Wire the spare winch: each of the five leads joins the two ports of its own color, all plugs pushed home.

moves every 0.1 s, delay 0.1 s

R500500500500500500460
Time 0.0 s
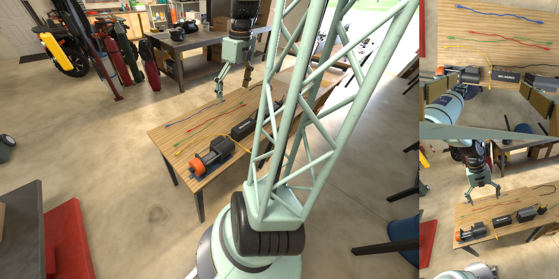C547 R531598417500600500577500563176e532447318

R503503503500503500460
R508508508500507500460
R515515516500513500460
R521521523500520500460
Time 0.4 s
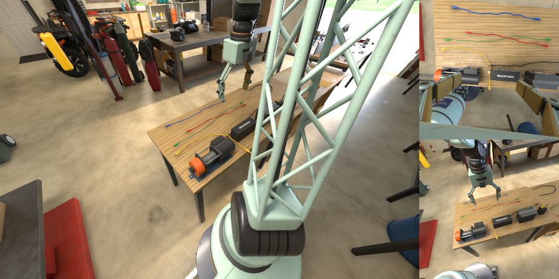C547 R533600419500600500582500557152e532448321

R527526529500525500460
R531529533501528499460
R532531534501529499460
R532531533502530499460
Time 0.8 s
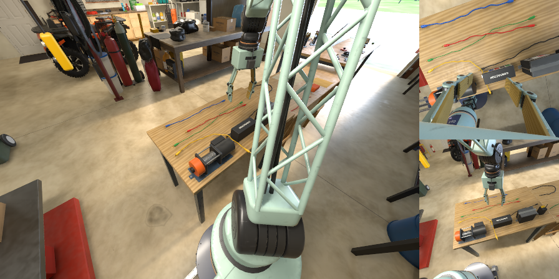C547 R547613434499600498599501515087e539457342

R533532534502530499460
R532531534502530499460
R532531535502530498466
R532531534502529498500
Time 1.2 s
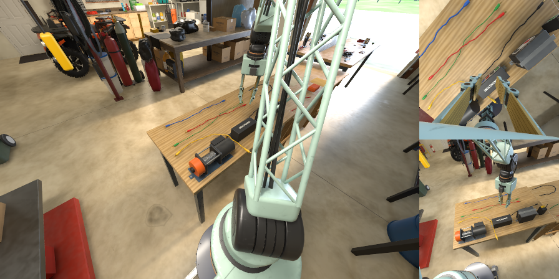C547 R561628449499600498595501469029e547468360

R532534534502529498500
R531538533502528498500
R524544526502522499500
R515549516503513499500
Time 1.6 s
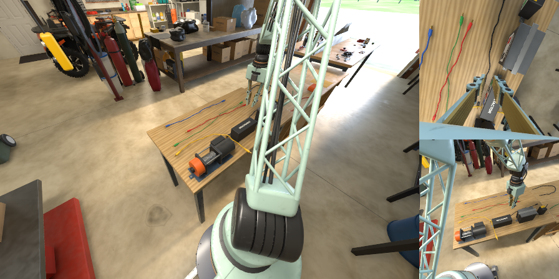C547 R574645462499600497575499434024e556482377

R507545507503506498500
R502535502
R499525501
R499518500
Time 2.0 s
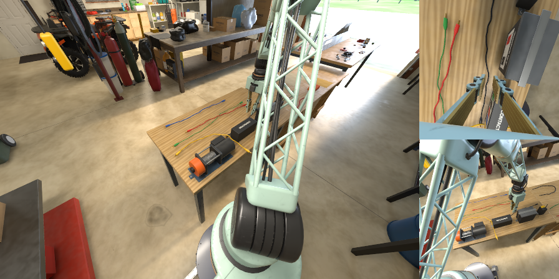C547 R576660464500600499571500430024e558490384

R499511499
R500504500
hold
hold
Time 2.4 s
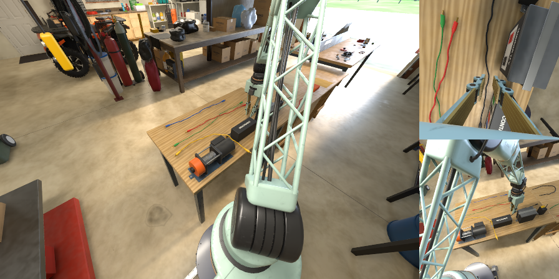C547 R576664464500600500571500430024e558492386

R500501499500500500496
R497506497
R495512495
R493519493500501500500
R492523492
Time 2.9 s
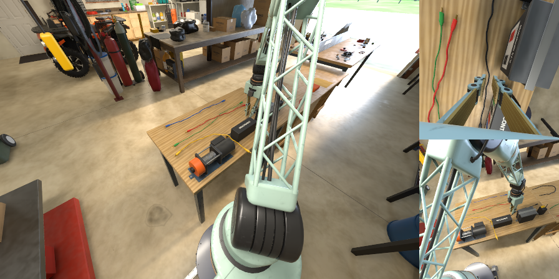C547 R574668463500600500571500430020e558494388

R494522495
R497518497
R499515498
R500512500
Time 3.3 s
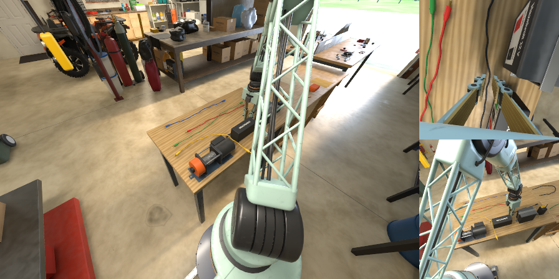C547 R572677460500600500571500429020e558498392

hold
R500501500
R500500500501500500480
hold
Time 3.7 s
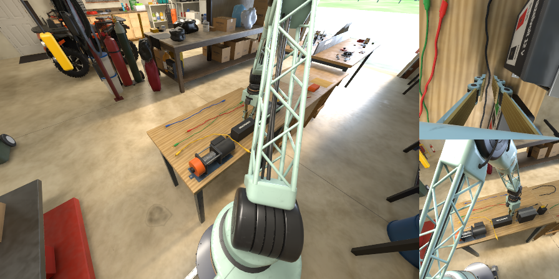C547 R572679461500600500571500429020e558499393

R500500500500500500500
hold
hold
hold
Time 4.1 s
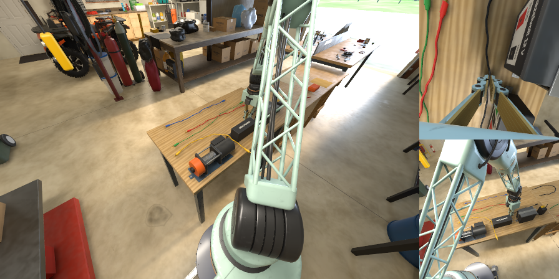C547 R572679461500600500571500429005e558499393

hold
R497497506
R493495513
R489497521
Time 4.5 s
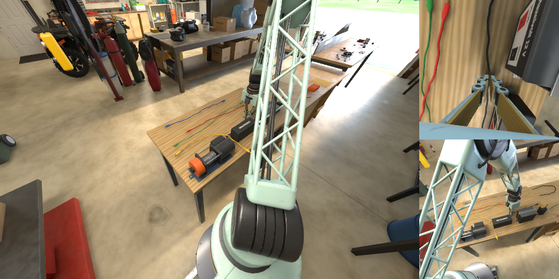C547 R571678463500600500571500429005e557499393

R487500527
R486500528
R486500528
R486500529
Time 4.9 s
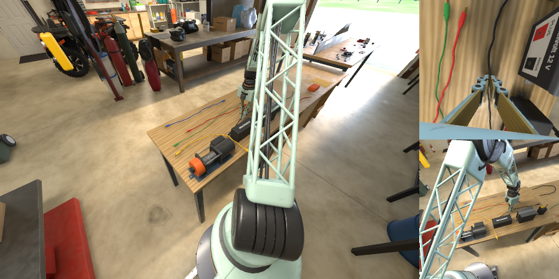C547 R566678474500600499571499429005e553503397

R486500529
R487501528
R487501527
R490502520
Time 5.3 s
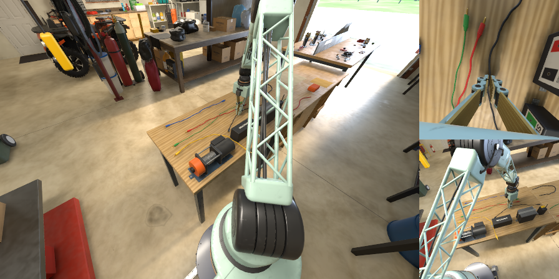C547 R559678488500600499571499429005e548512404

R494503513501500500529
R497502506
hold
hold
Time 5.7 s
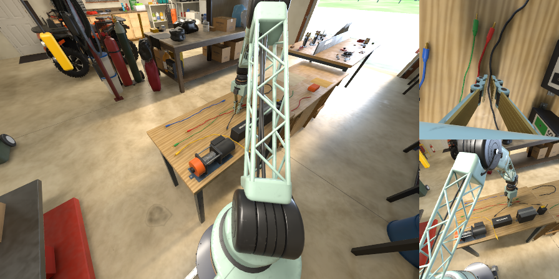C547 R557679491501600499571499429022e547514406

hold
hold
hold
R500494501
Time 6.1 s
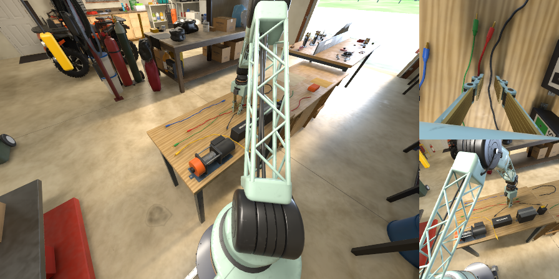C547 R557679491500600500571500429034e547514406

R500486500
R500477499
R499472496500498500490
R496474486500494500500
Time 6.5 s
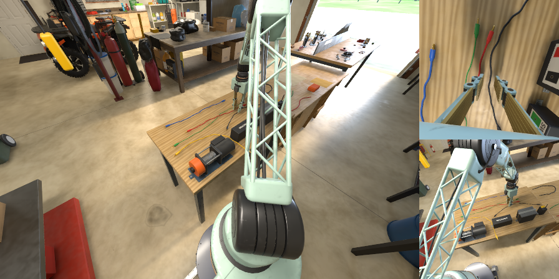C547 R557672491500600500571500430034e547510403

R493479475500489500500
R491488466499486500500
R490495462499484500500
R489500461498483500500
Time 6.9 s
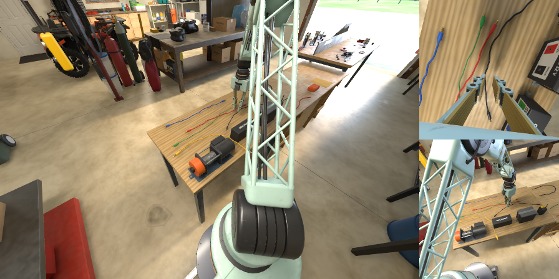C547 R554664479501600502582500443024e545499395

R488500460498483500500
R489501461498483500500
R490500461498483500500
R491500466498485501500
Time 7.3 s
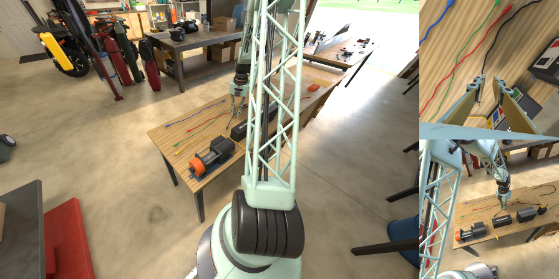C547 R549664462501600502594500467024e542489386

R492500472498488501500
R495500480498491500500
R496500488498495500500
R498500495498498500500
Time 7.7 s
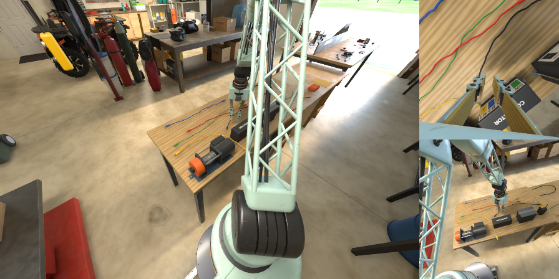C547 R546664451501600502599500484024e541484381

R500501499
hold
hold
R495503498500501501500
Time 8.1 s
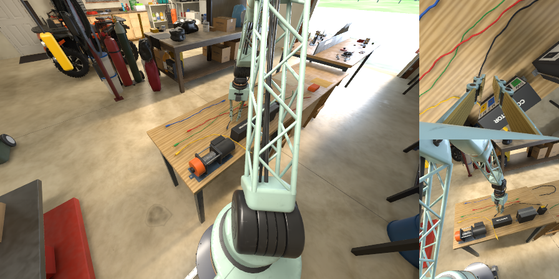C547 R546664450500600500599500485024e540484381

R490507495500503501500
R484511493500506500500
R480514491500507500500
R481516490500506500500
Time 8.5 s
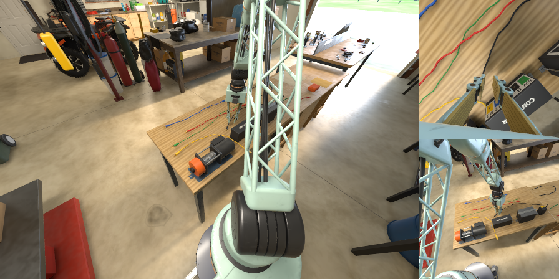C547 R539669447500600500597500477024e537485382

R485517493500505500500
R491517496
R496516498500501501500
R499513499500501501500
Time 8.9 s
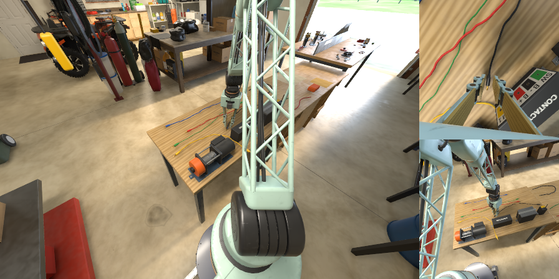C547 R535676445500600500596500473024e534488385

R500510500500500500476
R500505500500500500500
R500502500
R500500500
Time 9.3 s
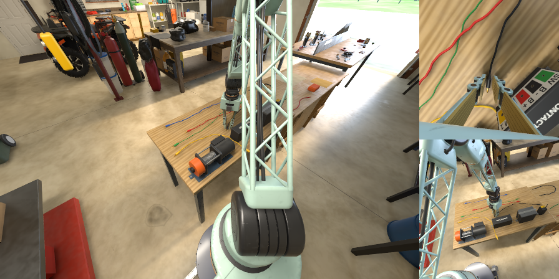C547 R535679445500600500596500472015e534491388

hold
hold
R500499500
R500492500500498500500
R500483500500496500500
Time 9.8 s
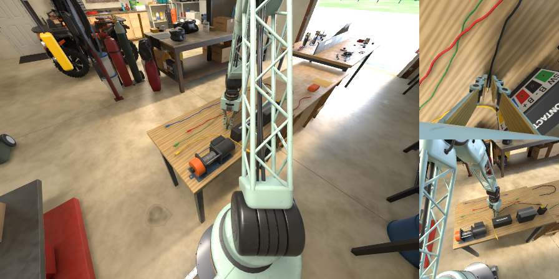C547 R534679445500600500596500472012e534491388

R501470500500493500500
R503462502500489500500
R508464504499481500500
R514474508499475500500
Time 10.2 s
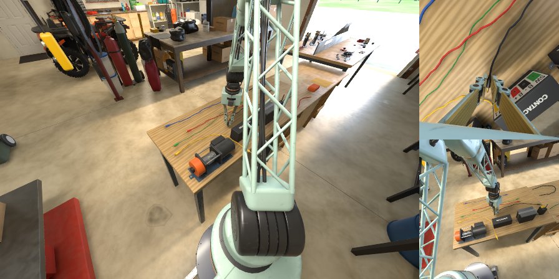C547 R535667445500600501599500483012e534483380

R518487510499473500500
R519496511500472500500
R519501511500472499500
R519501510500473499500
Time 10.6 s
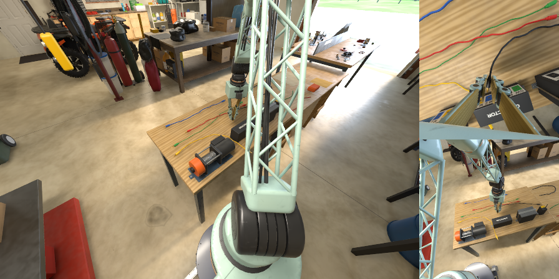C547 R542659449499600500597501524012e538481377

R517504508501476499500
R515508506501480499500
R511513501501486499500
R508516498500492500500
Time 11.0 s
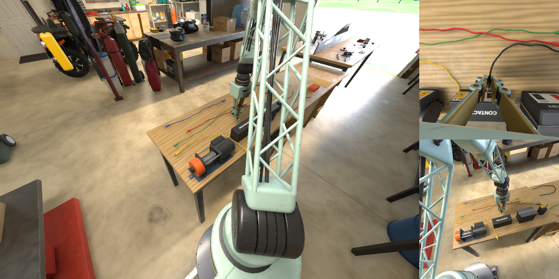C547 R550661452500600500582500558012e543483380

R505516497500496500500
R504512497
R502507498
hold
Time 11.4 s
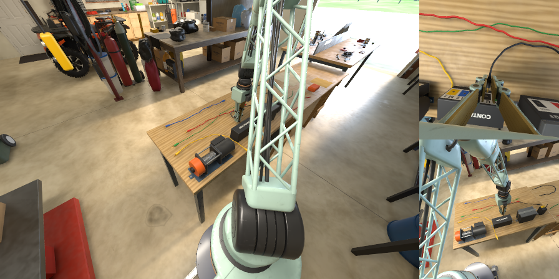C547 R552668451500600499577501564012e545487384

hold
R501500497
R504500494
R506500491501500500500
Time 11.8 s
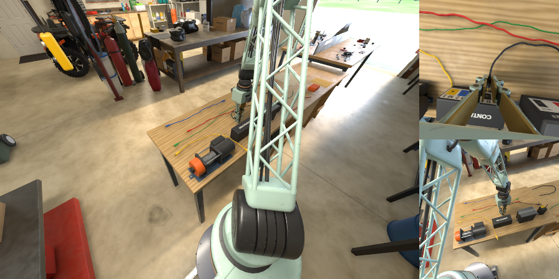C547 R553668450500600500577500564012e545487384

R508500490
R508500491
R508500491
R508500489
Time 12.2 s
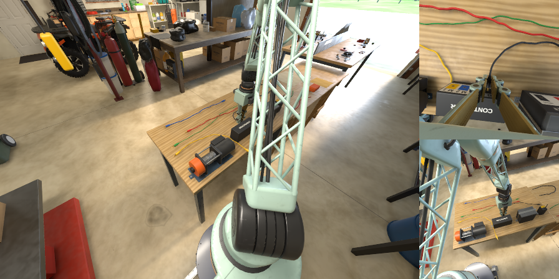C547 R556668446500600501577500564012e547485382

R509500488
R508500489498500499500
R506500491
R503500495
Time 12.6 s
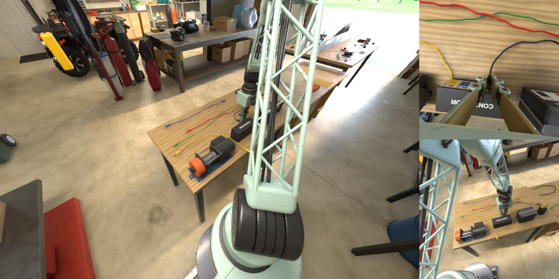C547 R558668444499600502577499564013e550484379

R501500498
R499500500
R498500502
R498499502
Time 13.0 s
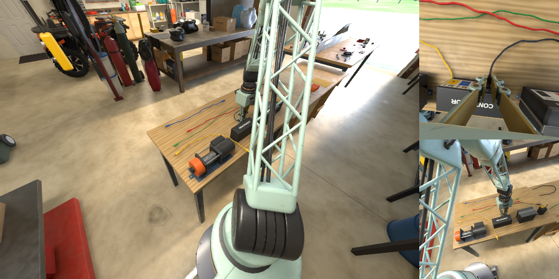C547 R558669444500600500577500564012e549485381

hold
R499499502
hold
R498499502501500500511
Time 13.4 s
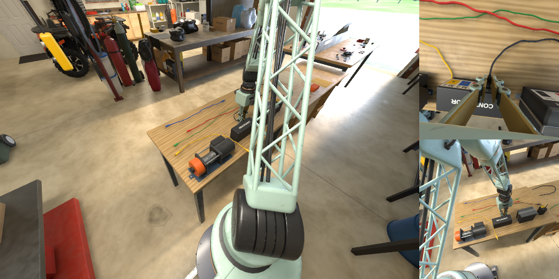C547 R558669444500600499577500564012e548485381

hold
hold
hold
R500499501
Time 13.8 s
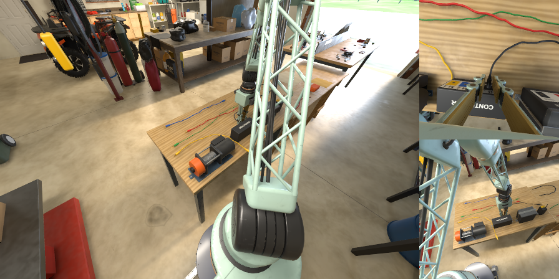C547 R557668445501600500577499564023e548484381

R498492503
R498484506500499500500
R505478516500495500500
R515479528499491500500
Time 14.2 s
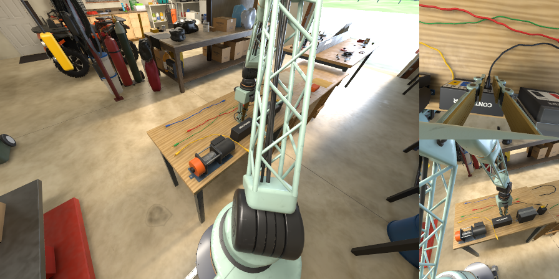C547 R557663447501600501576499565023e547483379

R527486538499486501500
R537495543500483500500
R541501544501482500500
R541501545501481500500
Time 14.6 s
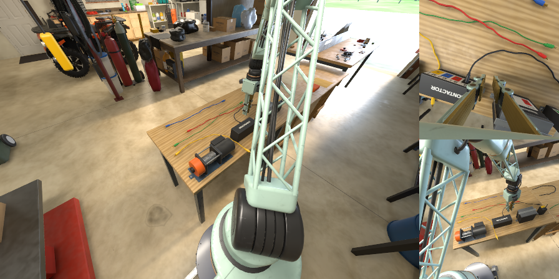C547 R572658466500600499556501583023e556490385

R542500545501481499500
R542501545502481499500
R541501545502481499500
R542501545502481499500
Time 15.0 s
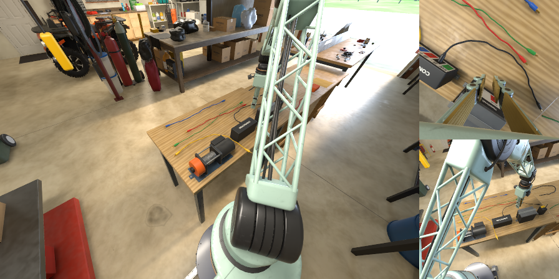C547 R588658483499600498533502594023e563500392

R541501546503481499500
R541501545503482499500
R541501545503482499500
R541502544502481499500
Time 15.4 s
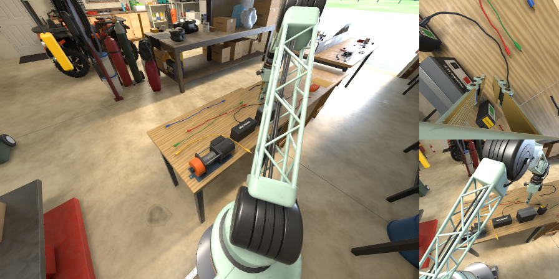C547 R605657503499600498506502600023e573517402

R539502541502483498500
R534504538503485498500
R528507532503487499500
R523512525503490499500
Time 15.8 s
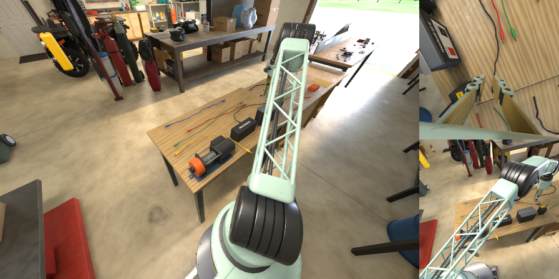C547 R622658521499600498478502598023e584547414

R515515517502493499500
R507515508
R502512503
R501505501502500499500
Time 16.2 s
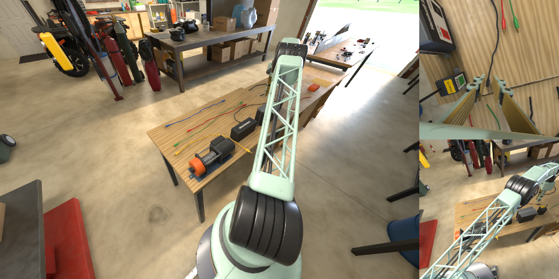C547 R627664525499600499472501596023e587558417

hold
R500500500
hold
R502504501
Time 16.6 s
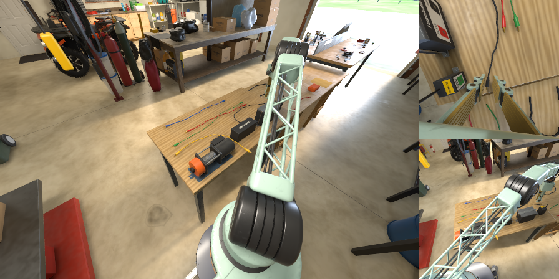C547 R627664525500600500472500596023e586556416

R507509502
R510517502
R512523502
R510523502
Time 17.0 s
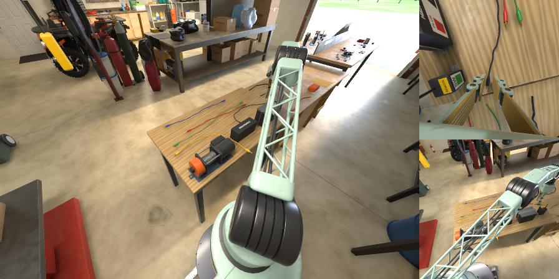C547 R630669526500600500472500596023e588561417

R506522502
R503516501
R502514501501501499476
R500508500
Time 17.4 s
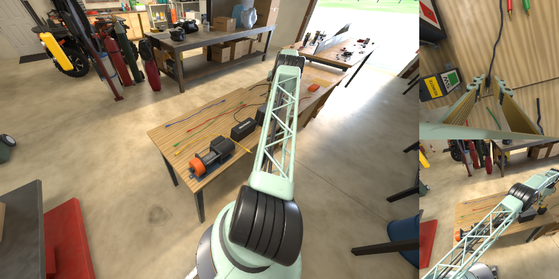C547 R632678527500600500472500596023e590570419

R500503500500500500500
R500500500
hold
hold
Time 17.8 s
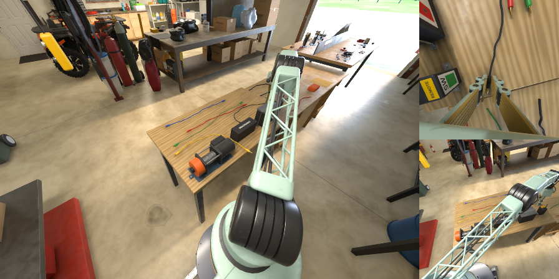C547 R632679527500600500473500596012e590570419

hold
R500494500500501500500
R500485500500502500500
R500471500500504500500
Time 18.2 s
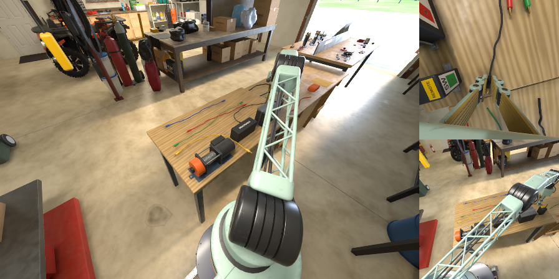C547 R632676527500600500474500597012e590568418

R500459500500507500500
R495454494500510500500
R487458487499514500500
R481464482499516500500
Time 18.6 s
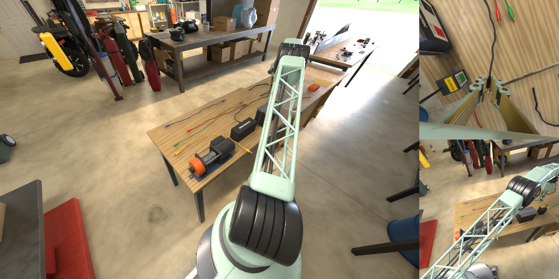C547 R630658524501600501490499599012e588552415

R475479477499517501500
R470492473499518501500
R466498469499519501500
R461498464499522501500
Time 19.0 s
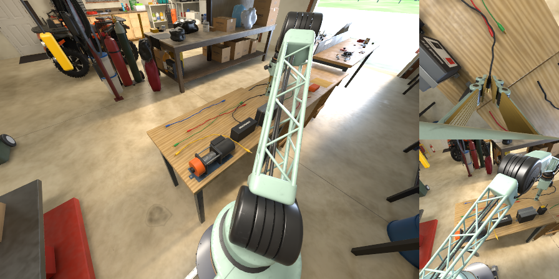C547 R619653514501600502514498599012e582533409

R458498460498525501500
R456498459498525501500
R456499459498525501500
R457500460498525502500
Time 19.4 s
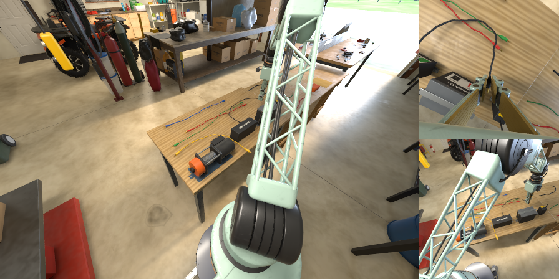C547 R600653497502600503550497587012e571510398

R462504464497522502500
R472509471497517502500
R482514481498512502500
R494519490498506502500
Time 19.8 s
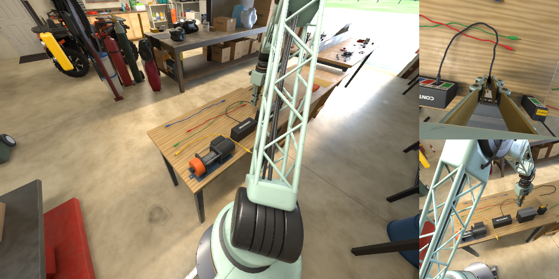C547 R585655482501600502574498567012e562498391

R501521495
R503522498499501501500
R502519498
R502517498
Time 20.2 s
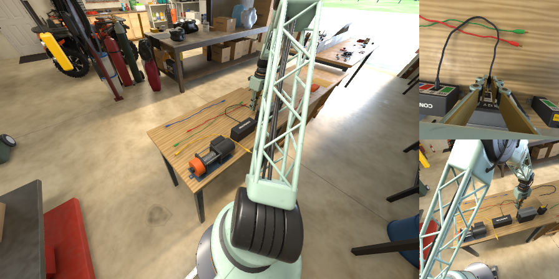C547 R585664480500600500577500564012e563501394

R502514498
hold
hold
hold
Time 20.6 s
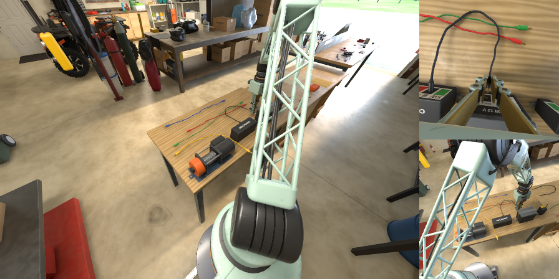C547 R585669479500600500577500564012e564504395

R500500500
R501500498
R503499495
R506499493
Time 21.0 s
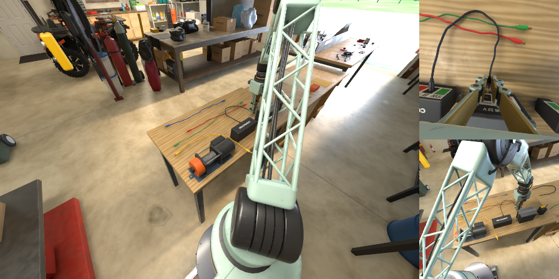C547 R586669479500600500577500564012e564504395

R508500491
R508500491
R507500491
R508500490
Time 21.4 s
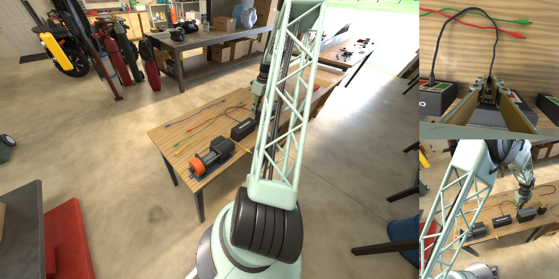C547 R589668475499600501577500564012e567501393

R510500488
R509500489
R508501489
hold
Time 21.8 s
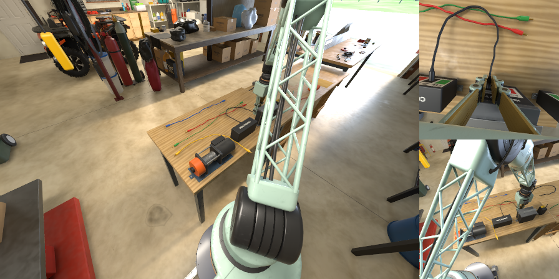C547 R591668472499600502577499564013e569500390

R503500496
R501500498
R499500500
R499500501499500499500
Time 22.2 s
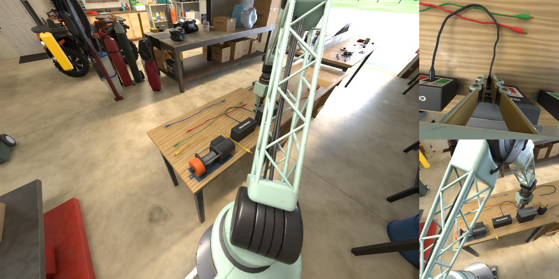C547 R591669472499600501577500564012e568500391

R499500501
hold
hold
R500499501500500500511
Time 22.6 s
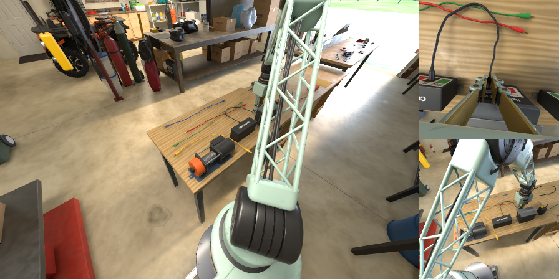C547 R591669473500600500577500564012e567501392

hold
hold
hold
hold
hold
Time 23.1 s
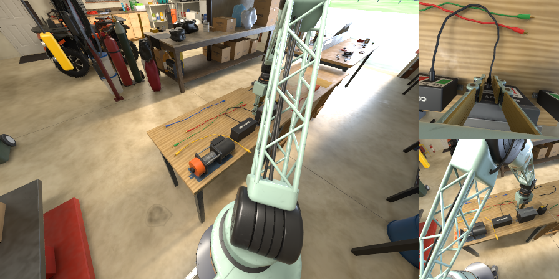C547 R591668473500600500577500564023e567501392

R499498501
R497490503
R494482508500497500500
R491477516500490500500
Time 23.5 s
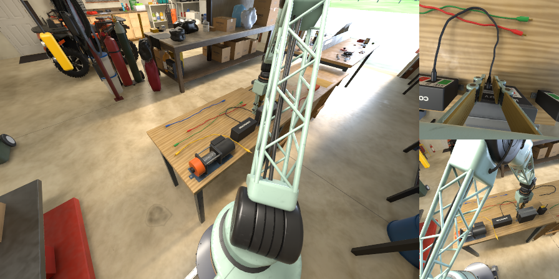C547 R590665474500600500576500565023e567500392

R488480523500482500500
R487488527500475500500
R487497528500471500500
R487501529500470500500
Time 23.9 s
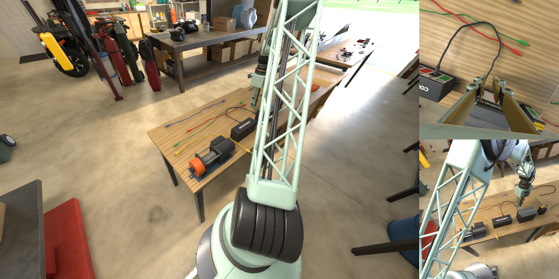C547 R585658484500600500553500585023e563500393

R487501529501470500500
R487500529501471500500
R488500528501471500500
R488500528501470500500
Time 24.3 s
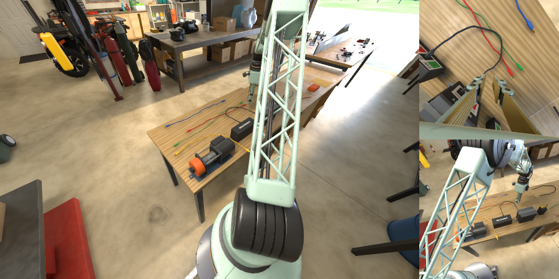C547 R579658497500600499510501600023e559508400

R488500528502471500500
R488501528502472500500
R490503525501474500500
R492508520501479500500
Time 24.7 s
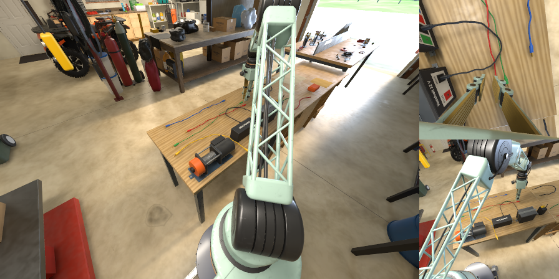C547 R574658509501600499465501594023e556517406

R494512513501486501500
R497515507502493501500
R499513502
hold
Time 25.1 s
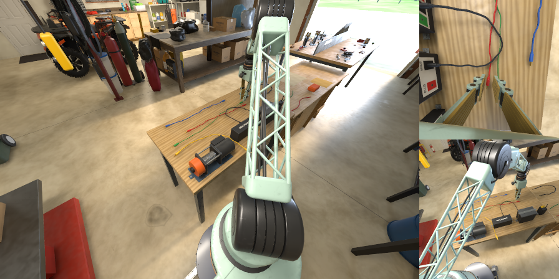C547 R572664514500600500448500586023e555525411

hold
R501499500
hold
hold
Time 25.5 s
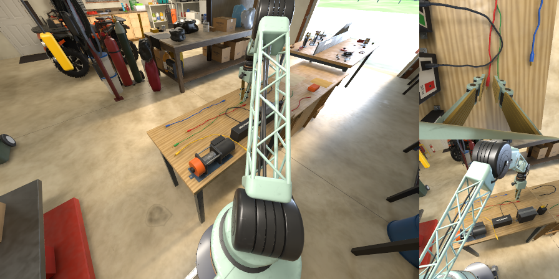C547 R572664514500600500449500586023e555524411

R503506502
R507512504500501500500
R509519505
R509522505500501500500
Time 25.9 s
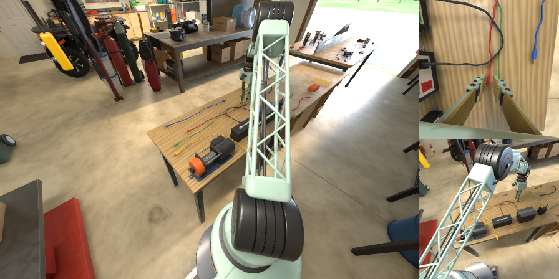C547 R574668515500600500450500586023e556527412

R507522504
R504519503
R501514500
R500512500501500499476
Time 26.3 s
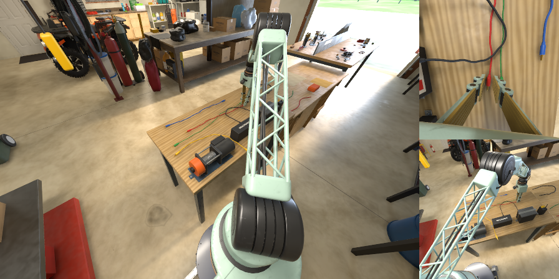C547 R577677517500600500450500587023e558534416

hold
R500501500
R500500500500500500500
hold
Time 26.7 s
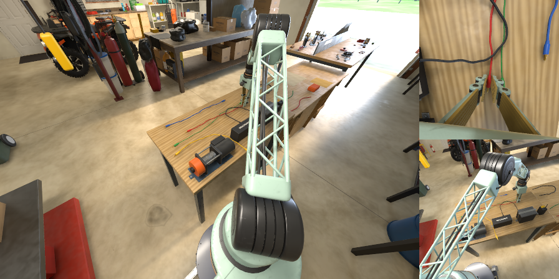C547 R576679517500600500450500587013e558535416

R500500500
R500498500500501500500
R500491500500504500500
R501482499500508500500
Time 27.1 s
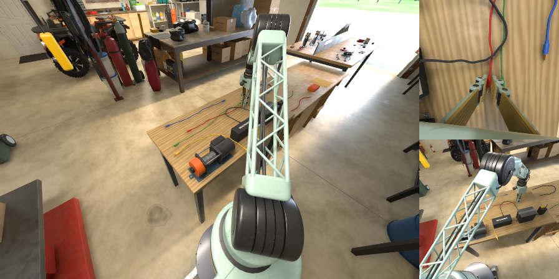C547 R576678517500600500453500588012e558534415

R503473496500515500500
R506470492500521500500
R511477487499526501500
R516488483499529501500
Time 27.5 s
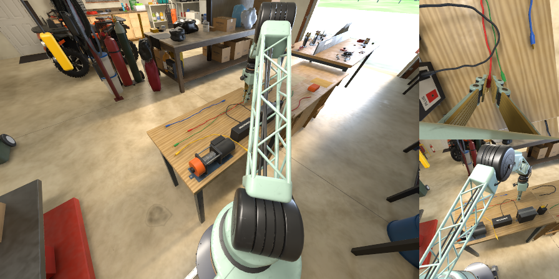C547 R579666514501600501482499598012e559525411

R518497480499530501500
R518499479499530500500
R518500479499529500500
R518500479499529500500
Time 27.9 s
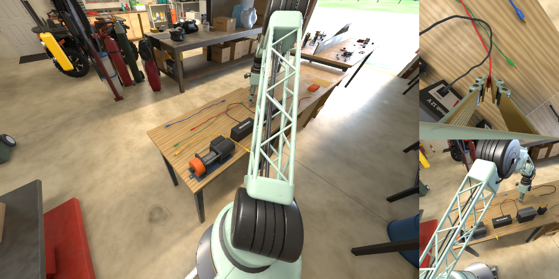C547 R586666505500600501522499597012e563520407

R518499478499530500500
R518500479499529500500
R517501481499526500500
R515505483499521500500
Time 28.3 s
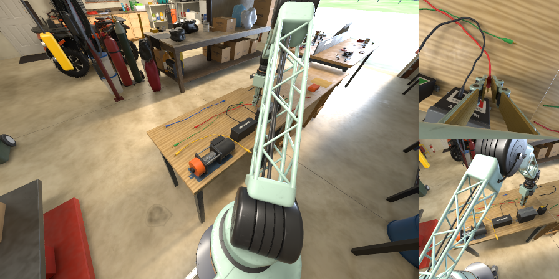C547 R595666495500600501566499575012e569513401

R512507486499514500500
R509507490499509500500
R504504495
hold
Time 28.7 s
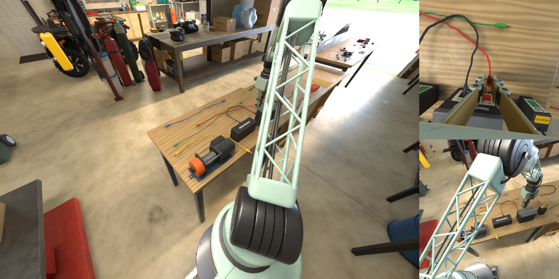C547 R599668490499600500577500564012e572513400

R500499500500500499500
hold
hold
R503500497
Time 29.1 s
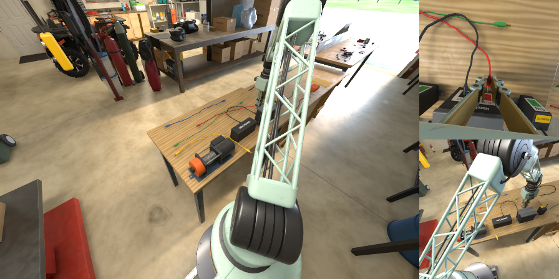C547 R599668490500600500577500564012e571513400

R506500493
R508500491
R509500490
R508500490
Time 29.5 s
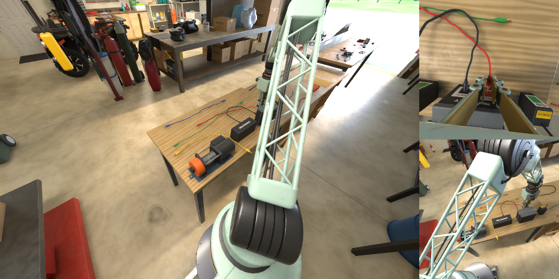C547 R602669487500600501577499564012e573511398

R508500491
R509500490
R509500489
R508500490
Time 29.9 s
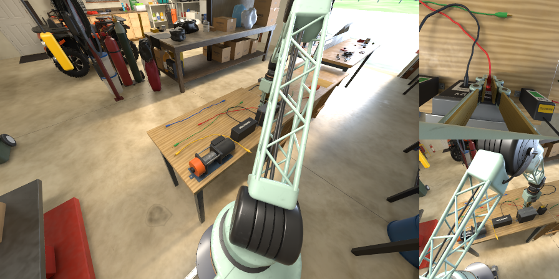C547 R605668484500600501577499564012e575509396

R506500492
R504500495
R502500497
R500500500
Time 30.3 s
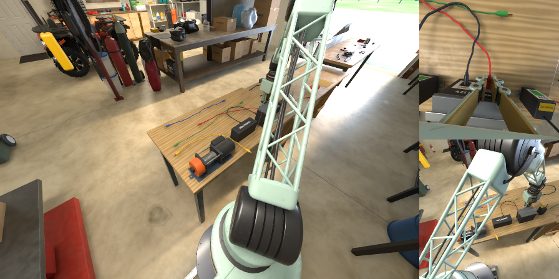C547 R605668483499600502577500564012e576509396

R499500501
R500500501
hold
hold
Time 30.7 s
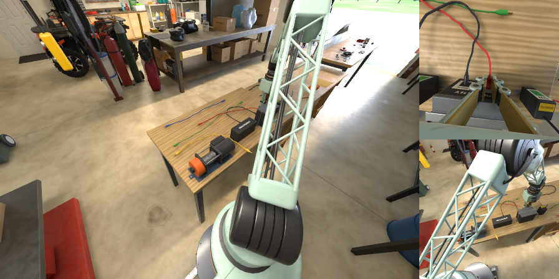C547 R604669484500600500577500564012e575509397

R500500501500500500511
hold
hold
hold
R500500500
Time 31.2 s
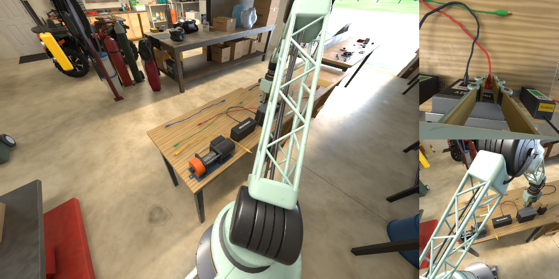C547 R605668484500600500577500564023e575510397

hold
R499496501
R497488503
R488480503500503500500
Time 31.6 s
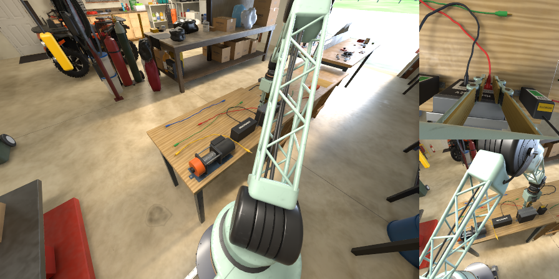C547 R604666485500600500577500564023e574509396

R475477501500508500500
R461481497500513499500
R450490491499519500500
R443497487499523500500
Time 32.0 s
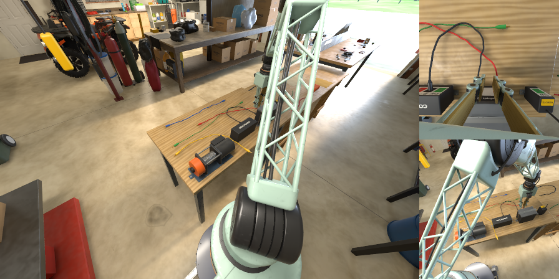C547 R591659484501600501586499551023e568503394

R442500486500523500500
R442499486500523501500
R443500485499523502500
R443500486499523502500
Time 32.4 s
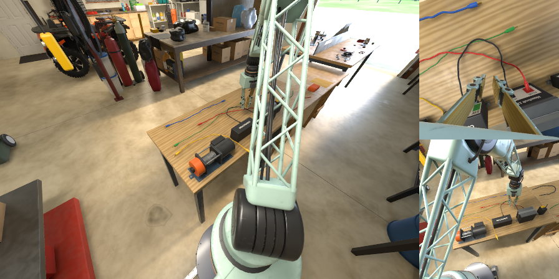C547 R565658478502600501599498517023e552495390

R442500486499523502500
R443499486499523502500
R443500486499523502500
R442500486499524502500
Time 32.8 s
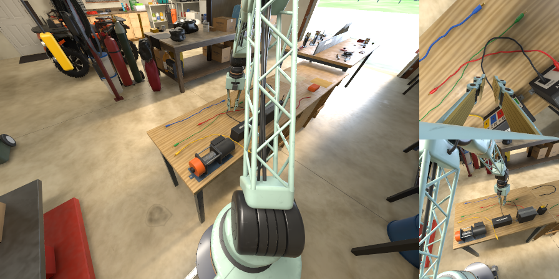C547 R540658472501600501598499481023e538490388

R442500487499524501500
R443500486499523501500
R443500486500523502500
R444500486500523502500
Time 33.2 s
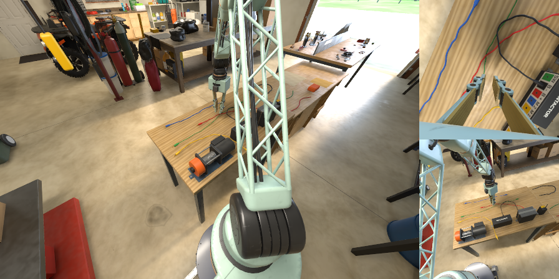C547 R514658466502600501585499447024e523488385

R445500487499522502500
R453504489499519502500
R465510492500514502500
R479513495500508502500
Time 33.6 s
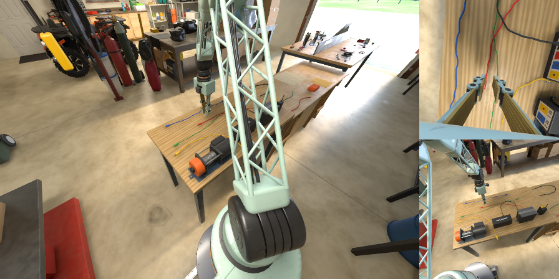C547 R492659460502600501564499423023e509487382

R491515498499503502500
R499511500
R500505501
R500501500500500501500
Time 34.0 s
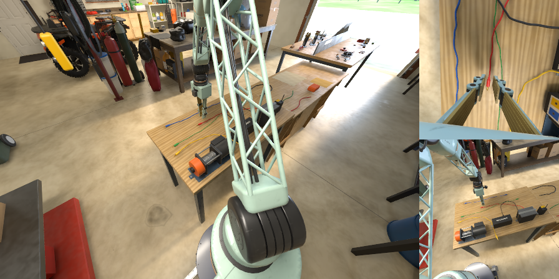C547 R488665459501600500560499420023e505490384

hold
hold
R498505497
R495512495
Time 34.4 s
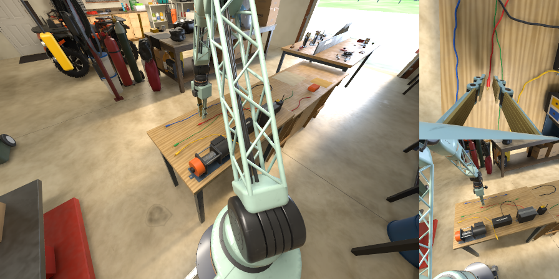C547 R488665459500600500560500420023e505490385

R492519494
R492522493
R494521495
R497518498
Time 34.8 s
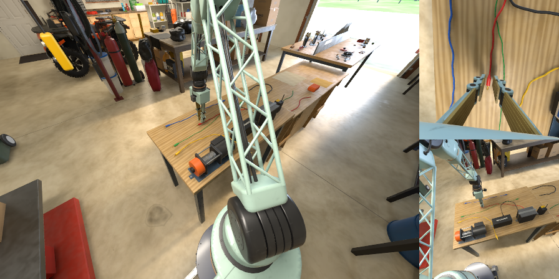C547 R485674456501600500560499420023e502495388

R499514500
R500511500501500501476
hold
R501502500500501500500
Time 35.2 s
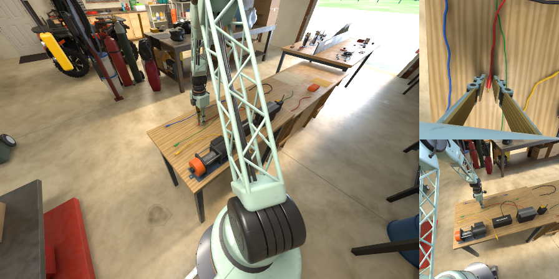C547 R484679456500600500560500420013e501498390

R500500500
R500499500500499500500
R500492500500497500500
R501483500500494500500
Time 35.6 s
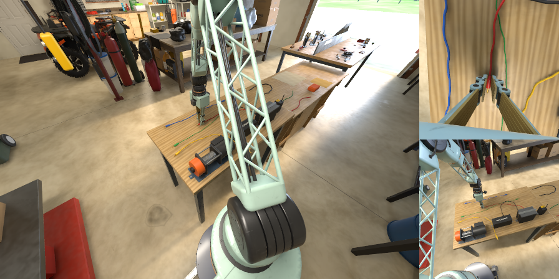C547 R484678456500600500561500421012e501497390

R503471499500488500500
R508464498500482500500
R519469497499477500500
R530480497499473499500
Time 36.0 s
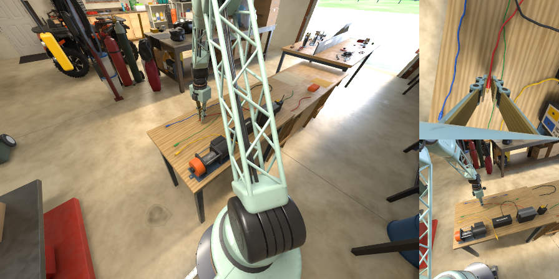C547 R489664456500600501580501440012e506488383

R537491496499472499500
R541498494499472499500
R543501494500472499500
R543500495500471499500
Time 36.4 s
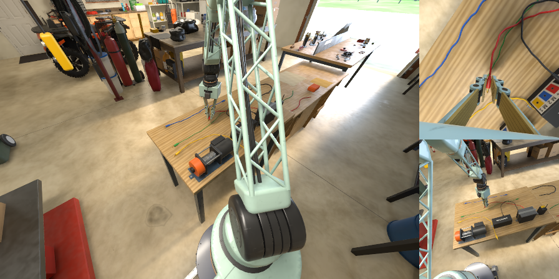C547 R504662453499600500597501474012e514485381

R542499494500471499500
R542500495499472498500
R543500494499472498500
R542501494500472498500
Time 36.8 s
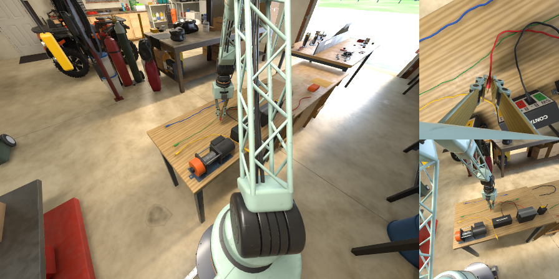C547 R523662451499600500598501518012e526483380

R541502494500473499500
R537503495500475499500
R530507494500480498500
R522511493500486498500
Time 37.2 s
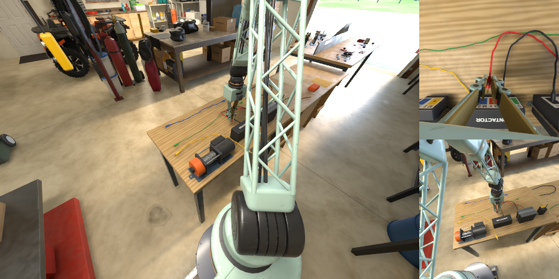C547 R540663448499600500584501555012e537482379

R513513494500492498500
R506512495500496499500
R502506498
hold
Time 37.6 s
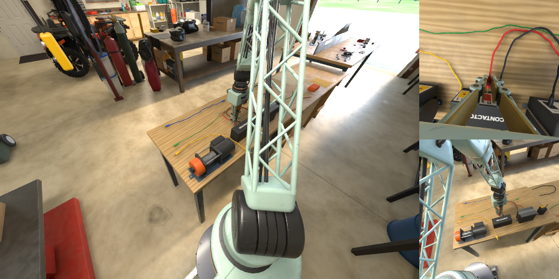C547 R545669446500600500577500564012e541484381

hold
R499500500
hold
hold
R502500496
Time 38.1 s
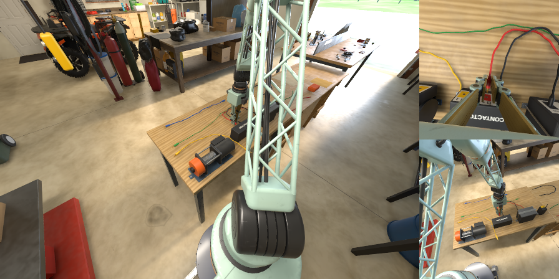C547 R545668446500600500577500564012e540484382

R505501493
R507500491
R508500491
R508500491
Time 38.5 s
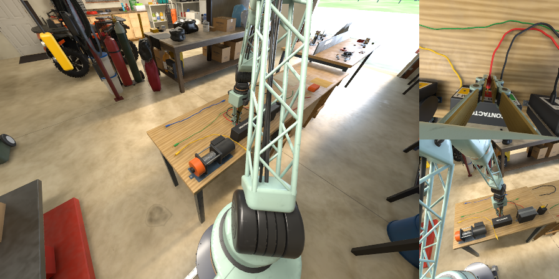C547 R547669443500600501577500564012e542484380

R508501490
R508500489498500499500
R509500489
R508500489
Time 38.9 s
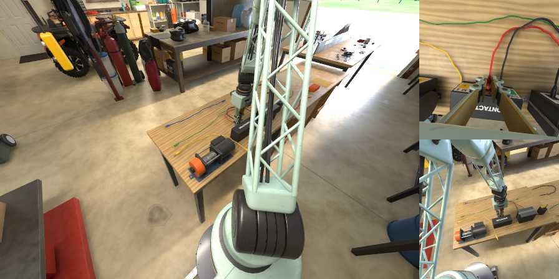C547 R551669439500600501577499564012e545482378

R506500491
R503500494
R501500497
R499500500
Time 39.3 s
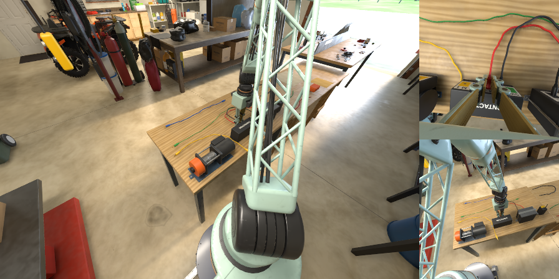C547 R551669439500600501577500564012e545482378

R498500502
hold
hold
R499499502501500501512
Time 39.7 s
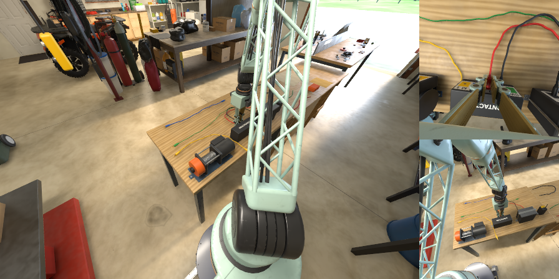C547 R551669439501600499577500564012e544483379

hold
R499500501
hold
R500499500
R498491502
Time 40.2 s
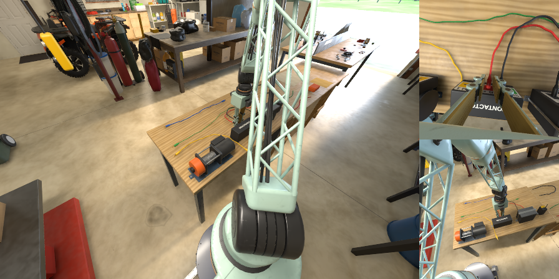C547 R550669439500600500577500564024e544482379

R497483507500499500500
R498478519500492500500
R501479532500485500500
R506487543500478500500
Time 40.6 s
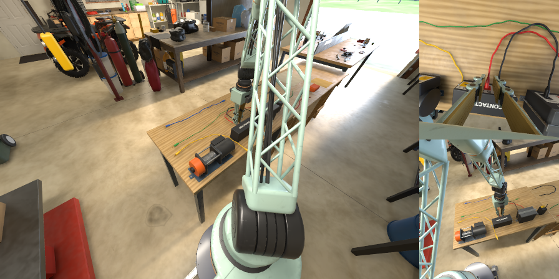C547 R550662443500600500573500568024e543480377

R510495550500472500500
R512500553500470500500
R513501553501470500500
R513501553502470500500
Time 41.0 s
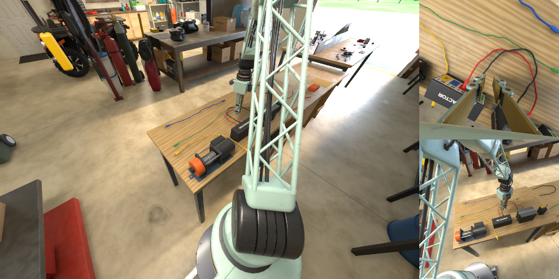C547 R554658467500600498537502593024e545491387

R513501553502470500500
R513500553502470500500
R513501553503470499500
R513501553503470499500
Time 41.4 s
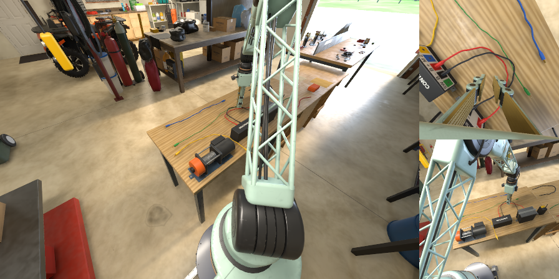C547 R560658490500600498491502600024e548505399

R513501552503470500500
R513502552503471500500
R512503549503472500500
R509508539502478500500
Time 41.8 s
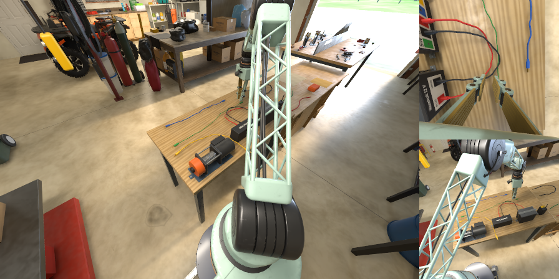C547 R565657512500600498448501586024e551523411

R508513529503484500500
R504516516503491499500
R502515506
R500509502
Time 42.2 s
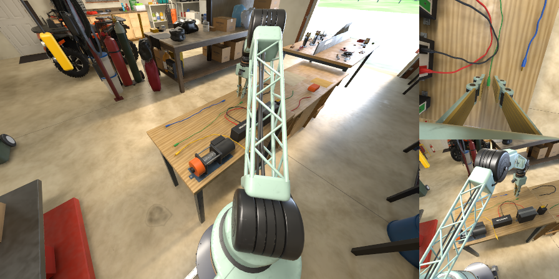C547 R568663523500600498432501573024e552533416

R500503500
hold
hold
R503507503500499500500
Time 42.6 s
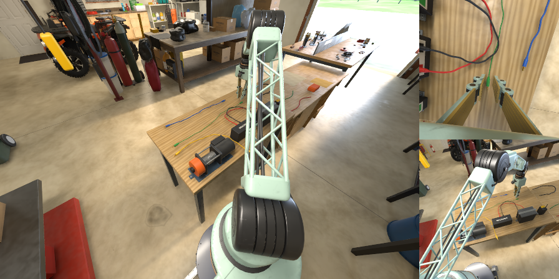C547 R568664523500600500432500573024e552532415

R506513506
R509521507
R509523507501499500500
R506522506
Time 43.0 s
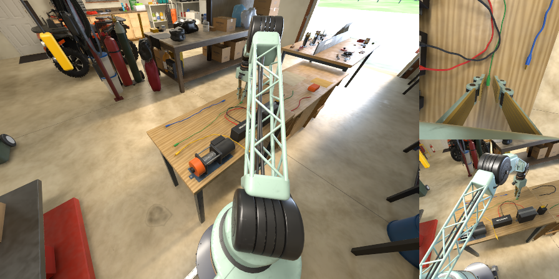C547 R570669525500600499431501573024e554538418

R503519503
R501514501
R501511500501500500476
R500506500
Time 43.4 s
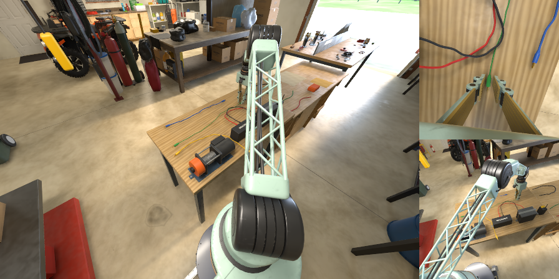C547 R572679526500600500431500572024e555544420

hold
R500500500500500500500
hold
R500500500
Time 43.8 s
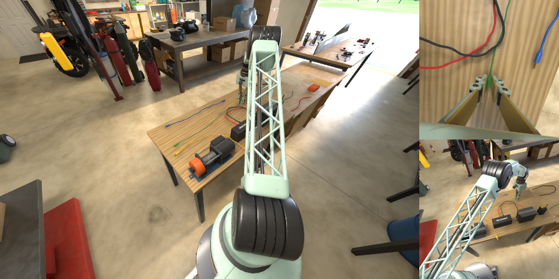C547 R572679526500600501431500572012e555544420

R500498500
R500491500500504500500
R501482500500509500500
R506472499500516500500
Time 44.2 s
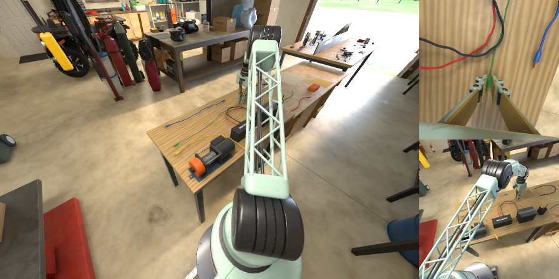C547 R572677526500600501434500575012e555542419

R513468497499522500500
R523476496499526501500
R533487495500529501500
R539497495500530501500
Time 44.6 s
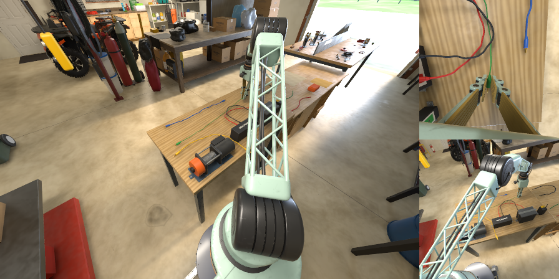C547 R579665525500600501464499593012e561537416

R541499494499530500500
R542501494499530500500
R542501493500530499500
R542500493500530499500
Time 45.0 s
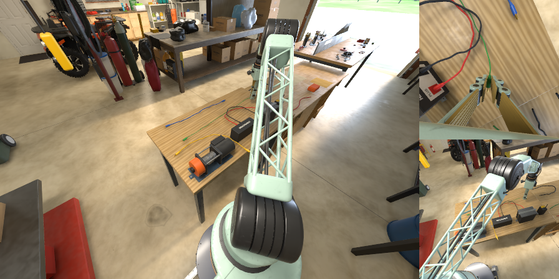C547 R595665523499600500505500600012e569539415

R541499494500530499500
R542501494500530499500
R541501494500529499500
R537504493500525499500
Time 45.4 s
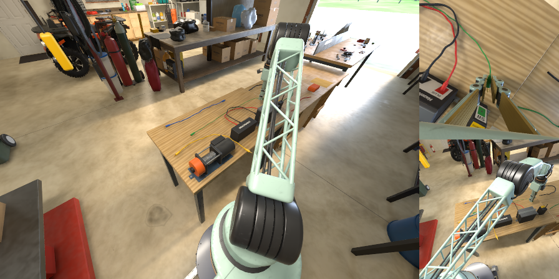C547 R616665519499600500555500584012e582543413

R531506492500521499500
R521508492500514499500
R512508494500508499500
R505506496
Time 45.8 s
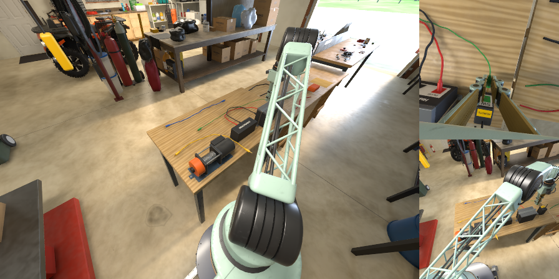C547 R628668516499600500576500565012e588545412

hold
R500499500500500500500
hold
hold
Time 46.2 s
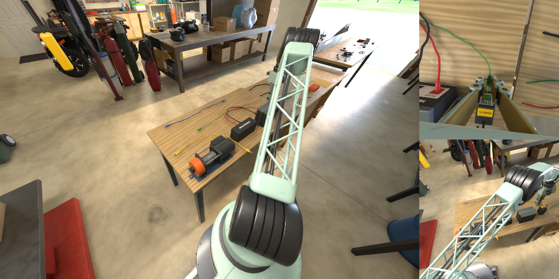C547 R629669515500600500577500564012e588544412

R503500496
R507500492
R508499490
R508499490
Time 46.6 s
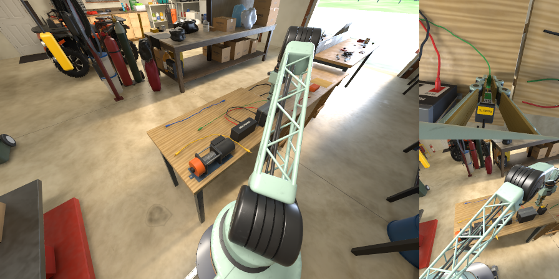C547 R630669513500600500577500564012e589543411

R507500491500500500500
R508500491
R509500490
R510500489
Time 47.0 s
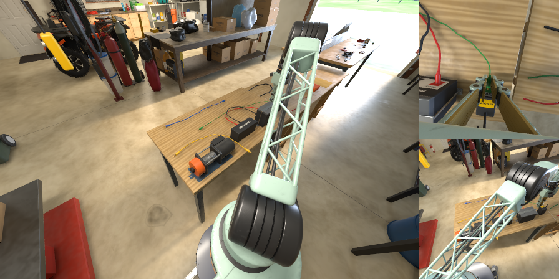C547 R633669510500600501577500564012e591539408

R509500490
hold
R504500495
R502500497
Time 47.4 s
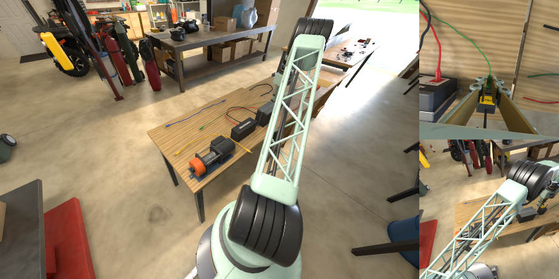C547 R635669508499600502577500564012e592538407

R500500499
R500500501
hold
hold
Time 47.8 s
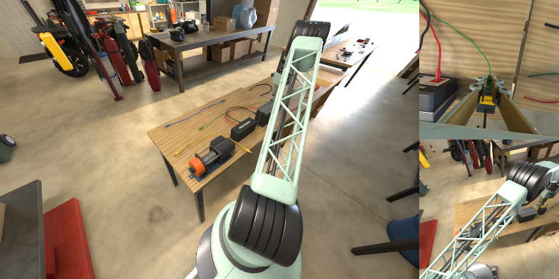C547 R634669508499600500577500564012e591539408

R501499500501500499512
hold
hold
hold
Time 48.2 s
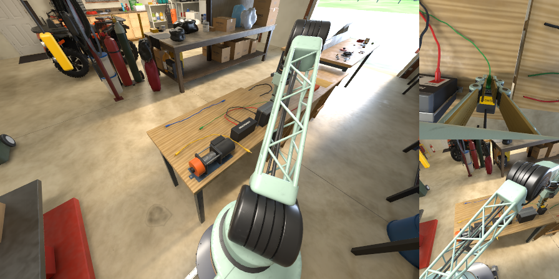C547 R634669509500600501577499564019e591538408

R499499500
R498491502
R494482504499501500500
R479478499500504500500
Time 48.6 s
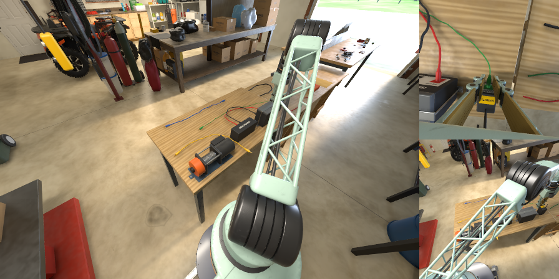C547 R634666509500600501577499564024e590537407

R463480492500509500500
R450485483500513500500
R444494477499515501500
R442499474499516501500
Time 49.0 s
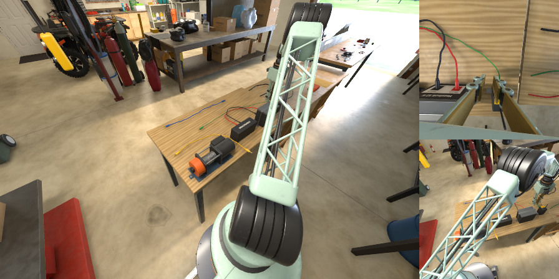C547 R620659506501600501584499554024e582524404

R443499474499516501500
R442499474498516501500
R442499474498516501500
R442500474498516502500
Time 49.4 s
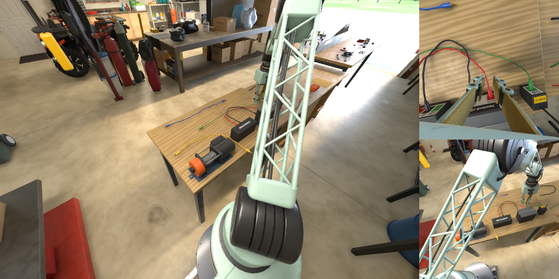C547 R591659493501600502596498528024e563505397

R443500474498515502500
R443500475498516502500
R442500475498516502500
R442499475499516502500
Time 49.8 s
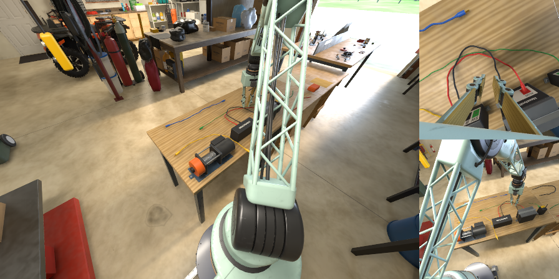C547 R568659483501600502600499507024e553498393

R442500475499516501500
R443500474498516501500
R443500475498515502500
R443500475499515502500
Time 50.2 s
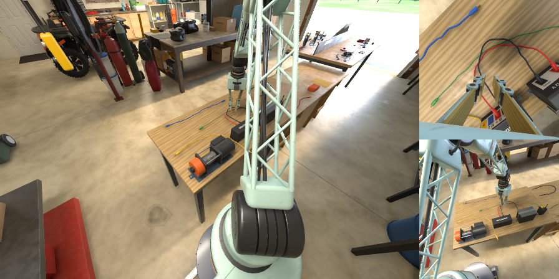C547 R543658472502600502598499482024e538490387

R442500474499516502500
R442500475499516502500
R443500475498516502500
R443500475498516502500
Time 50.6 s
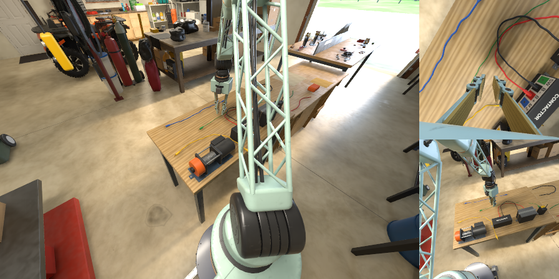C547 R517658461502600502591499458024e523485382

R446502477499515502500
R456506481499512502500
R468511487499508502500
R483515493499504502500
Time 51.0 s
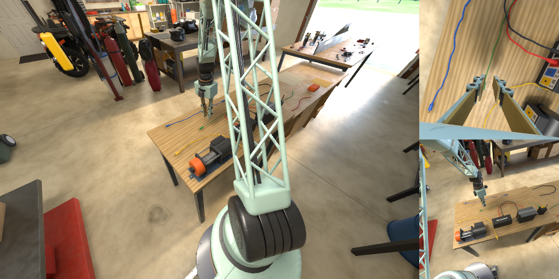C547 R493660450502600502578500438024e507483377

R494515498
R499509501
R500503501499500501500
hold
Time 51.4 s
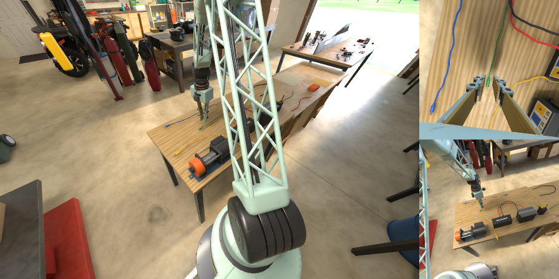C547 R490665448501600501577500436024e506485379

hold
R497505497500501501500
R495512494
R493519493500502500500
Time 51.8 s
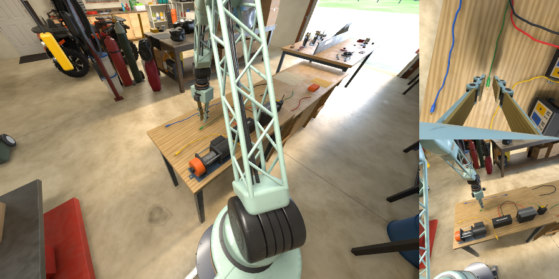C547 R489665448500600500576500436024e506486380

R493522492500502500500
R495521494
R498517497
R500514499
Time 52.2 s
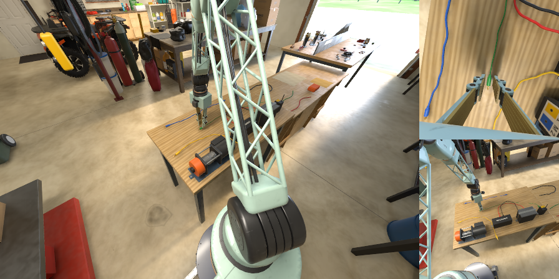C547 R487674445500600500575500434024e503490384

R500512500500501500476
hold
R500501500
hold
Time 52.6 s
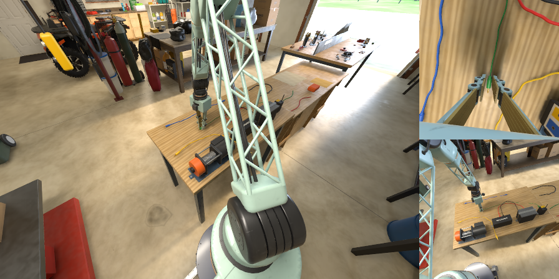C547 R486679445500600500574500433013e502493386

R500499500500499500500
R500492500500497500500
R501482500500495500500
R503469500500491500500
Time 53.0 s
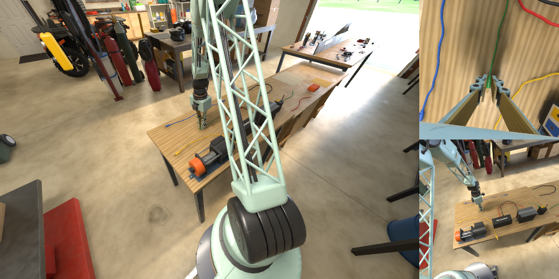C547 R487677445500600500577500436012e502490384

R508462502500486500500
R522465505499480500500
R538474508499475500500
R549487511499472500500
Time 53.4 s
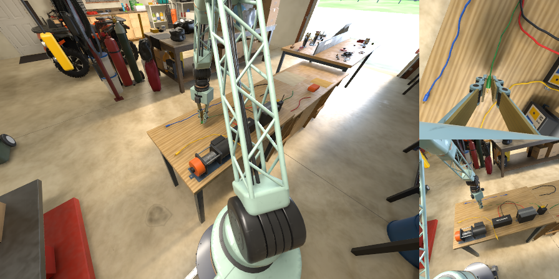C547 R493662446500600501590501457012e511482377

R555496512500472499500
R556501513500473499500
R556501511500473498500
R557501512501473498500
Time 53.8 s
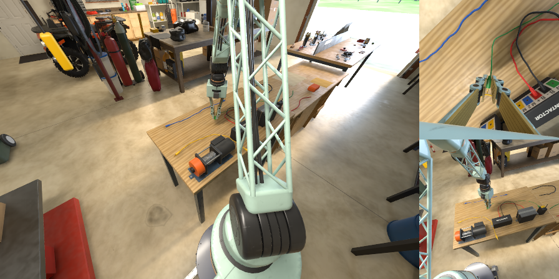C547 R514660451498600500600502494012e522482379

R557501512501473498500
R556500512501473498500
R554502511501473498500
R548505509500477498500
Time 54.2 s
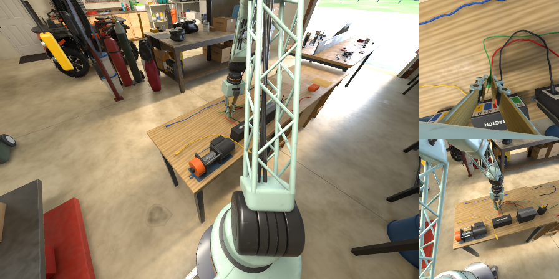C547 R542660457498600500592502540012e541484382

R540509506500481498500
R527513502501487498500
R515516498501493498500
R507516497501497498500
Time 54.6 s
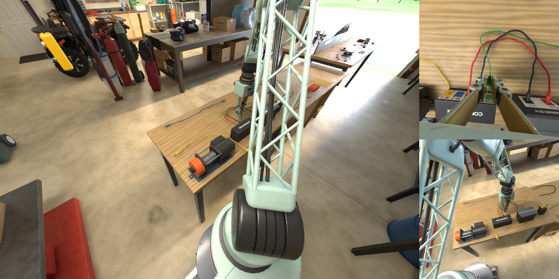C547 R557663458498600499579502561012e548488384

R503513497500498498500
R501507498
hold
hold
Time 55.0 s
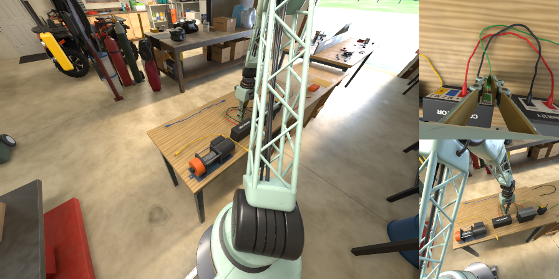C547 R559668457500600500577500564012e549490386

hold
R502502497
R505502494
R507501491
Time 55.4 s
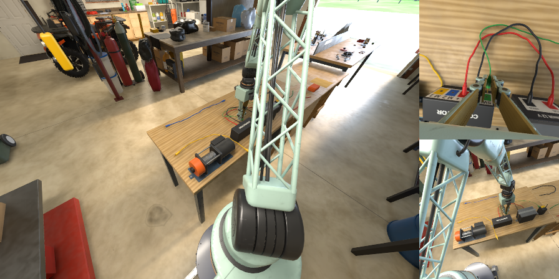C547 R560669456500600500577500564012e549490386

R508500490
R508500491
R508500490
R509500489
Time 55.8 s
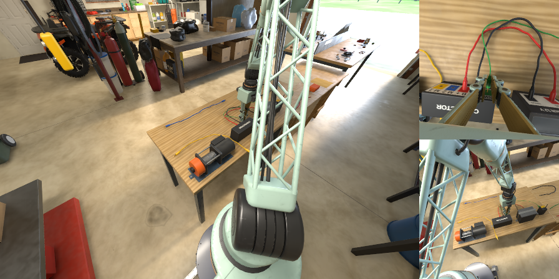C547 R562669453500600500577500564012e551488384

R509500489500500500500
R508500490
hold
R503501495
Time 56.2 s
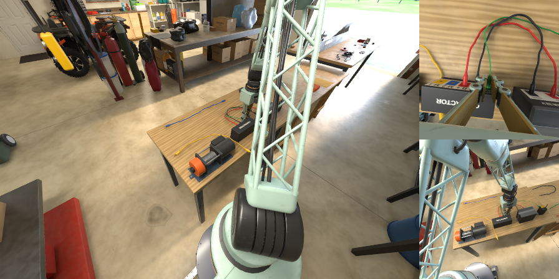C547 R565669450499600503577499564012e554487382

R501501497
R499501500
R498501501
R499501502
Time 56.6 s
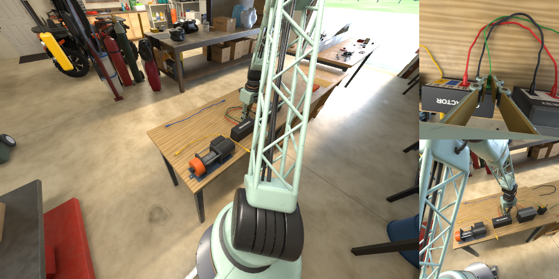C547 R564669451500600501577500564012e553487383

hold
hold
R499500501500500500511
hold
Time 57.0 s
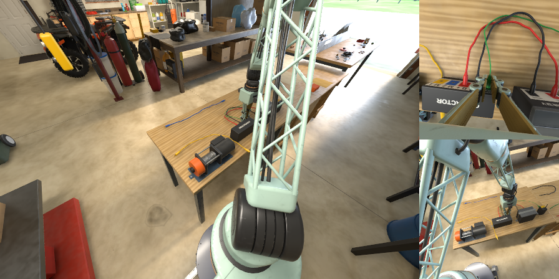C547 R564669451500600500577500564012e552488383

hold
hold
R500500501
hold
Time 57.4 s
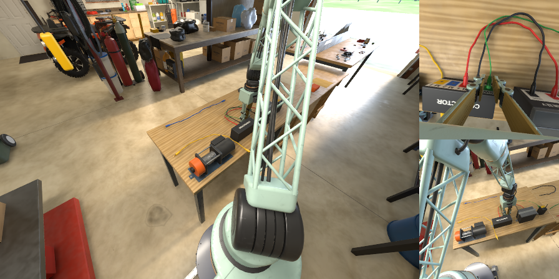C547 R564669451500600500577500564023e552488383

R499495501
R498487502
R497474502
R496462501
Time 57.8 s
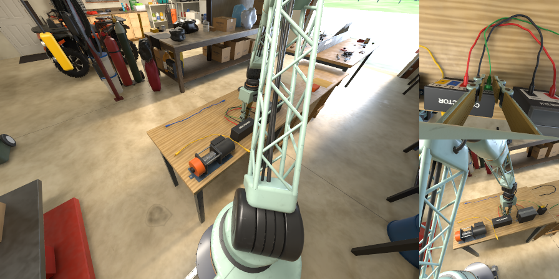C547 R564665451500600500577500564023e551484380

R494460487500499500500
R494471464500498500500
R494485447500497500500
R495494441499496500500
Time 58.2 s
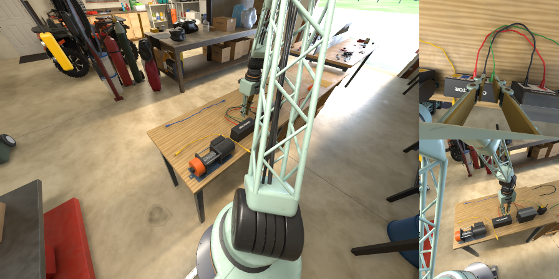C547 R561650441500600502575499566023e548472365

R496500440498496500500
R497501439498496501500
R496501439498496501500
R496502440497497500500
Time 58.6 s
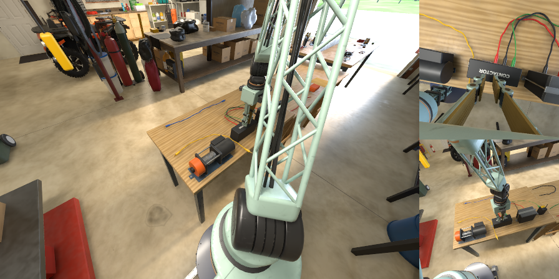C547 R559650418500600503572498570023e548465355

R497508448497497500500
R498517461
R499523477497499500500
R499526490497499500500
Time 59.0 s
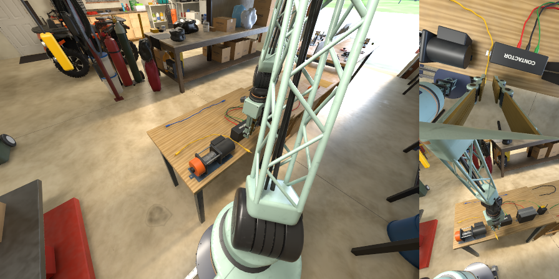C547 R558653396500600503569498573023e548460348

R500524497
R500520500
R500513500
hold
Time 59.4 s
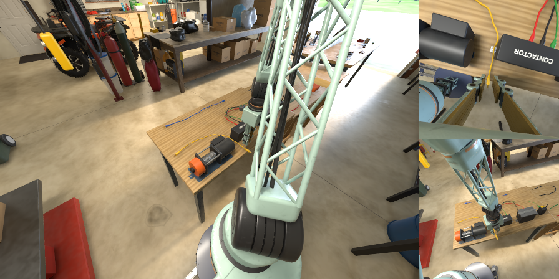C547 R558664393500600500568500573023e550467358

hold
hold
hold
R502506498
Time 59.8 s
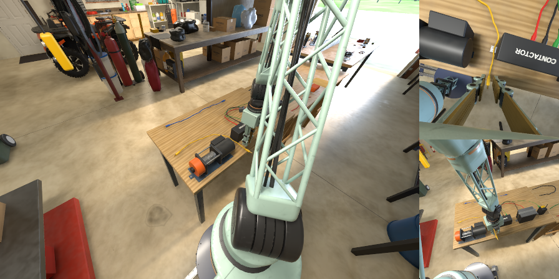C547 R558665393500600500568500573023e550467359

R504513496500499500500
R505519495
R505520495
R504519497
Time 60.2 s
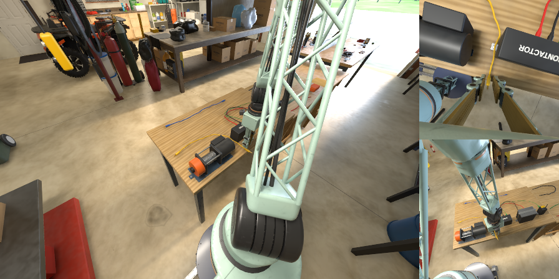C547 R559671392500600500567500574023e554472365

R502517499501499500500
R500514499
R500510500500500500477
R500505500
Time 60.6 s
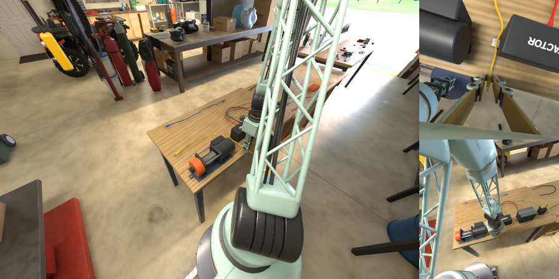C547 R560678391500600500567500574023e556477371

hold
R500500500
hold
hold
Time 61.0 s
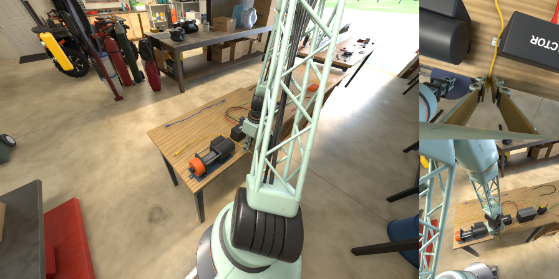C547 R560679391500600500567500574013e556478372

R500499500
R499491500
R499481501
R498467501
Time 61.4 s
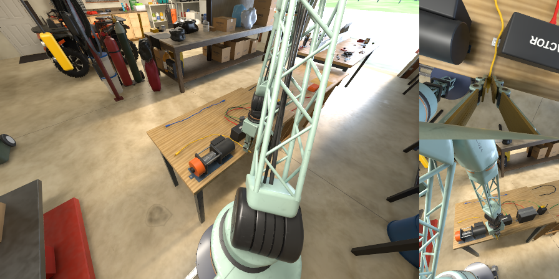C547 R560676391500600500567500574012e555474368

R496457504500501500500
R489453512500502500500
R482457524499503500500
R474473536499503500500
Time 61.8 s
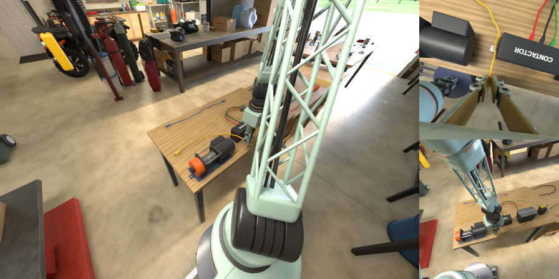C547 R556658395500600501569499573012e547462351

R468489545499504501500
R466499550500504501500
R465501550501504501500
R465501550502504502500
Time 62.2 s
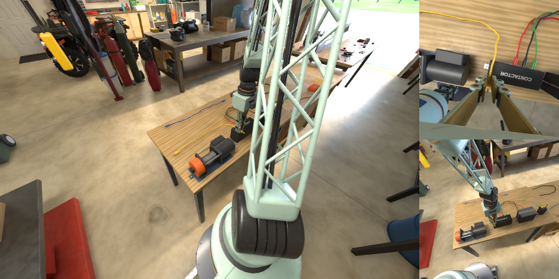C547 R543652415502600498573500569012e537466358

R467503548502504502500
R473509540502503502500
R481515529503502502500
R491519515
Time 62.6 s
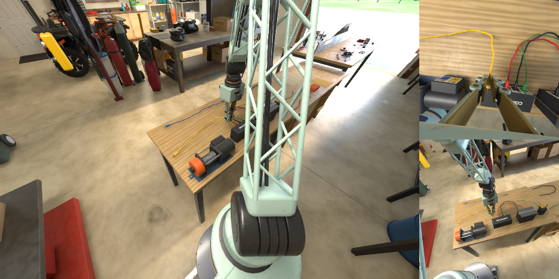C547 R531654433501600498576500565012e530473369

R499521504
R503522498
R504521497
R504518497500501500500
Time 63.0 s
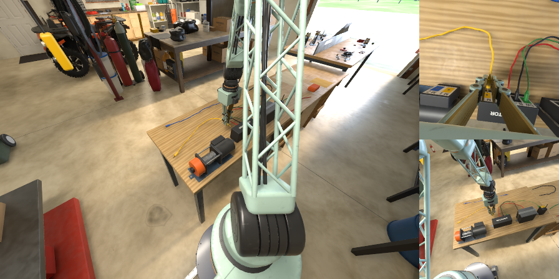C547 R530663435500600500576500564012e531478375

R503515497
R502508498
hold
hold
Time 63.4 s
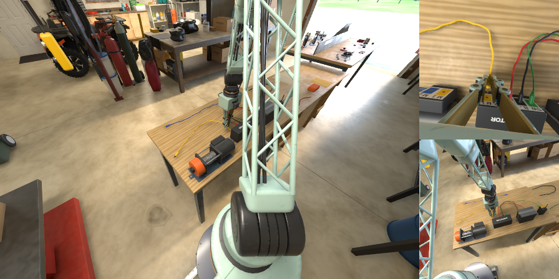C547 R531669434500600500577500564012e532480377

hold
R503499497
R506499493
R507499491
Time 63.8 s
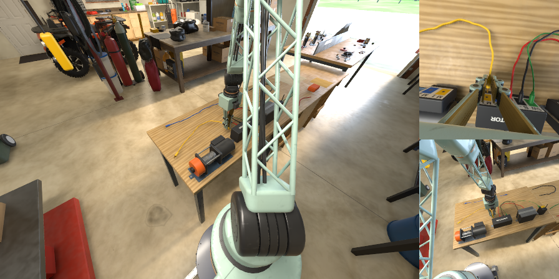C547 R532668433500600500577500564012e533480376

R508500491
R508500491
R507500491
R508500489
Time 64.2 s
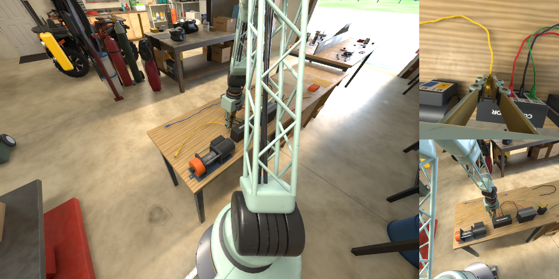C547 R535668430499600501577500564012e534478375

R509500488
R509500489
R506500492
R503500495
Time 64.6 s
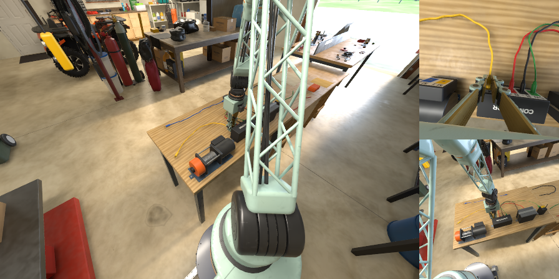C547 R537668427498600503577500564013e537477373

R501500498
R499500500498499498500
R498500502
hold
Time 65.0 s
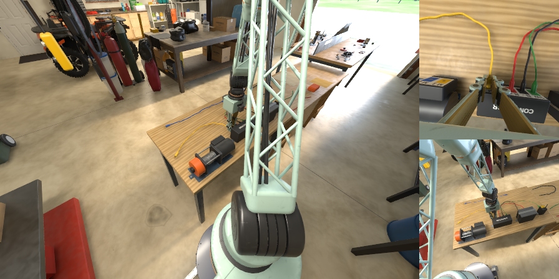C547 R537668427500600500577500564012e535478375

hold
R499499502501500501511
hold
hold
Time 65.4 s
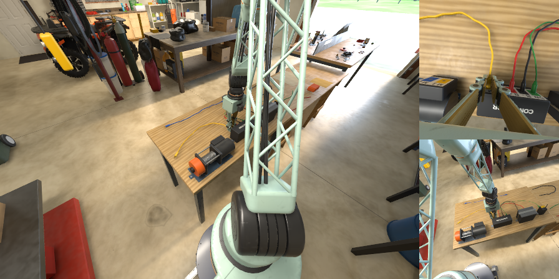C547 R537668428500600500577500564019e535478375

R500500500
R500499500
R498492502
R494483503500501500500
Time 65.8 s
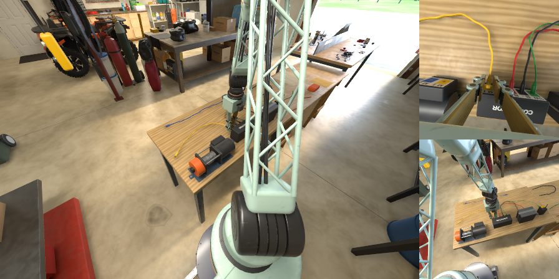C547 R536667428500600500577500564024e535477373

R481479498500505500500
R467480492500509500500
R455487483500514500500
R449495476500517500500
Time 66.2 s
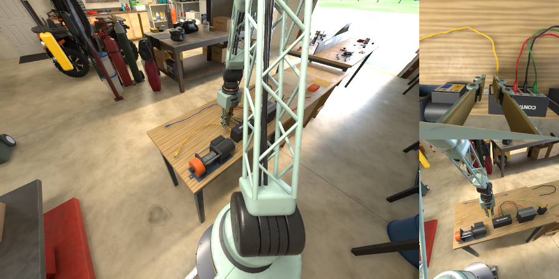C547 R526659426500600501583499556024e530473368

R446499474500518500500
R446500472499519501500
R446500472499519502500
R446500472499518502500
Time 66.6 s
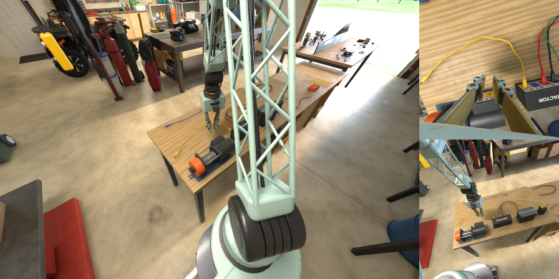C547 R499658413502600502596498526024e510468359

R446500472499518502500
R445500472499519503500
R446500473499519503500
R447500472498518503500
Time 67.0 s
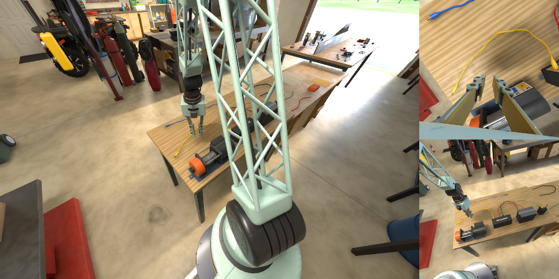C547 R475658401502600502600498498024e495467352

R448502473498517503500
R451503475499517502500
R460507480499514502500
R472512485499509503500
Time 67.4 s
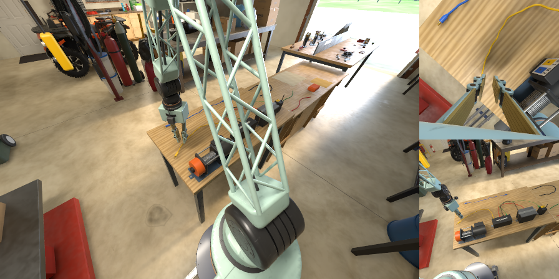C547 R456659391502600502597498475024e484468347

R485514493498505503500
R495513497
R499509500
hold
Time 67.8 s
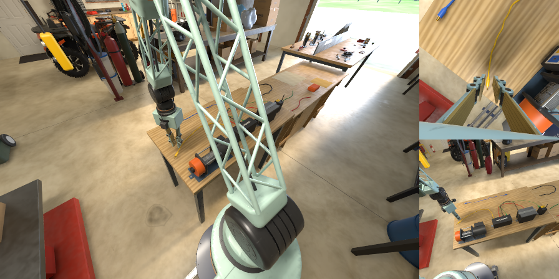C547 R451664388501600500595499469024e477471348

R500500500
hold
R500501500
R499506497499499501500
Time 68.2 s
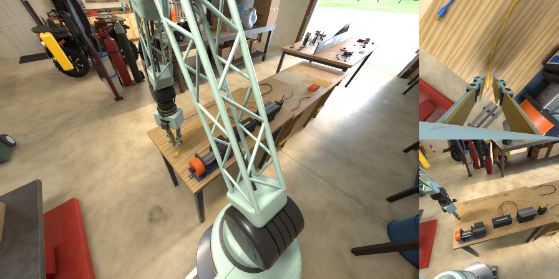C547 R450665388500600500595500469024e477472349

R497512494497499501500
R496518492495498501500
R496522491495498502500
R498521494497499502500
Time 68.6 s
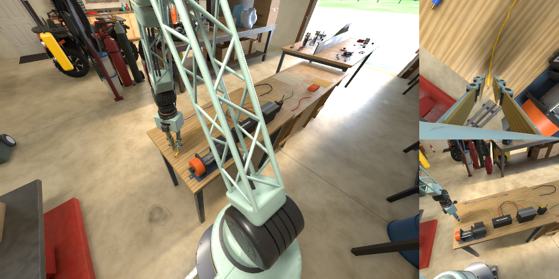C547 R449672385498600494596500471024e474477355

R499518497498499501500
R499514499
R500511500500500500476
R501505500
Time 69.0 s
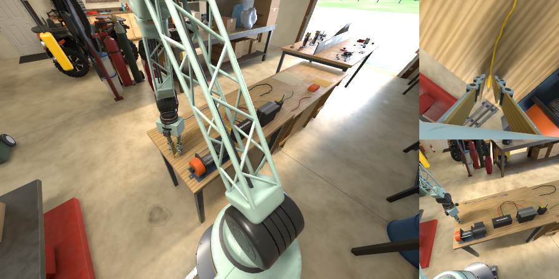C547 R449679384498600492596500472022e471482360

R500501500
hold
R500499500
R500491500501498500500
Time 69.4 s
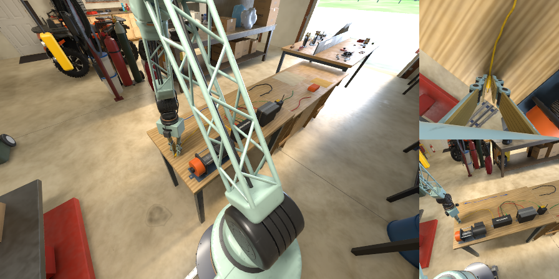C547 R449679384498600493596500472012e471482361

R501481501502495500500
R507469503504490499500
R516463508505486498500
R531470517504481499500
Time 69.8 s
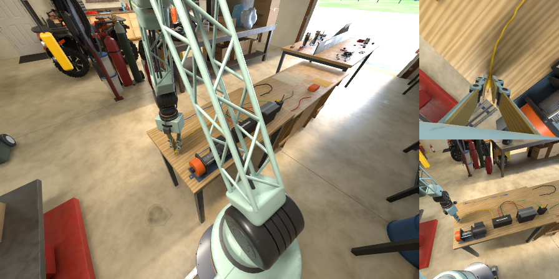C547 R451669385499600497599501483012e475476354

R544484526503477499500
R551495530501476499500
R553499529501477498500
R553501530501478497500
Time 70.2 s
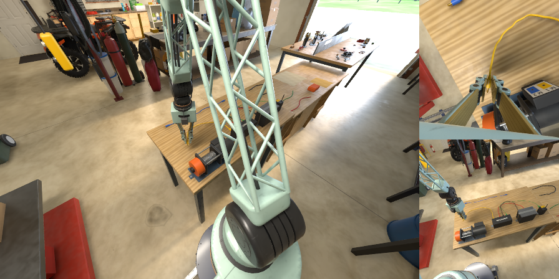C547 R473662398498600500597502522012e494469355

R552501530501478497500
R552501529501477497500
R550503527501478498500
R540508519501483498500
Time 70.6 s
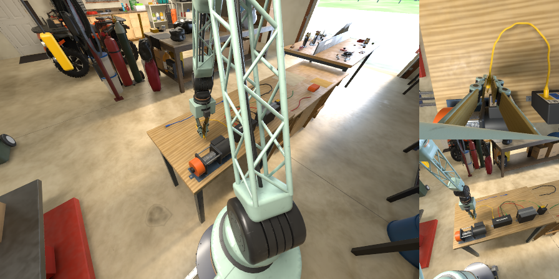C547 R493662409498600499586502551012e506470361

R530512511502488497500
R518514503502493497500
R509513498501497498500
R503509498
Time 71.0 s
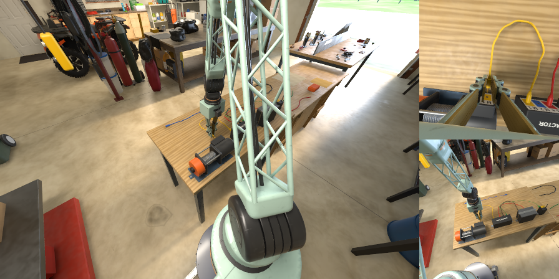C547 R504668412499600500577500564012e514474368

hold
hold
hold
R503500496
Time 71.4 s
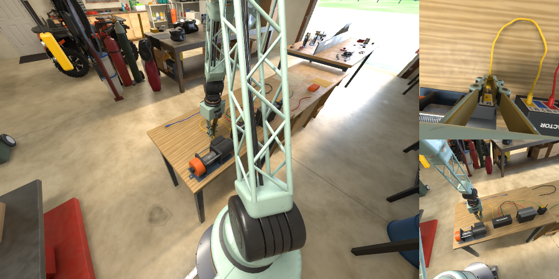C547 R505669412500600500577500564012e513474368

R506499493
R508499491
R508500490
R507501491
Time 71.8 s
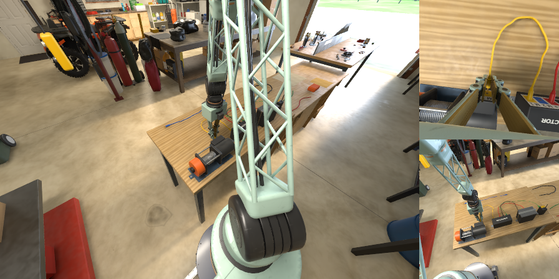C547 R507668409500600501577500564012e515473367

R507500491
R508500489
R509500489
R508500490
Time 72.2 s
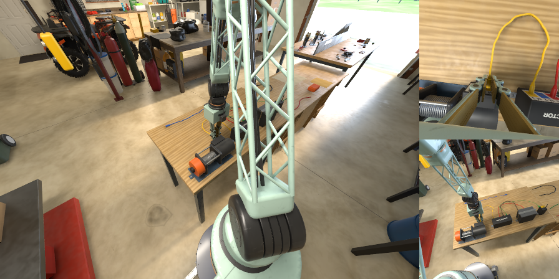C547 R510668405499600502577500564012e517472366

R506500492
R504500494
R501500497
R499500500
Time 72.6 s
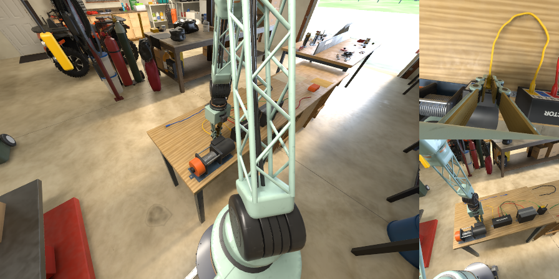C547 R511668405499600502577500564012e517472366

R498500502
hold
hold
R499499502501500500511
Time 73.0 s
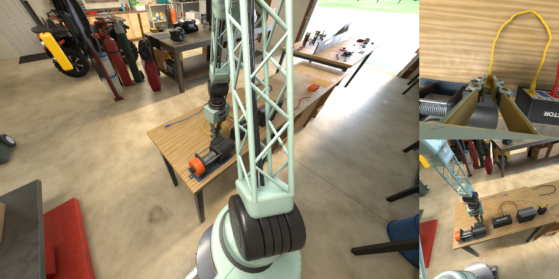C547 R510669405500600500577500564012e516472366

hold
hold
hold
R500499500
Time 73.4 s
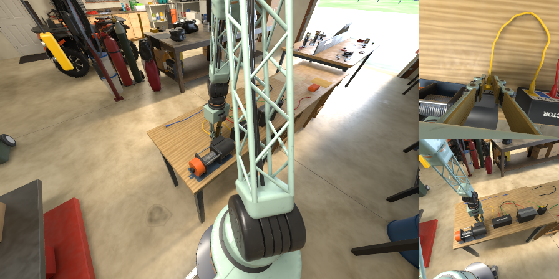C547 R510668406500600500577499564024e516472366

R498492502
R494484506500501500500
R483478513500507500500
R470479520500514500500
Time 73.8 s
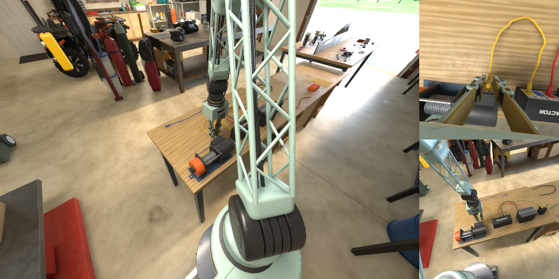C547 R508663408500600501578499562024e516470363

R458486525499521500500
R450495528500527501500
R446500530500529501500
R446500530501530501500
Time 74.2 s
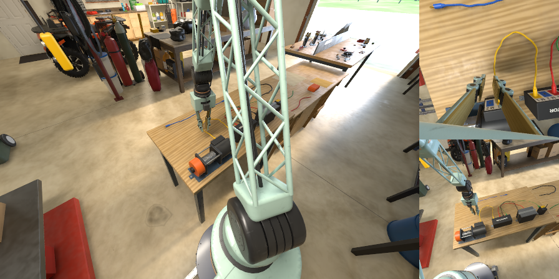C547 R486658421501600500596499526024e503472363

R446500530501530502500
R446501530501529502500
R446501530501529502500
R446501530502530502500
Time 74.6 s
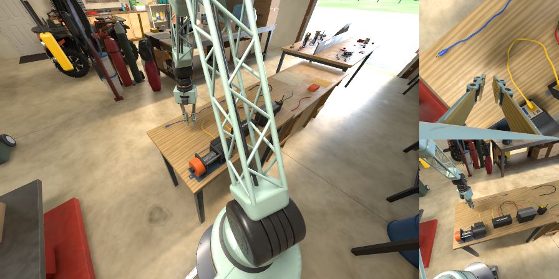C547 R466658432502600499599498487024e493478367

R446500530502530502500
R446501530502529502500
R447502530502529502500
R450503528502527503500
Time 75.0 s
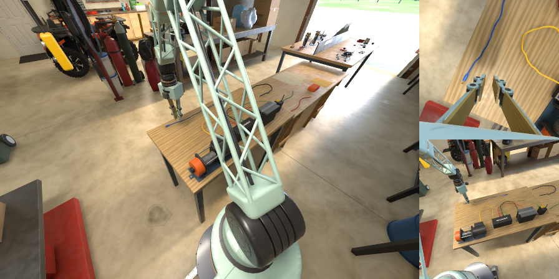C547 R439658447502600499580498439024e477490374

R460507522502521503500
R472512516502515502500
R485515509502509502500
R495515503
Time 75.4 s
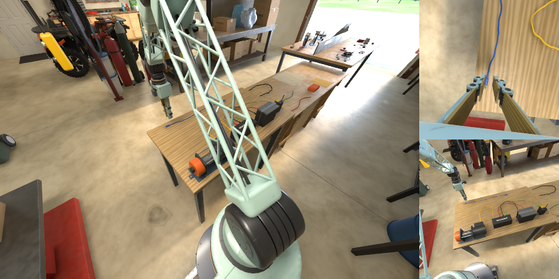C547 R427661454502600499563498422024e470497377

R500509500501500502500
hold
hold
hold
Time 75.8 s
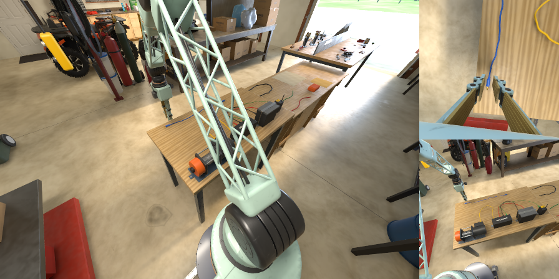C547 R426664455500600500562500422024e469499379

R497507498
R494513495500501500500
R492520493
R493523492500501500500
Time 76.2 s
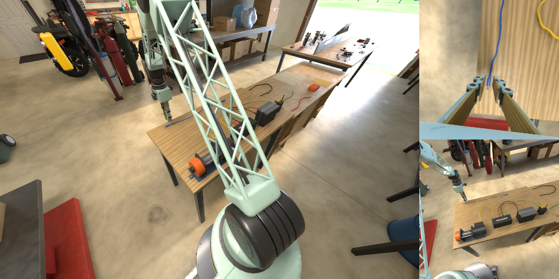C547 R424669453500600500561500421024e467502380

R495522495
R498518498
R499514500
R500512500501500501476
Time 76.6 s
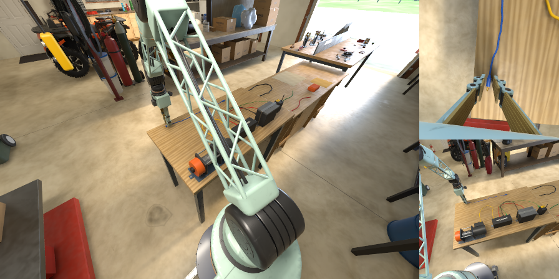C547 R423678451500600500561500421024e464507382

R500507500
hold
hold
hold
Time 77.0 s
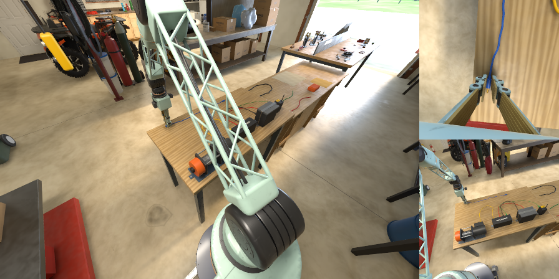C547 R423679451500600501561501421012e464507383

hold
R500498500
R500491500500498500500
R500481499499496500500
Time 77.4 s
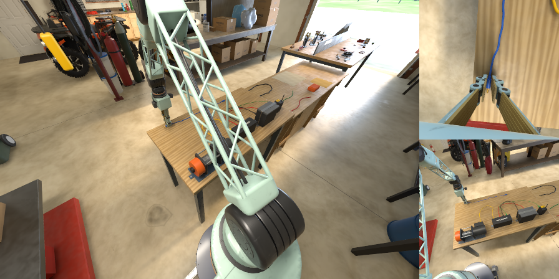C547 R423678451500600501562501422012e464506382

R501468499499492500500
R503458498500488499500
R514454492500482499500
R526460484499476499500
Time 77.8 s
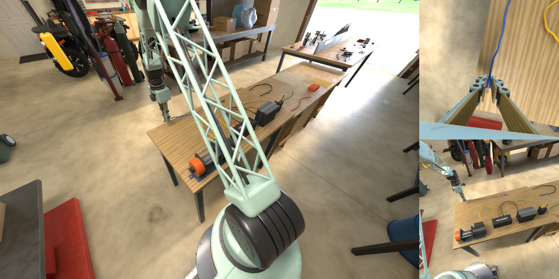C547 R424663450500600501573501432012e467499377

R540477477499474500500
R548493473499473499500
R551500470499472499500
R551500470498473498500
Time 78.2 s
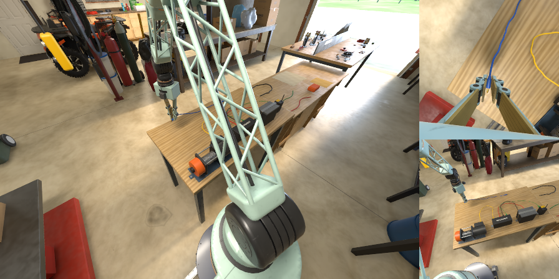C547 R442655440498600502594502467012e479484368

R551500470498473497500
R551501470498473497500
R552501470499473498500
R552501469499472498500
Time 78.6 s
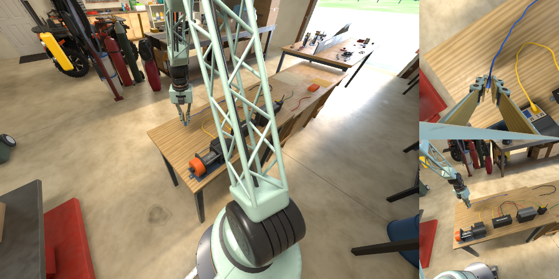C547 R464655427498600502600501508012e491475362

R551501469499472498500
R550501471498474497500
R545505474498477497500
R537509478498481498500
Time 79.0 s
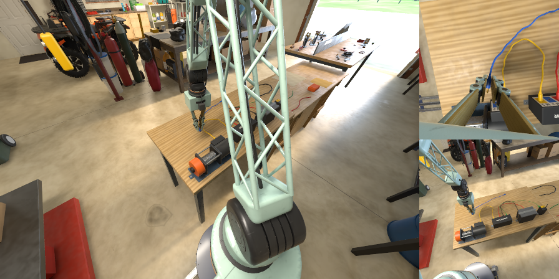C547 R489655412498600501586501551012e506467356

R524514484499487498500
R513517490499493498500
R506520494499496498500
R504521497
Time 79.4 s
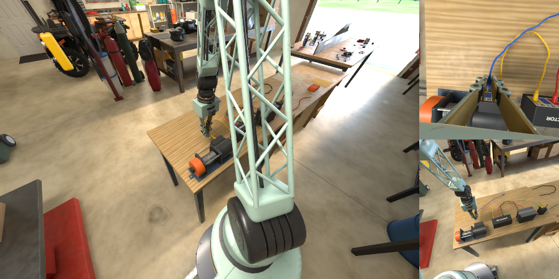C547 R496663407500600500578500563012e508470361

R503518498500499500500
R502514498
R501507498
hold
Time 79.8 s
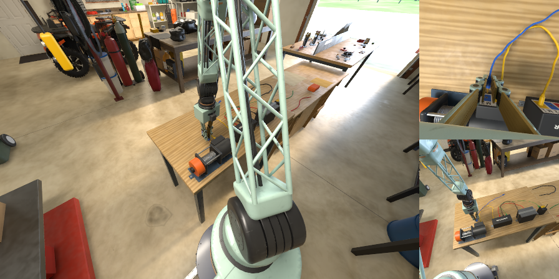C547 R497669406499600500577500564012e508473366

hold
hold
R503500497500499499500
R507500493
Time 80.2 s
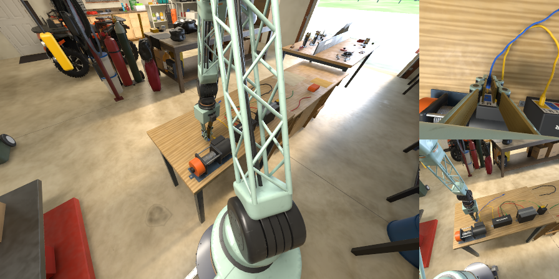C547 R497669406500600500577500564012e508473366

R508500491
R508500491
R507500491
R508500490
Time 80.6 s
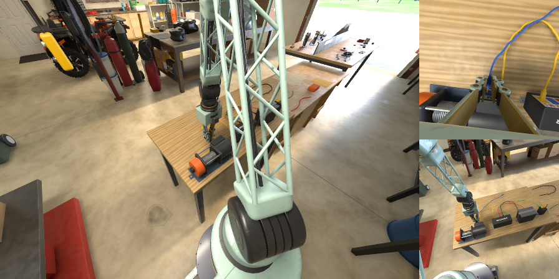C547 R501669402500600501577500564012e510472364

R509500490
R509500490
R508500491
R507500492
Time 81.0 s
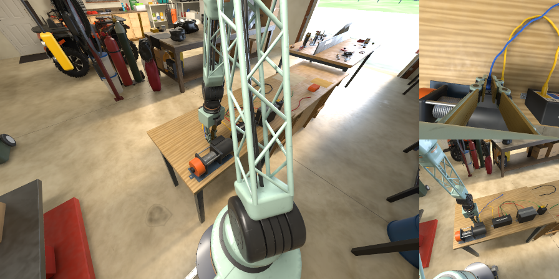C547 R503669399499600503577499564012e512471363

R504500495
R502500498
R500500500
R499500502
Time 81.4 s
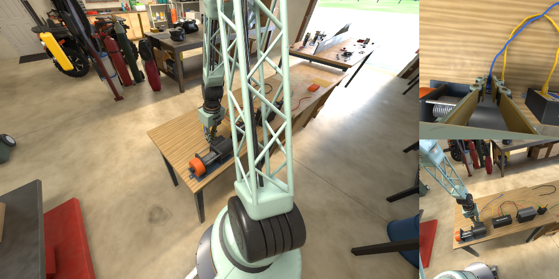C547 R503669399500600501577500564012e511471363

hold
hold
R499499502501500500512
hold
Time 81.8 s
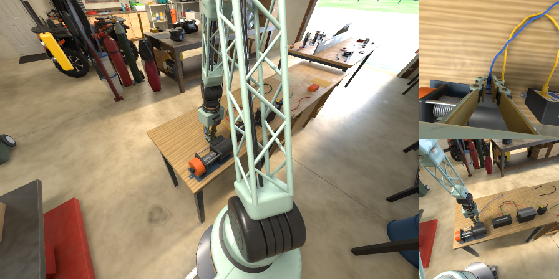C547 R503669399500600500577500564012e510472364

hold
hold
hold
hold
R499496501
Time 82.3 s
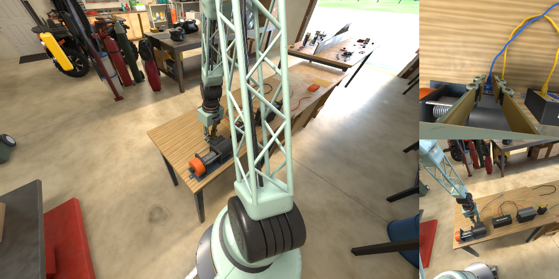C547 R502669399500600501577499564024e510471364

R497488504
R497480513500496500500
R498477528500490500500
R501482543499483500500
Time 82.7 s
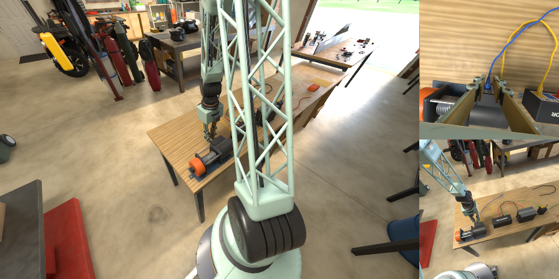C547 R501664402500600501575499566024e511469360

R505492553499476500500
R508499560500473500500
R508500561501472500500
R508500561502472500500
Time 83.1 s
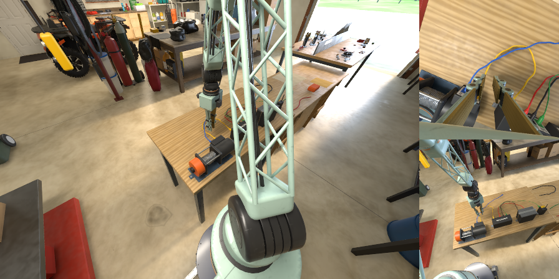C547 R504658427500600499545501589024e515474369

R509501562502472500500
R509501562502472500500
R509501561503472500500
R508501561503472500500
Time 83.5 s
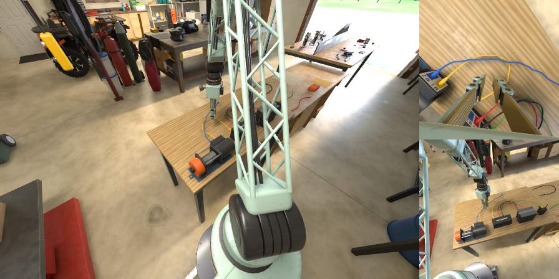C547 R507658451500600498508502600024e517482378

R509501561503472500500
R509501562503471500500
R509501561503471500500
R508501562503472500500
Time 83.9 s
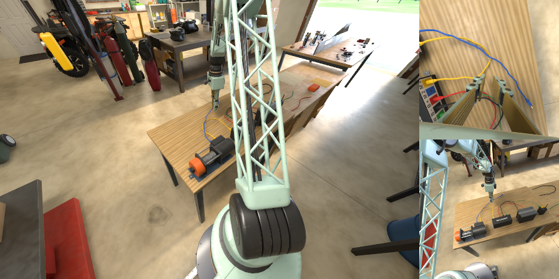C547 R511658477500600498465502594024e520495391

R508501562503472500500
R508501560503472500500
R508503559503473500500
R507506552503477500500
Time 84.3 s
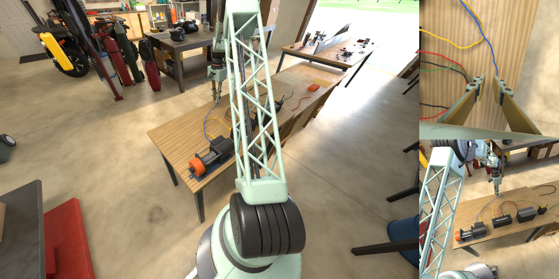C547 R515657507500600497425502566024e523517408

R506511540503482500500
R504515525503489500500
R502517512503495500500
R500513503
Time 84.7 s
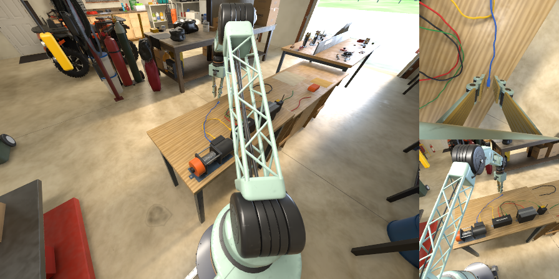C547 R517662522500600498412501547024e524530416

hold
R500501500
hold
hold
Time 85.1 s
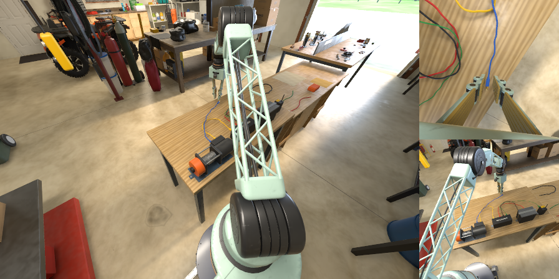C547 R517664522500600500411500546024e524530415

R502506503
R504513507
R505521509
R505523509501499500500
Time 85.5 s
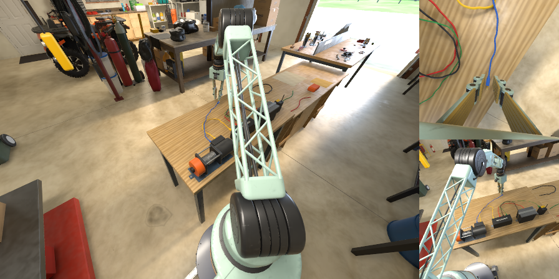C547 R518667524500600500411500547024e524532417

R504522507
R502519503
R501515501
R500511500501500500476
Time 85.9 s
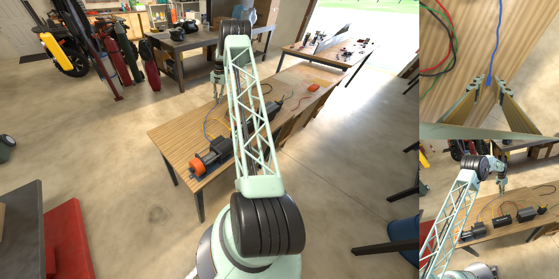C547 R520677526500600500411500546024e525541420

R500506500
hold
hold
hold
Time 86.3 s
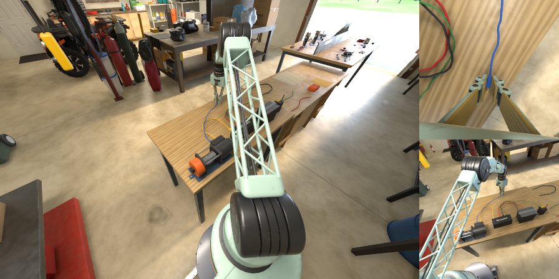C547 R520679527500600501411500546013e525541421

hold
R500498500500501500500
R500490500500504500500
R500480499500508500500
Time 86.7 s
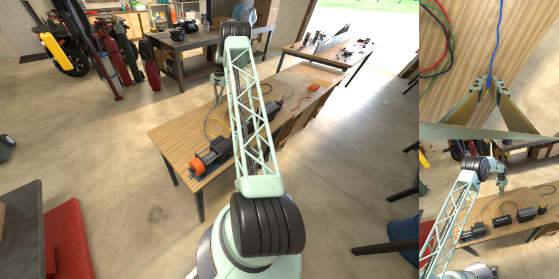C547 R520678526500600501412500548012e525540420

R501466496500514500500
R502457490499521500500
R505464475499526501500
R507479462499529501500
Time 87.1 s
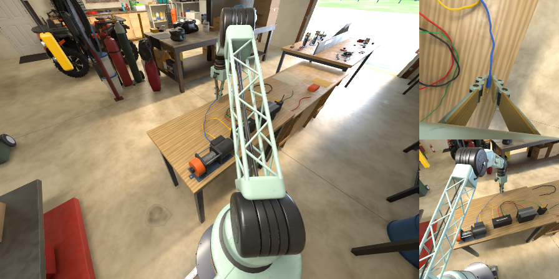C547 R521663523500600502427499568012e525531416

R510491452499531500500
R511497446498531500500
R511500445497531500500
R511500445497531501500
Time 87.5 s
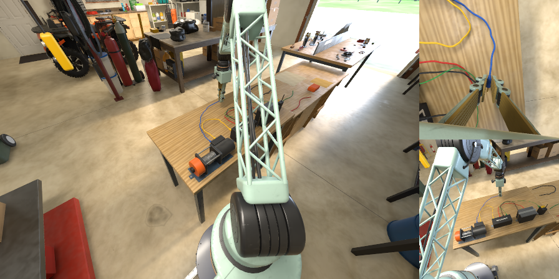C547 R525660502500600503466497594012e528510404

R511500445497531501500
R512500445497531500500
R511500445497531500500
R511500445497531500500
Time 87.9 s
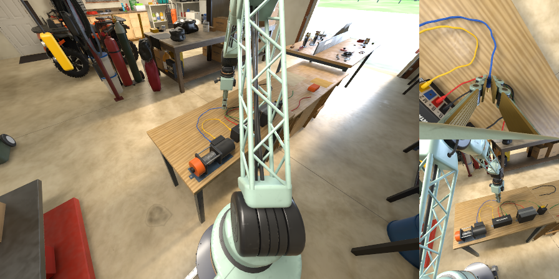C547 R530660477500600503514497599012e530494391

R511500445497531501500
R511501446497531501500
R511504450497528500500
R510507456497525500500
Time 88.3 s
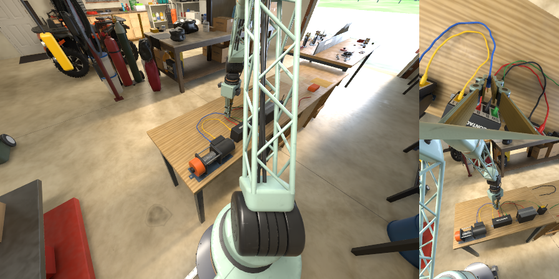C547 R534660453500600503559497581012e533483380

R508512470497517500500
R507516482497510500500
R505518491498506500500
R504515495499503500500
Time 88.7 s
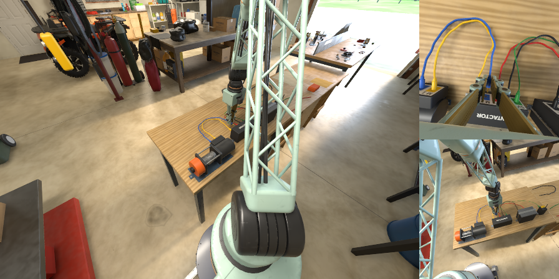C547 R538666441500600501576499565012e535480377

R502508498
hold
R500500500
hold
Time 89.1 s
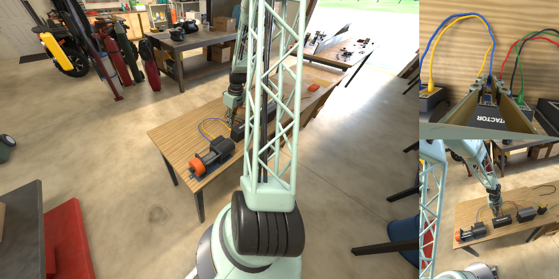C547 R538669440500600501577500564012e536482380

R500500499
R503499496
R506499492
R508499490
R508500490
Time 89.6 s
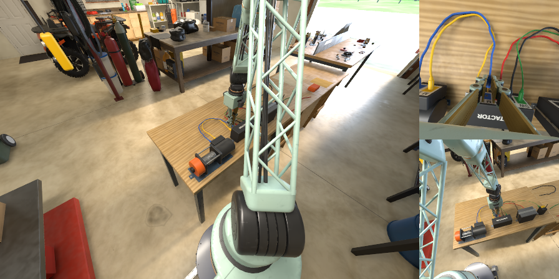C547 R540669438500600501577500564012e538481378

R508500491
R508500491
R509500489
R509500489499500499500
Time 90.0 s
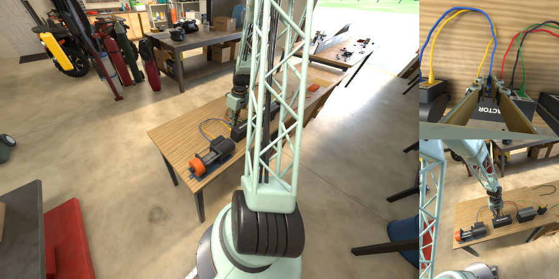C547 R543669434500600501577500564012e539480377

R508500489
R506500492
R504500494
R501500498
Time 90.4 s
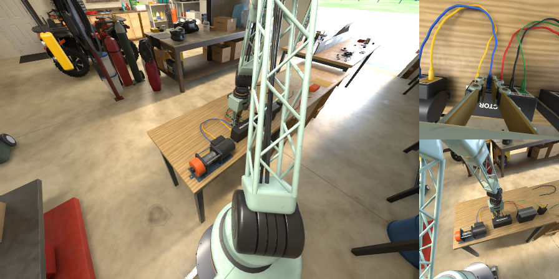C547 R545668432499600503577499564013e541479375

R499500500
R498500502
hold
hold
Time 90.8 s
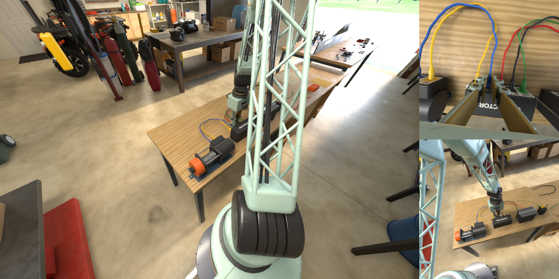C547 R544669433500600500577499564012e540480377

R499500502500500501511
hold
hold
hold
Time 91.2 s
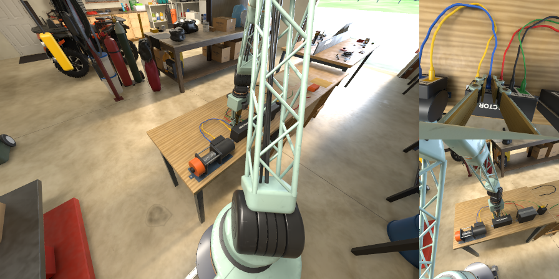C547 R544669433500600500577500564020e540480377

R500496501
R498488502
R497477503
R495467506
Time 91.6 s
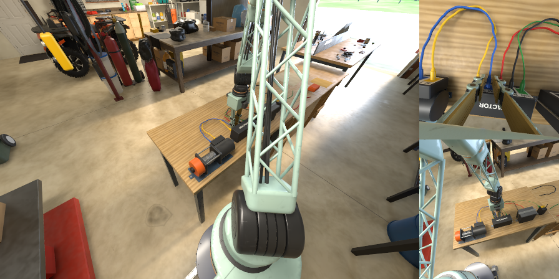C547 R543666434500600500577500564023e540479375

R491459510500500500540
R486455516500500500540
R482454521500500500540
R480455524499500500540
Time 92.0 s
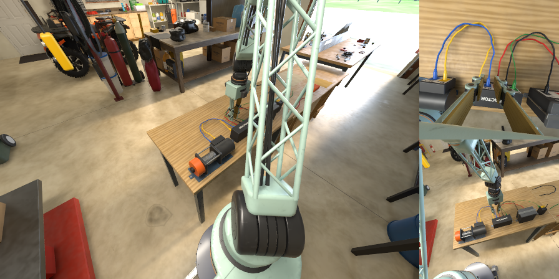C547 R540649438500600501577499564036e536471365

R480457523499500500530
R483460522
R487464515
R493469509
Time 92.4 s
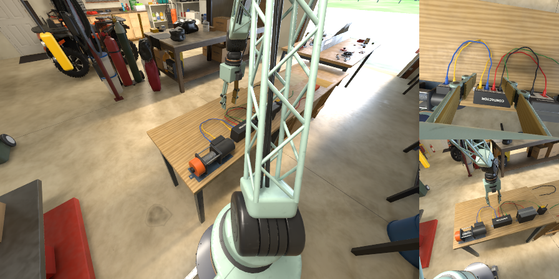C547 R531628449501600500577499564080e531466358

R497475504
R499481502
R500490500
R500496499
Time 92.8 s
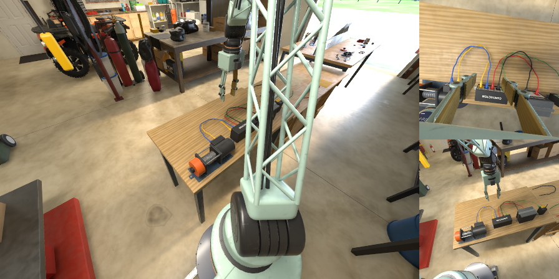C547 R529618450500600500577499564080e531464355

hold
hold
hold
hold
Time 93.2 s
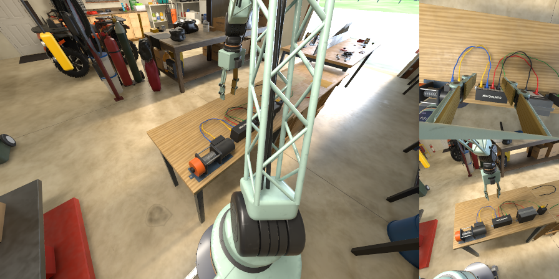C547 R529617450500600500577500564080e531463354

hold
hold
hold
hold
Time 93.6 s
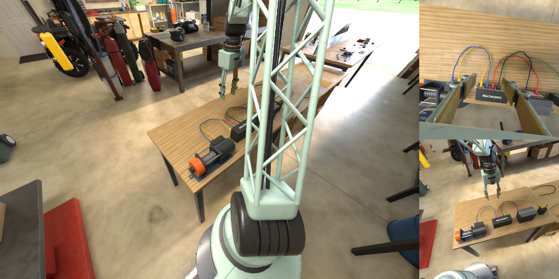C547 R529617450500600500577500564080e531463354

hold
hold
hold
hold
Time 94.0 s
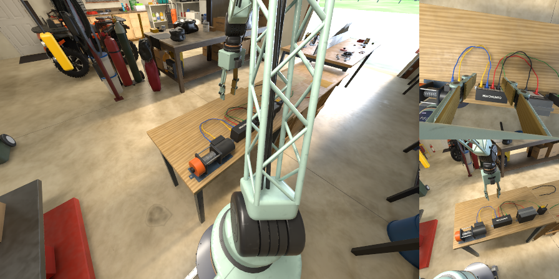C547 R529617450500600500577500564080e531463354

done
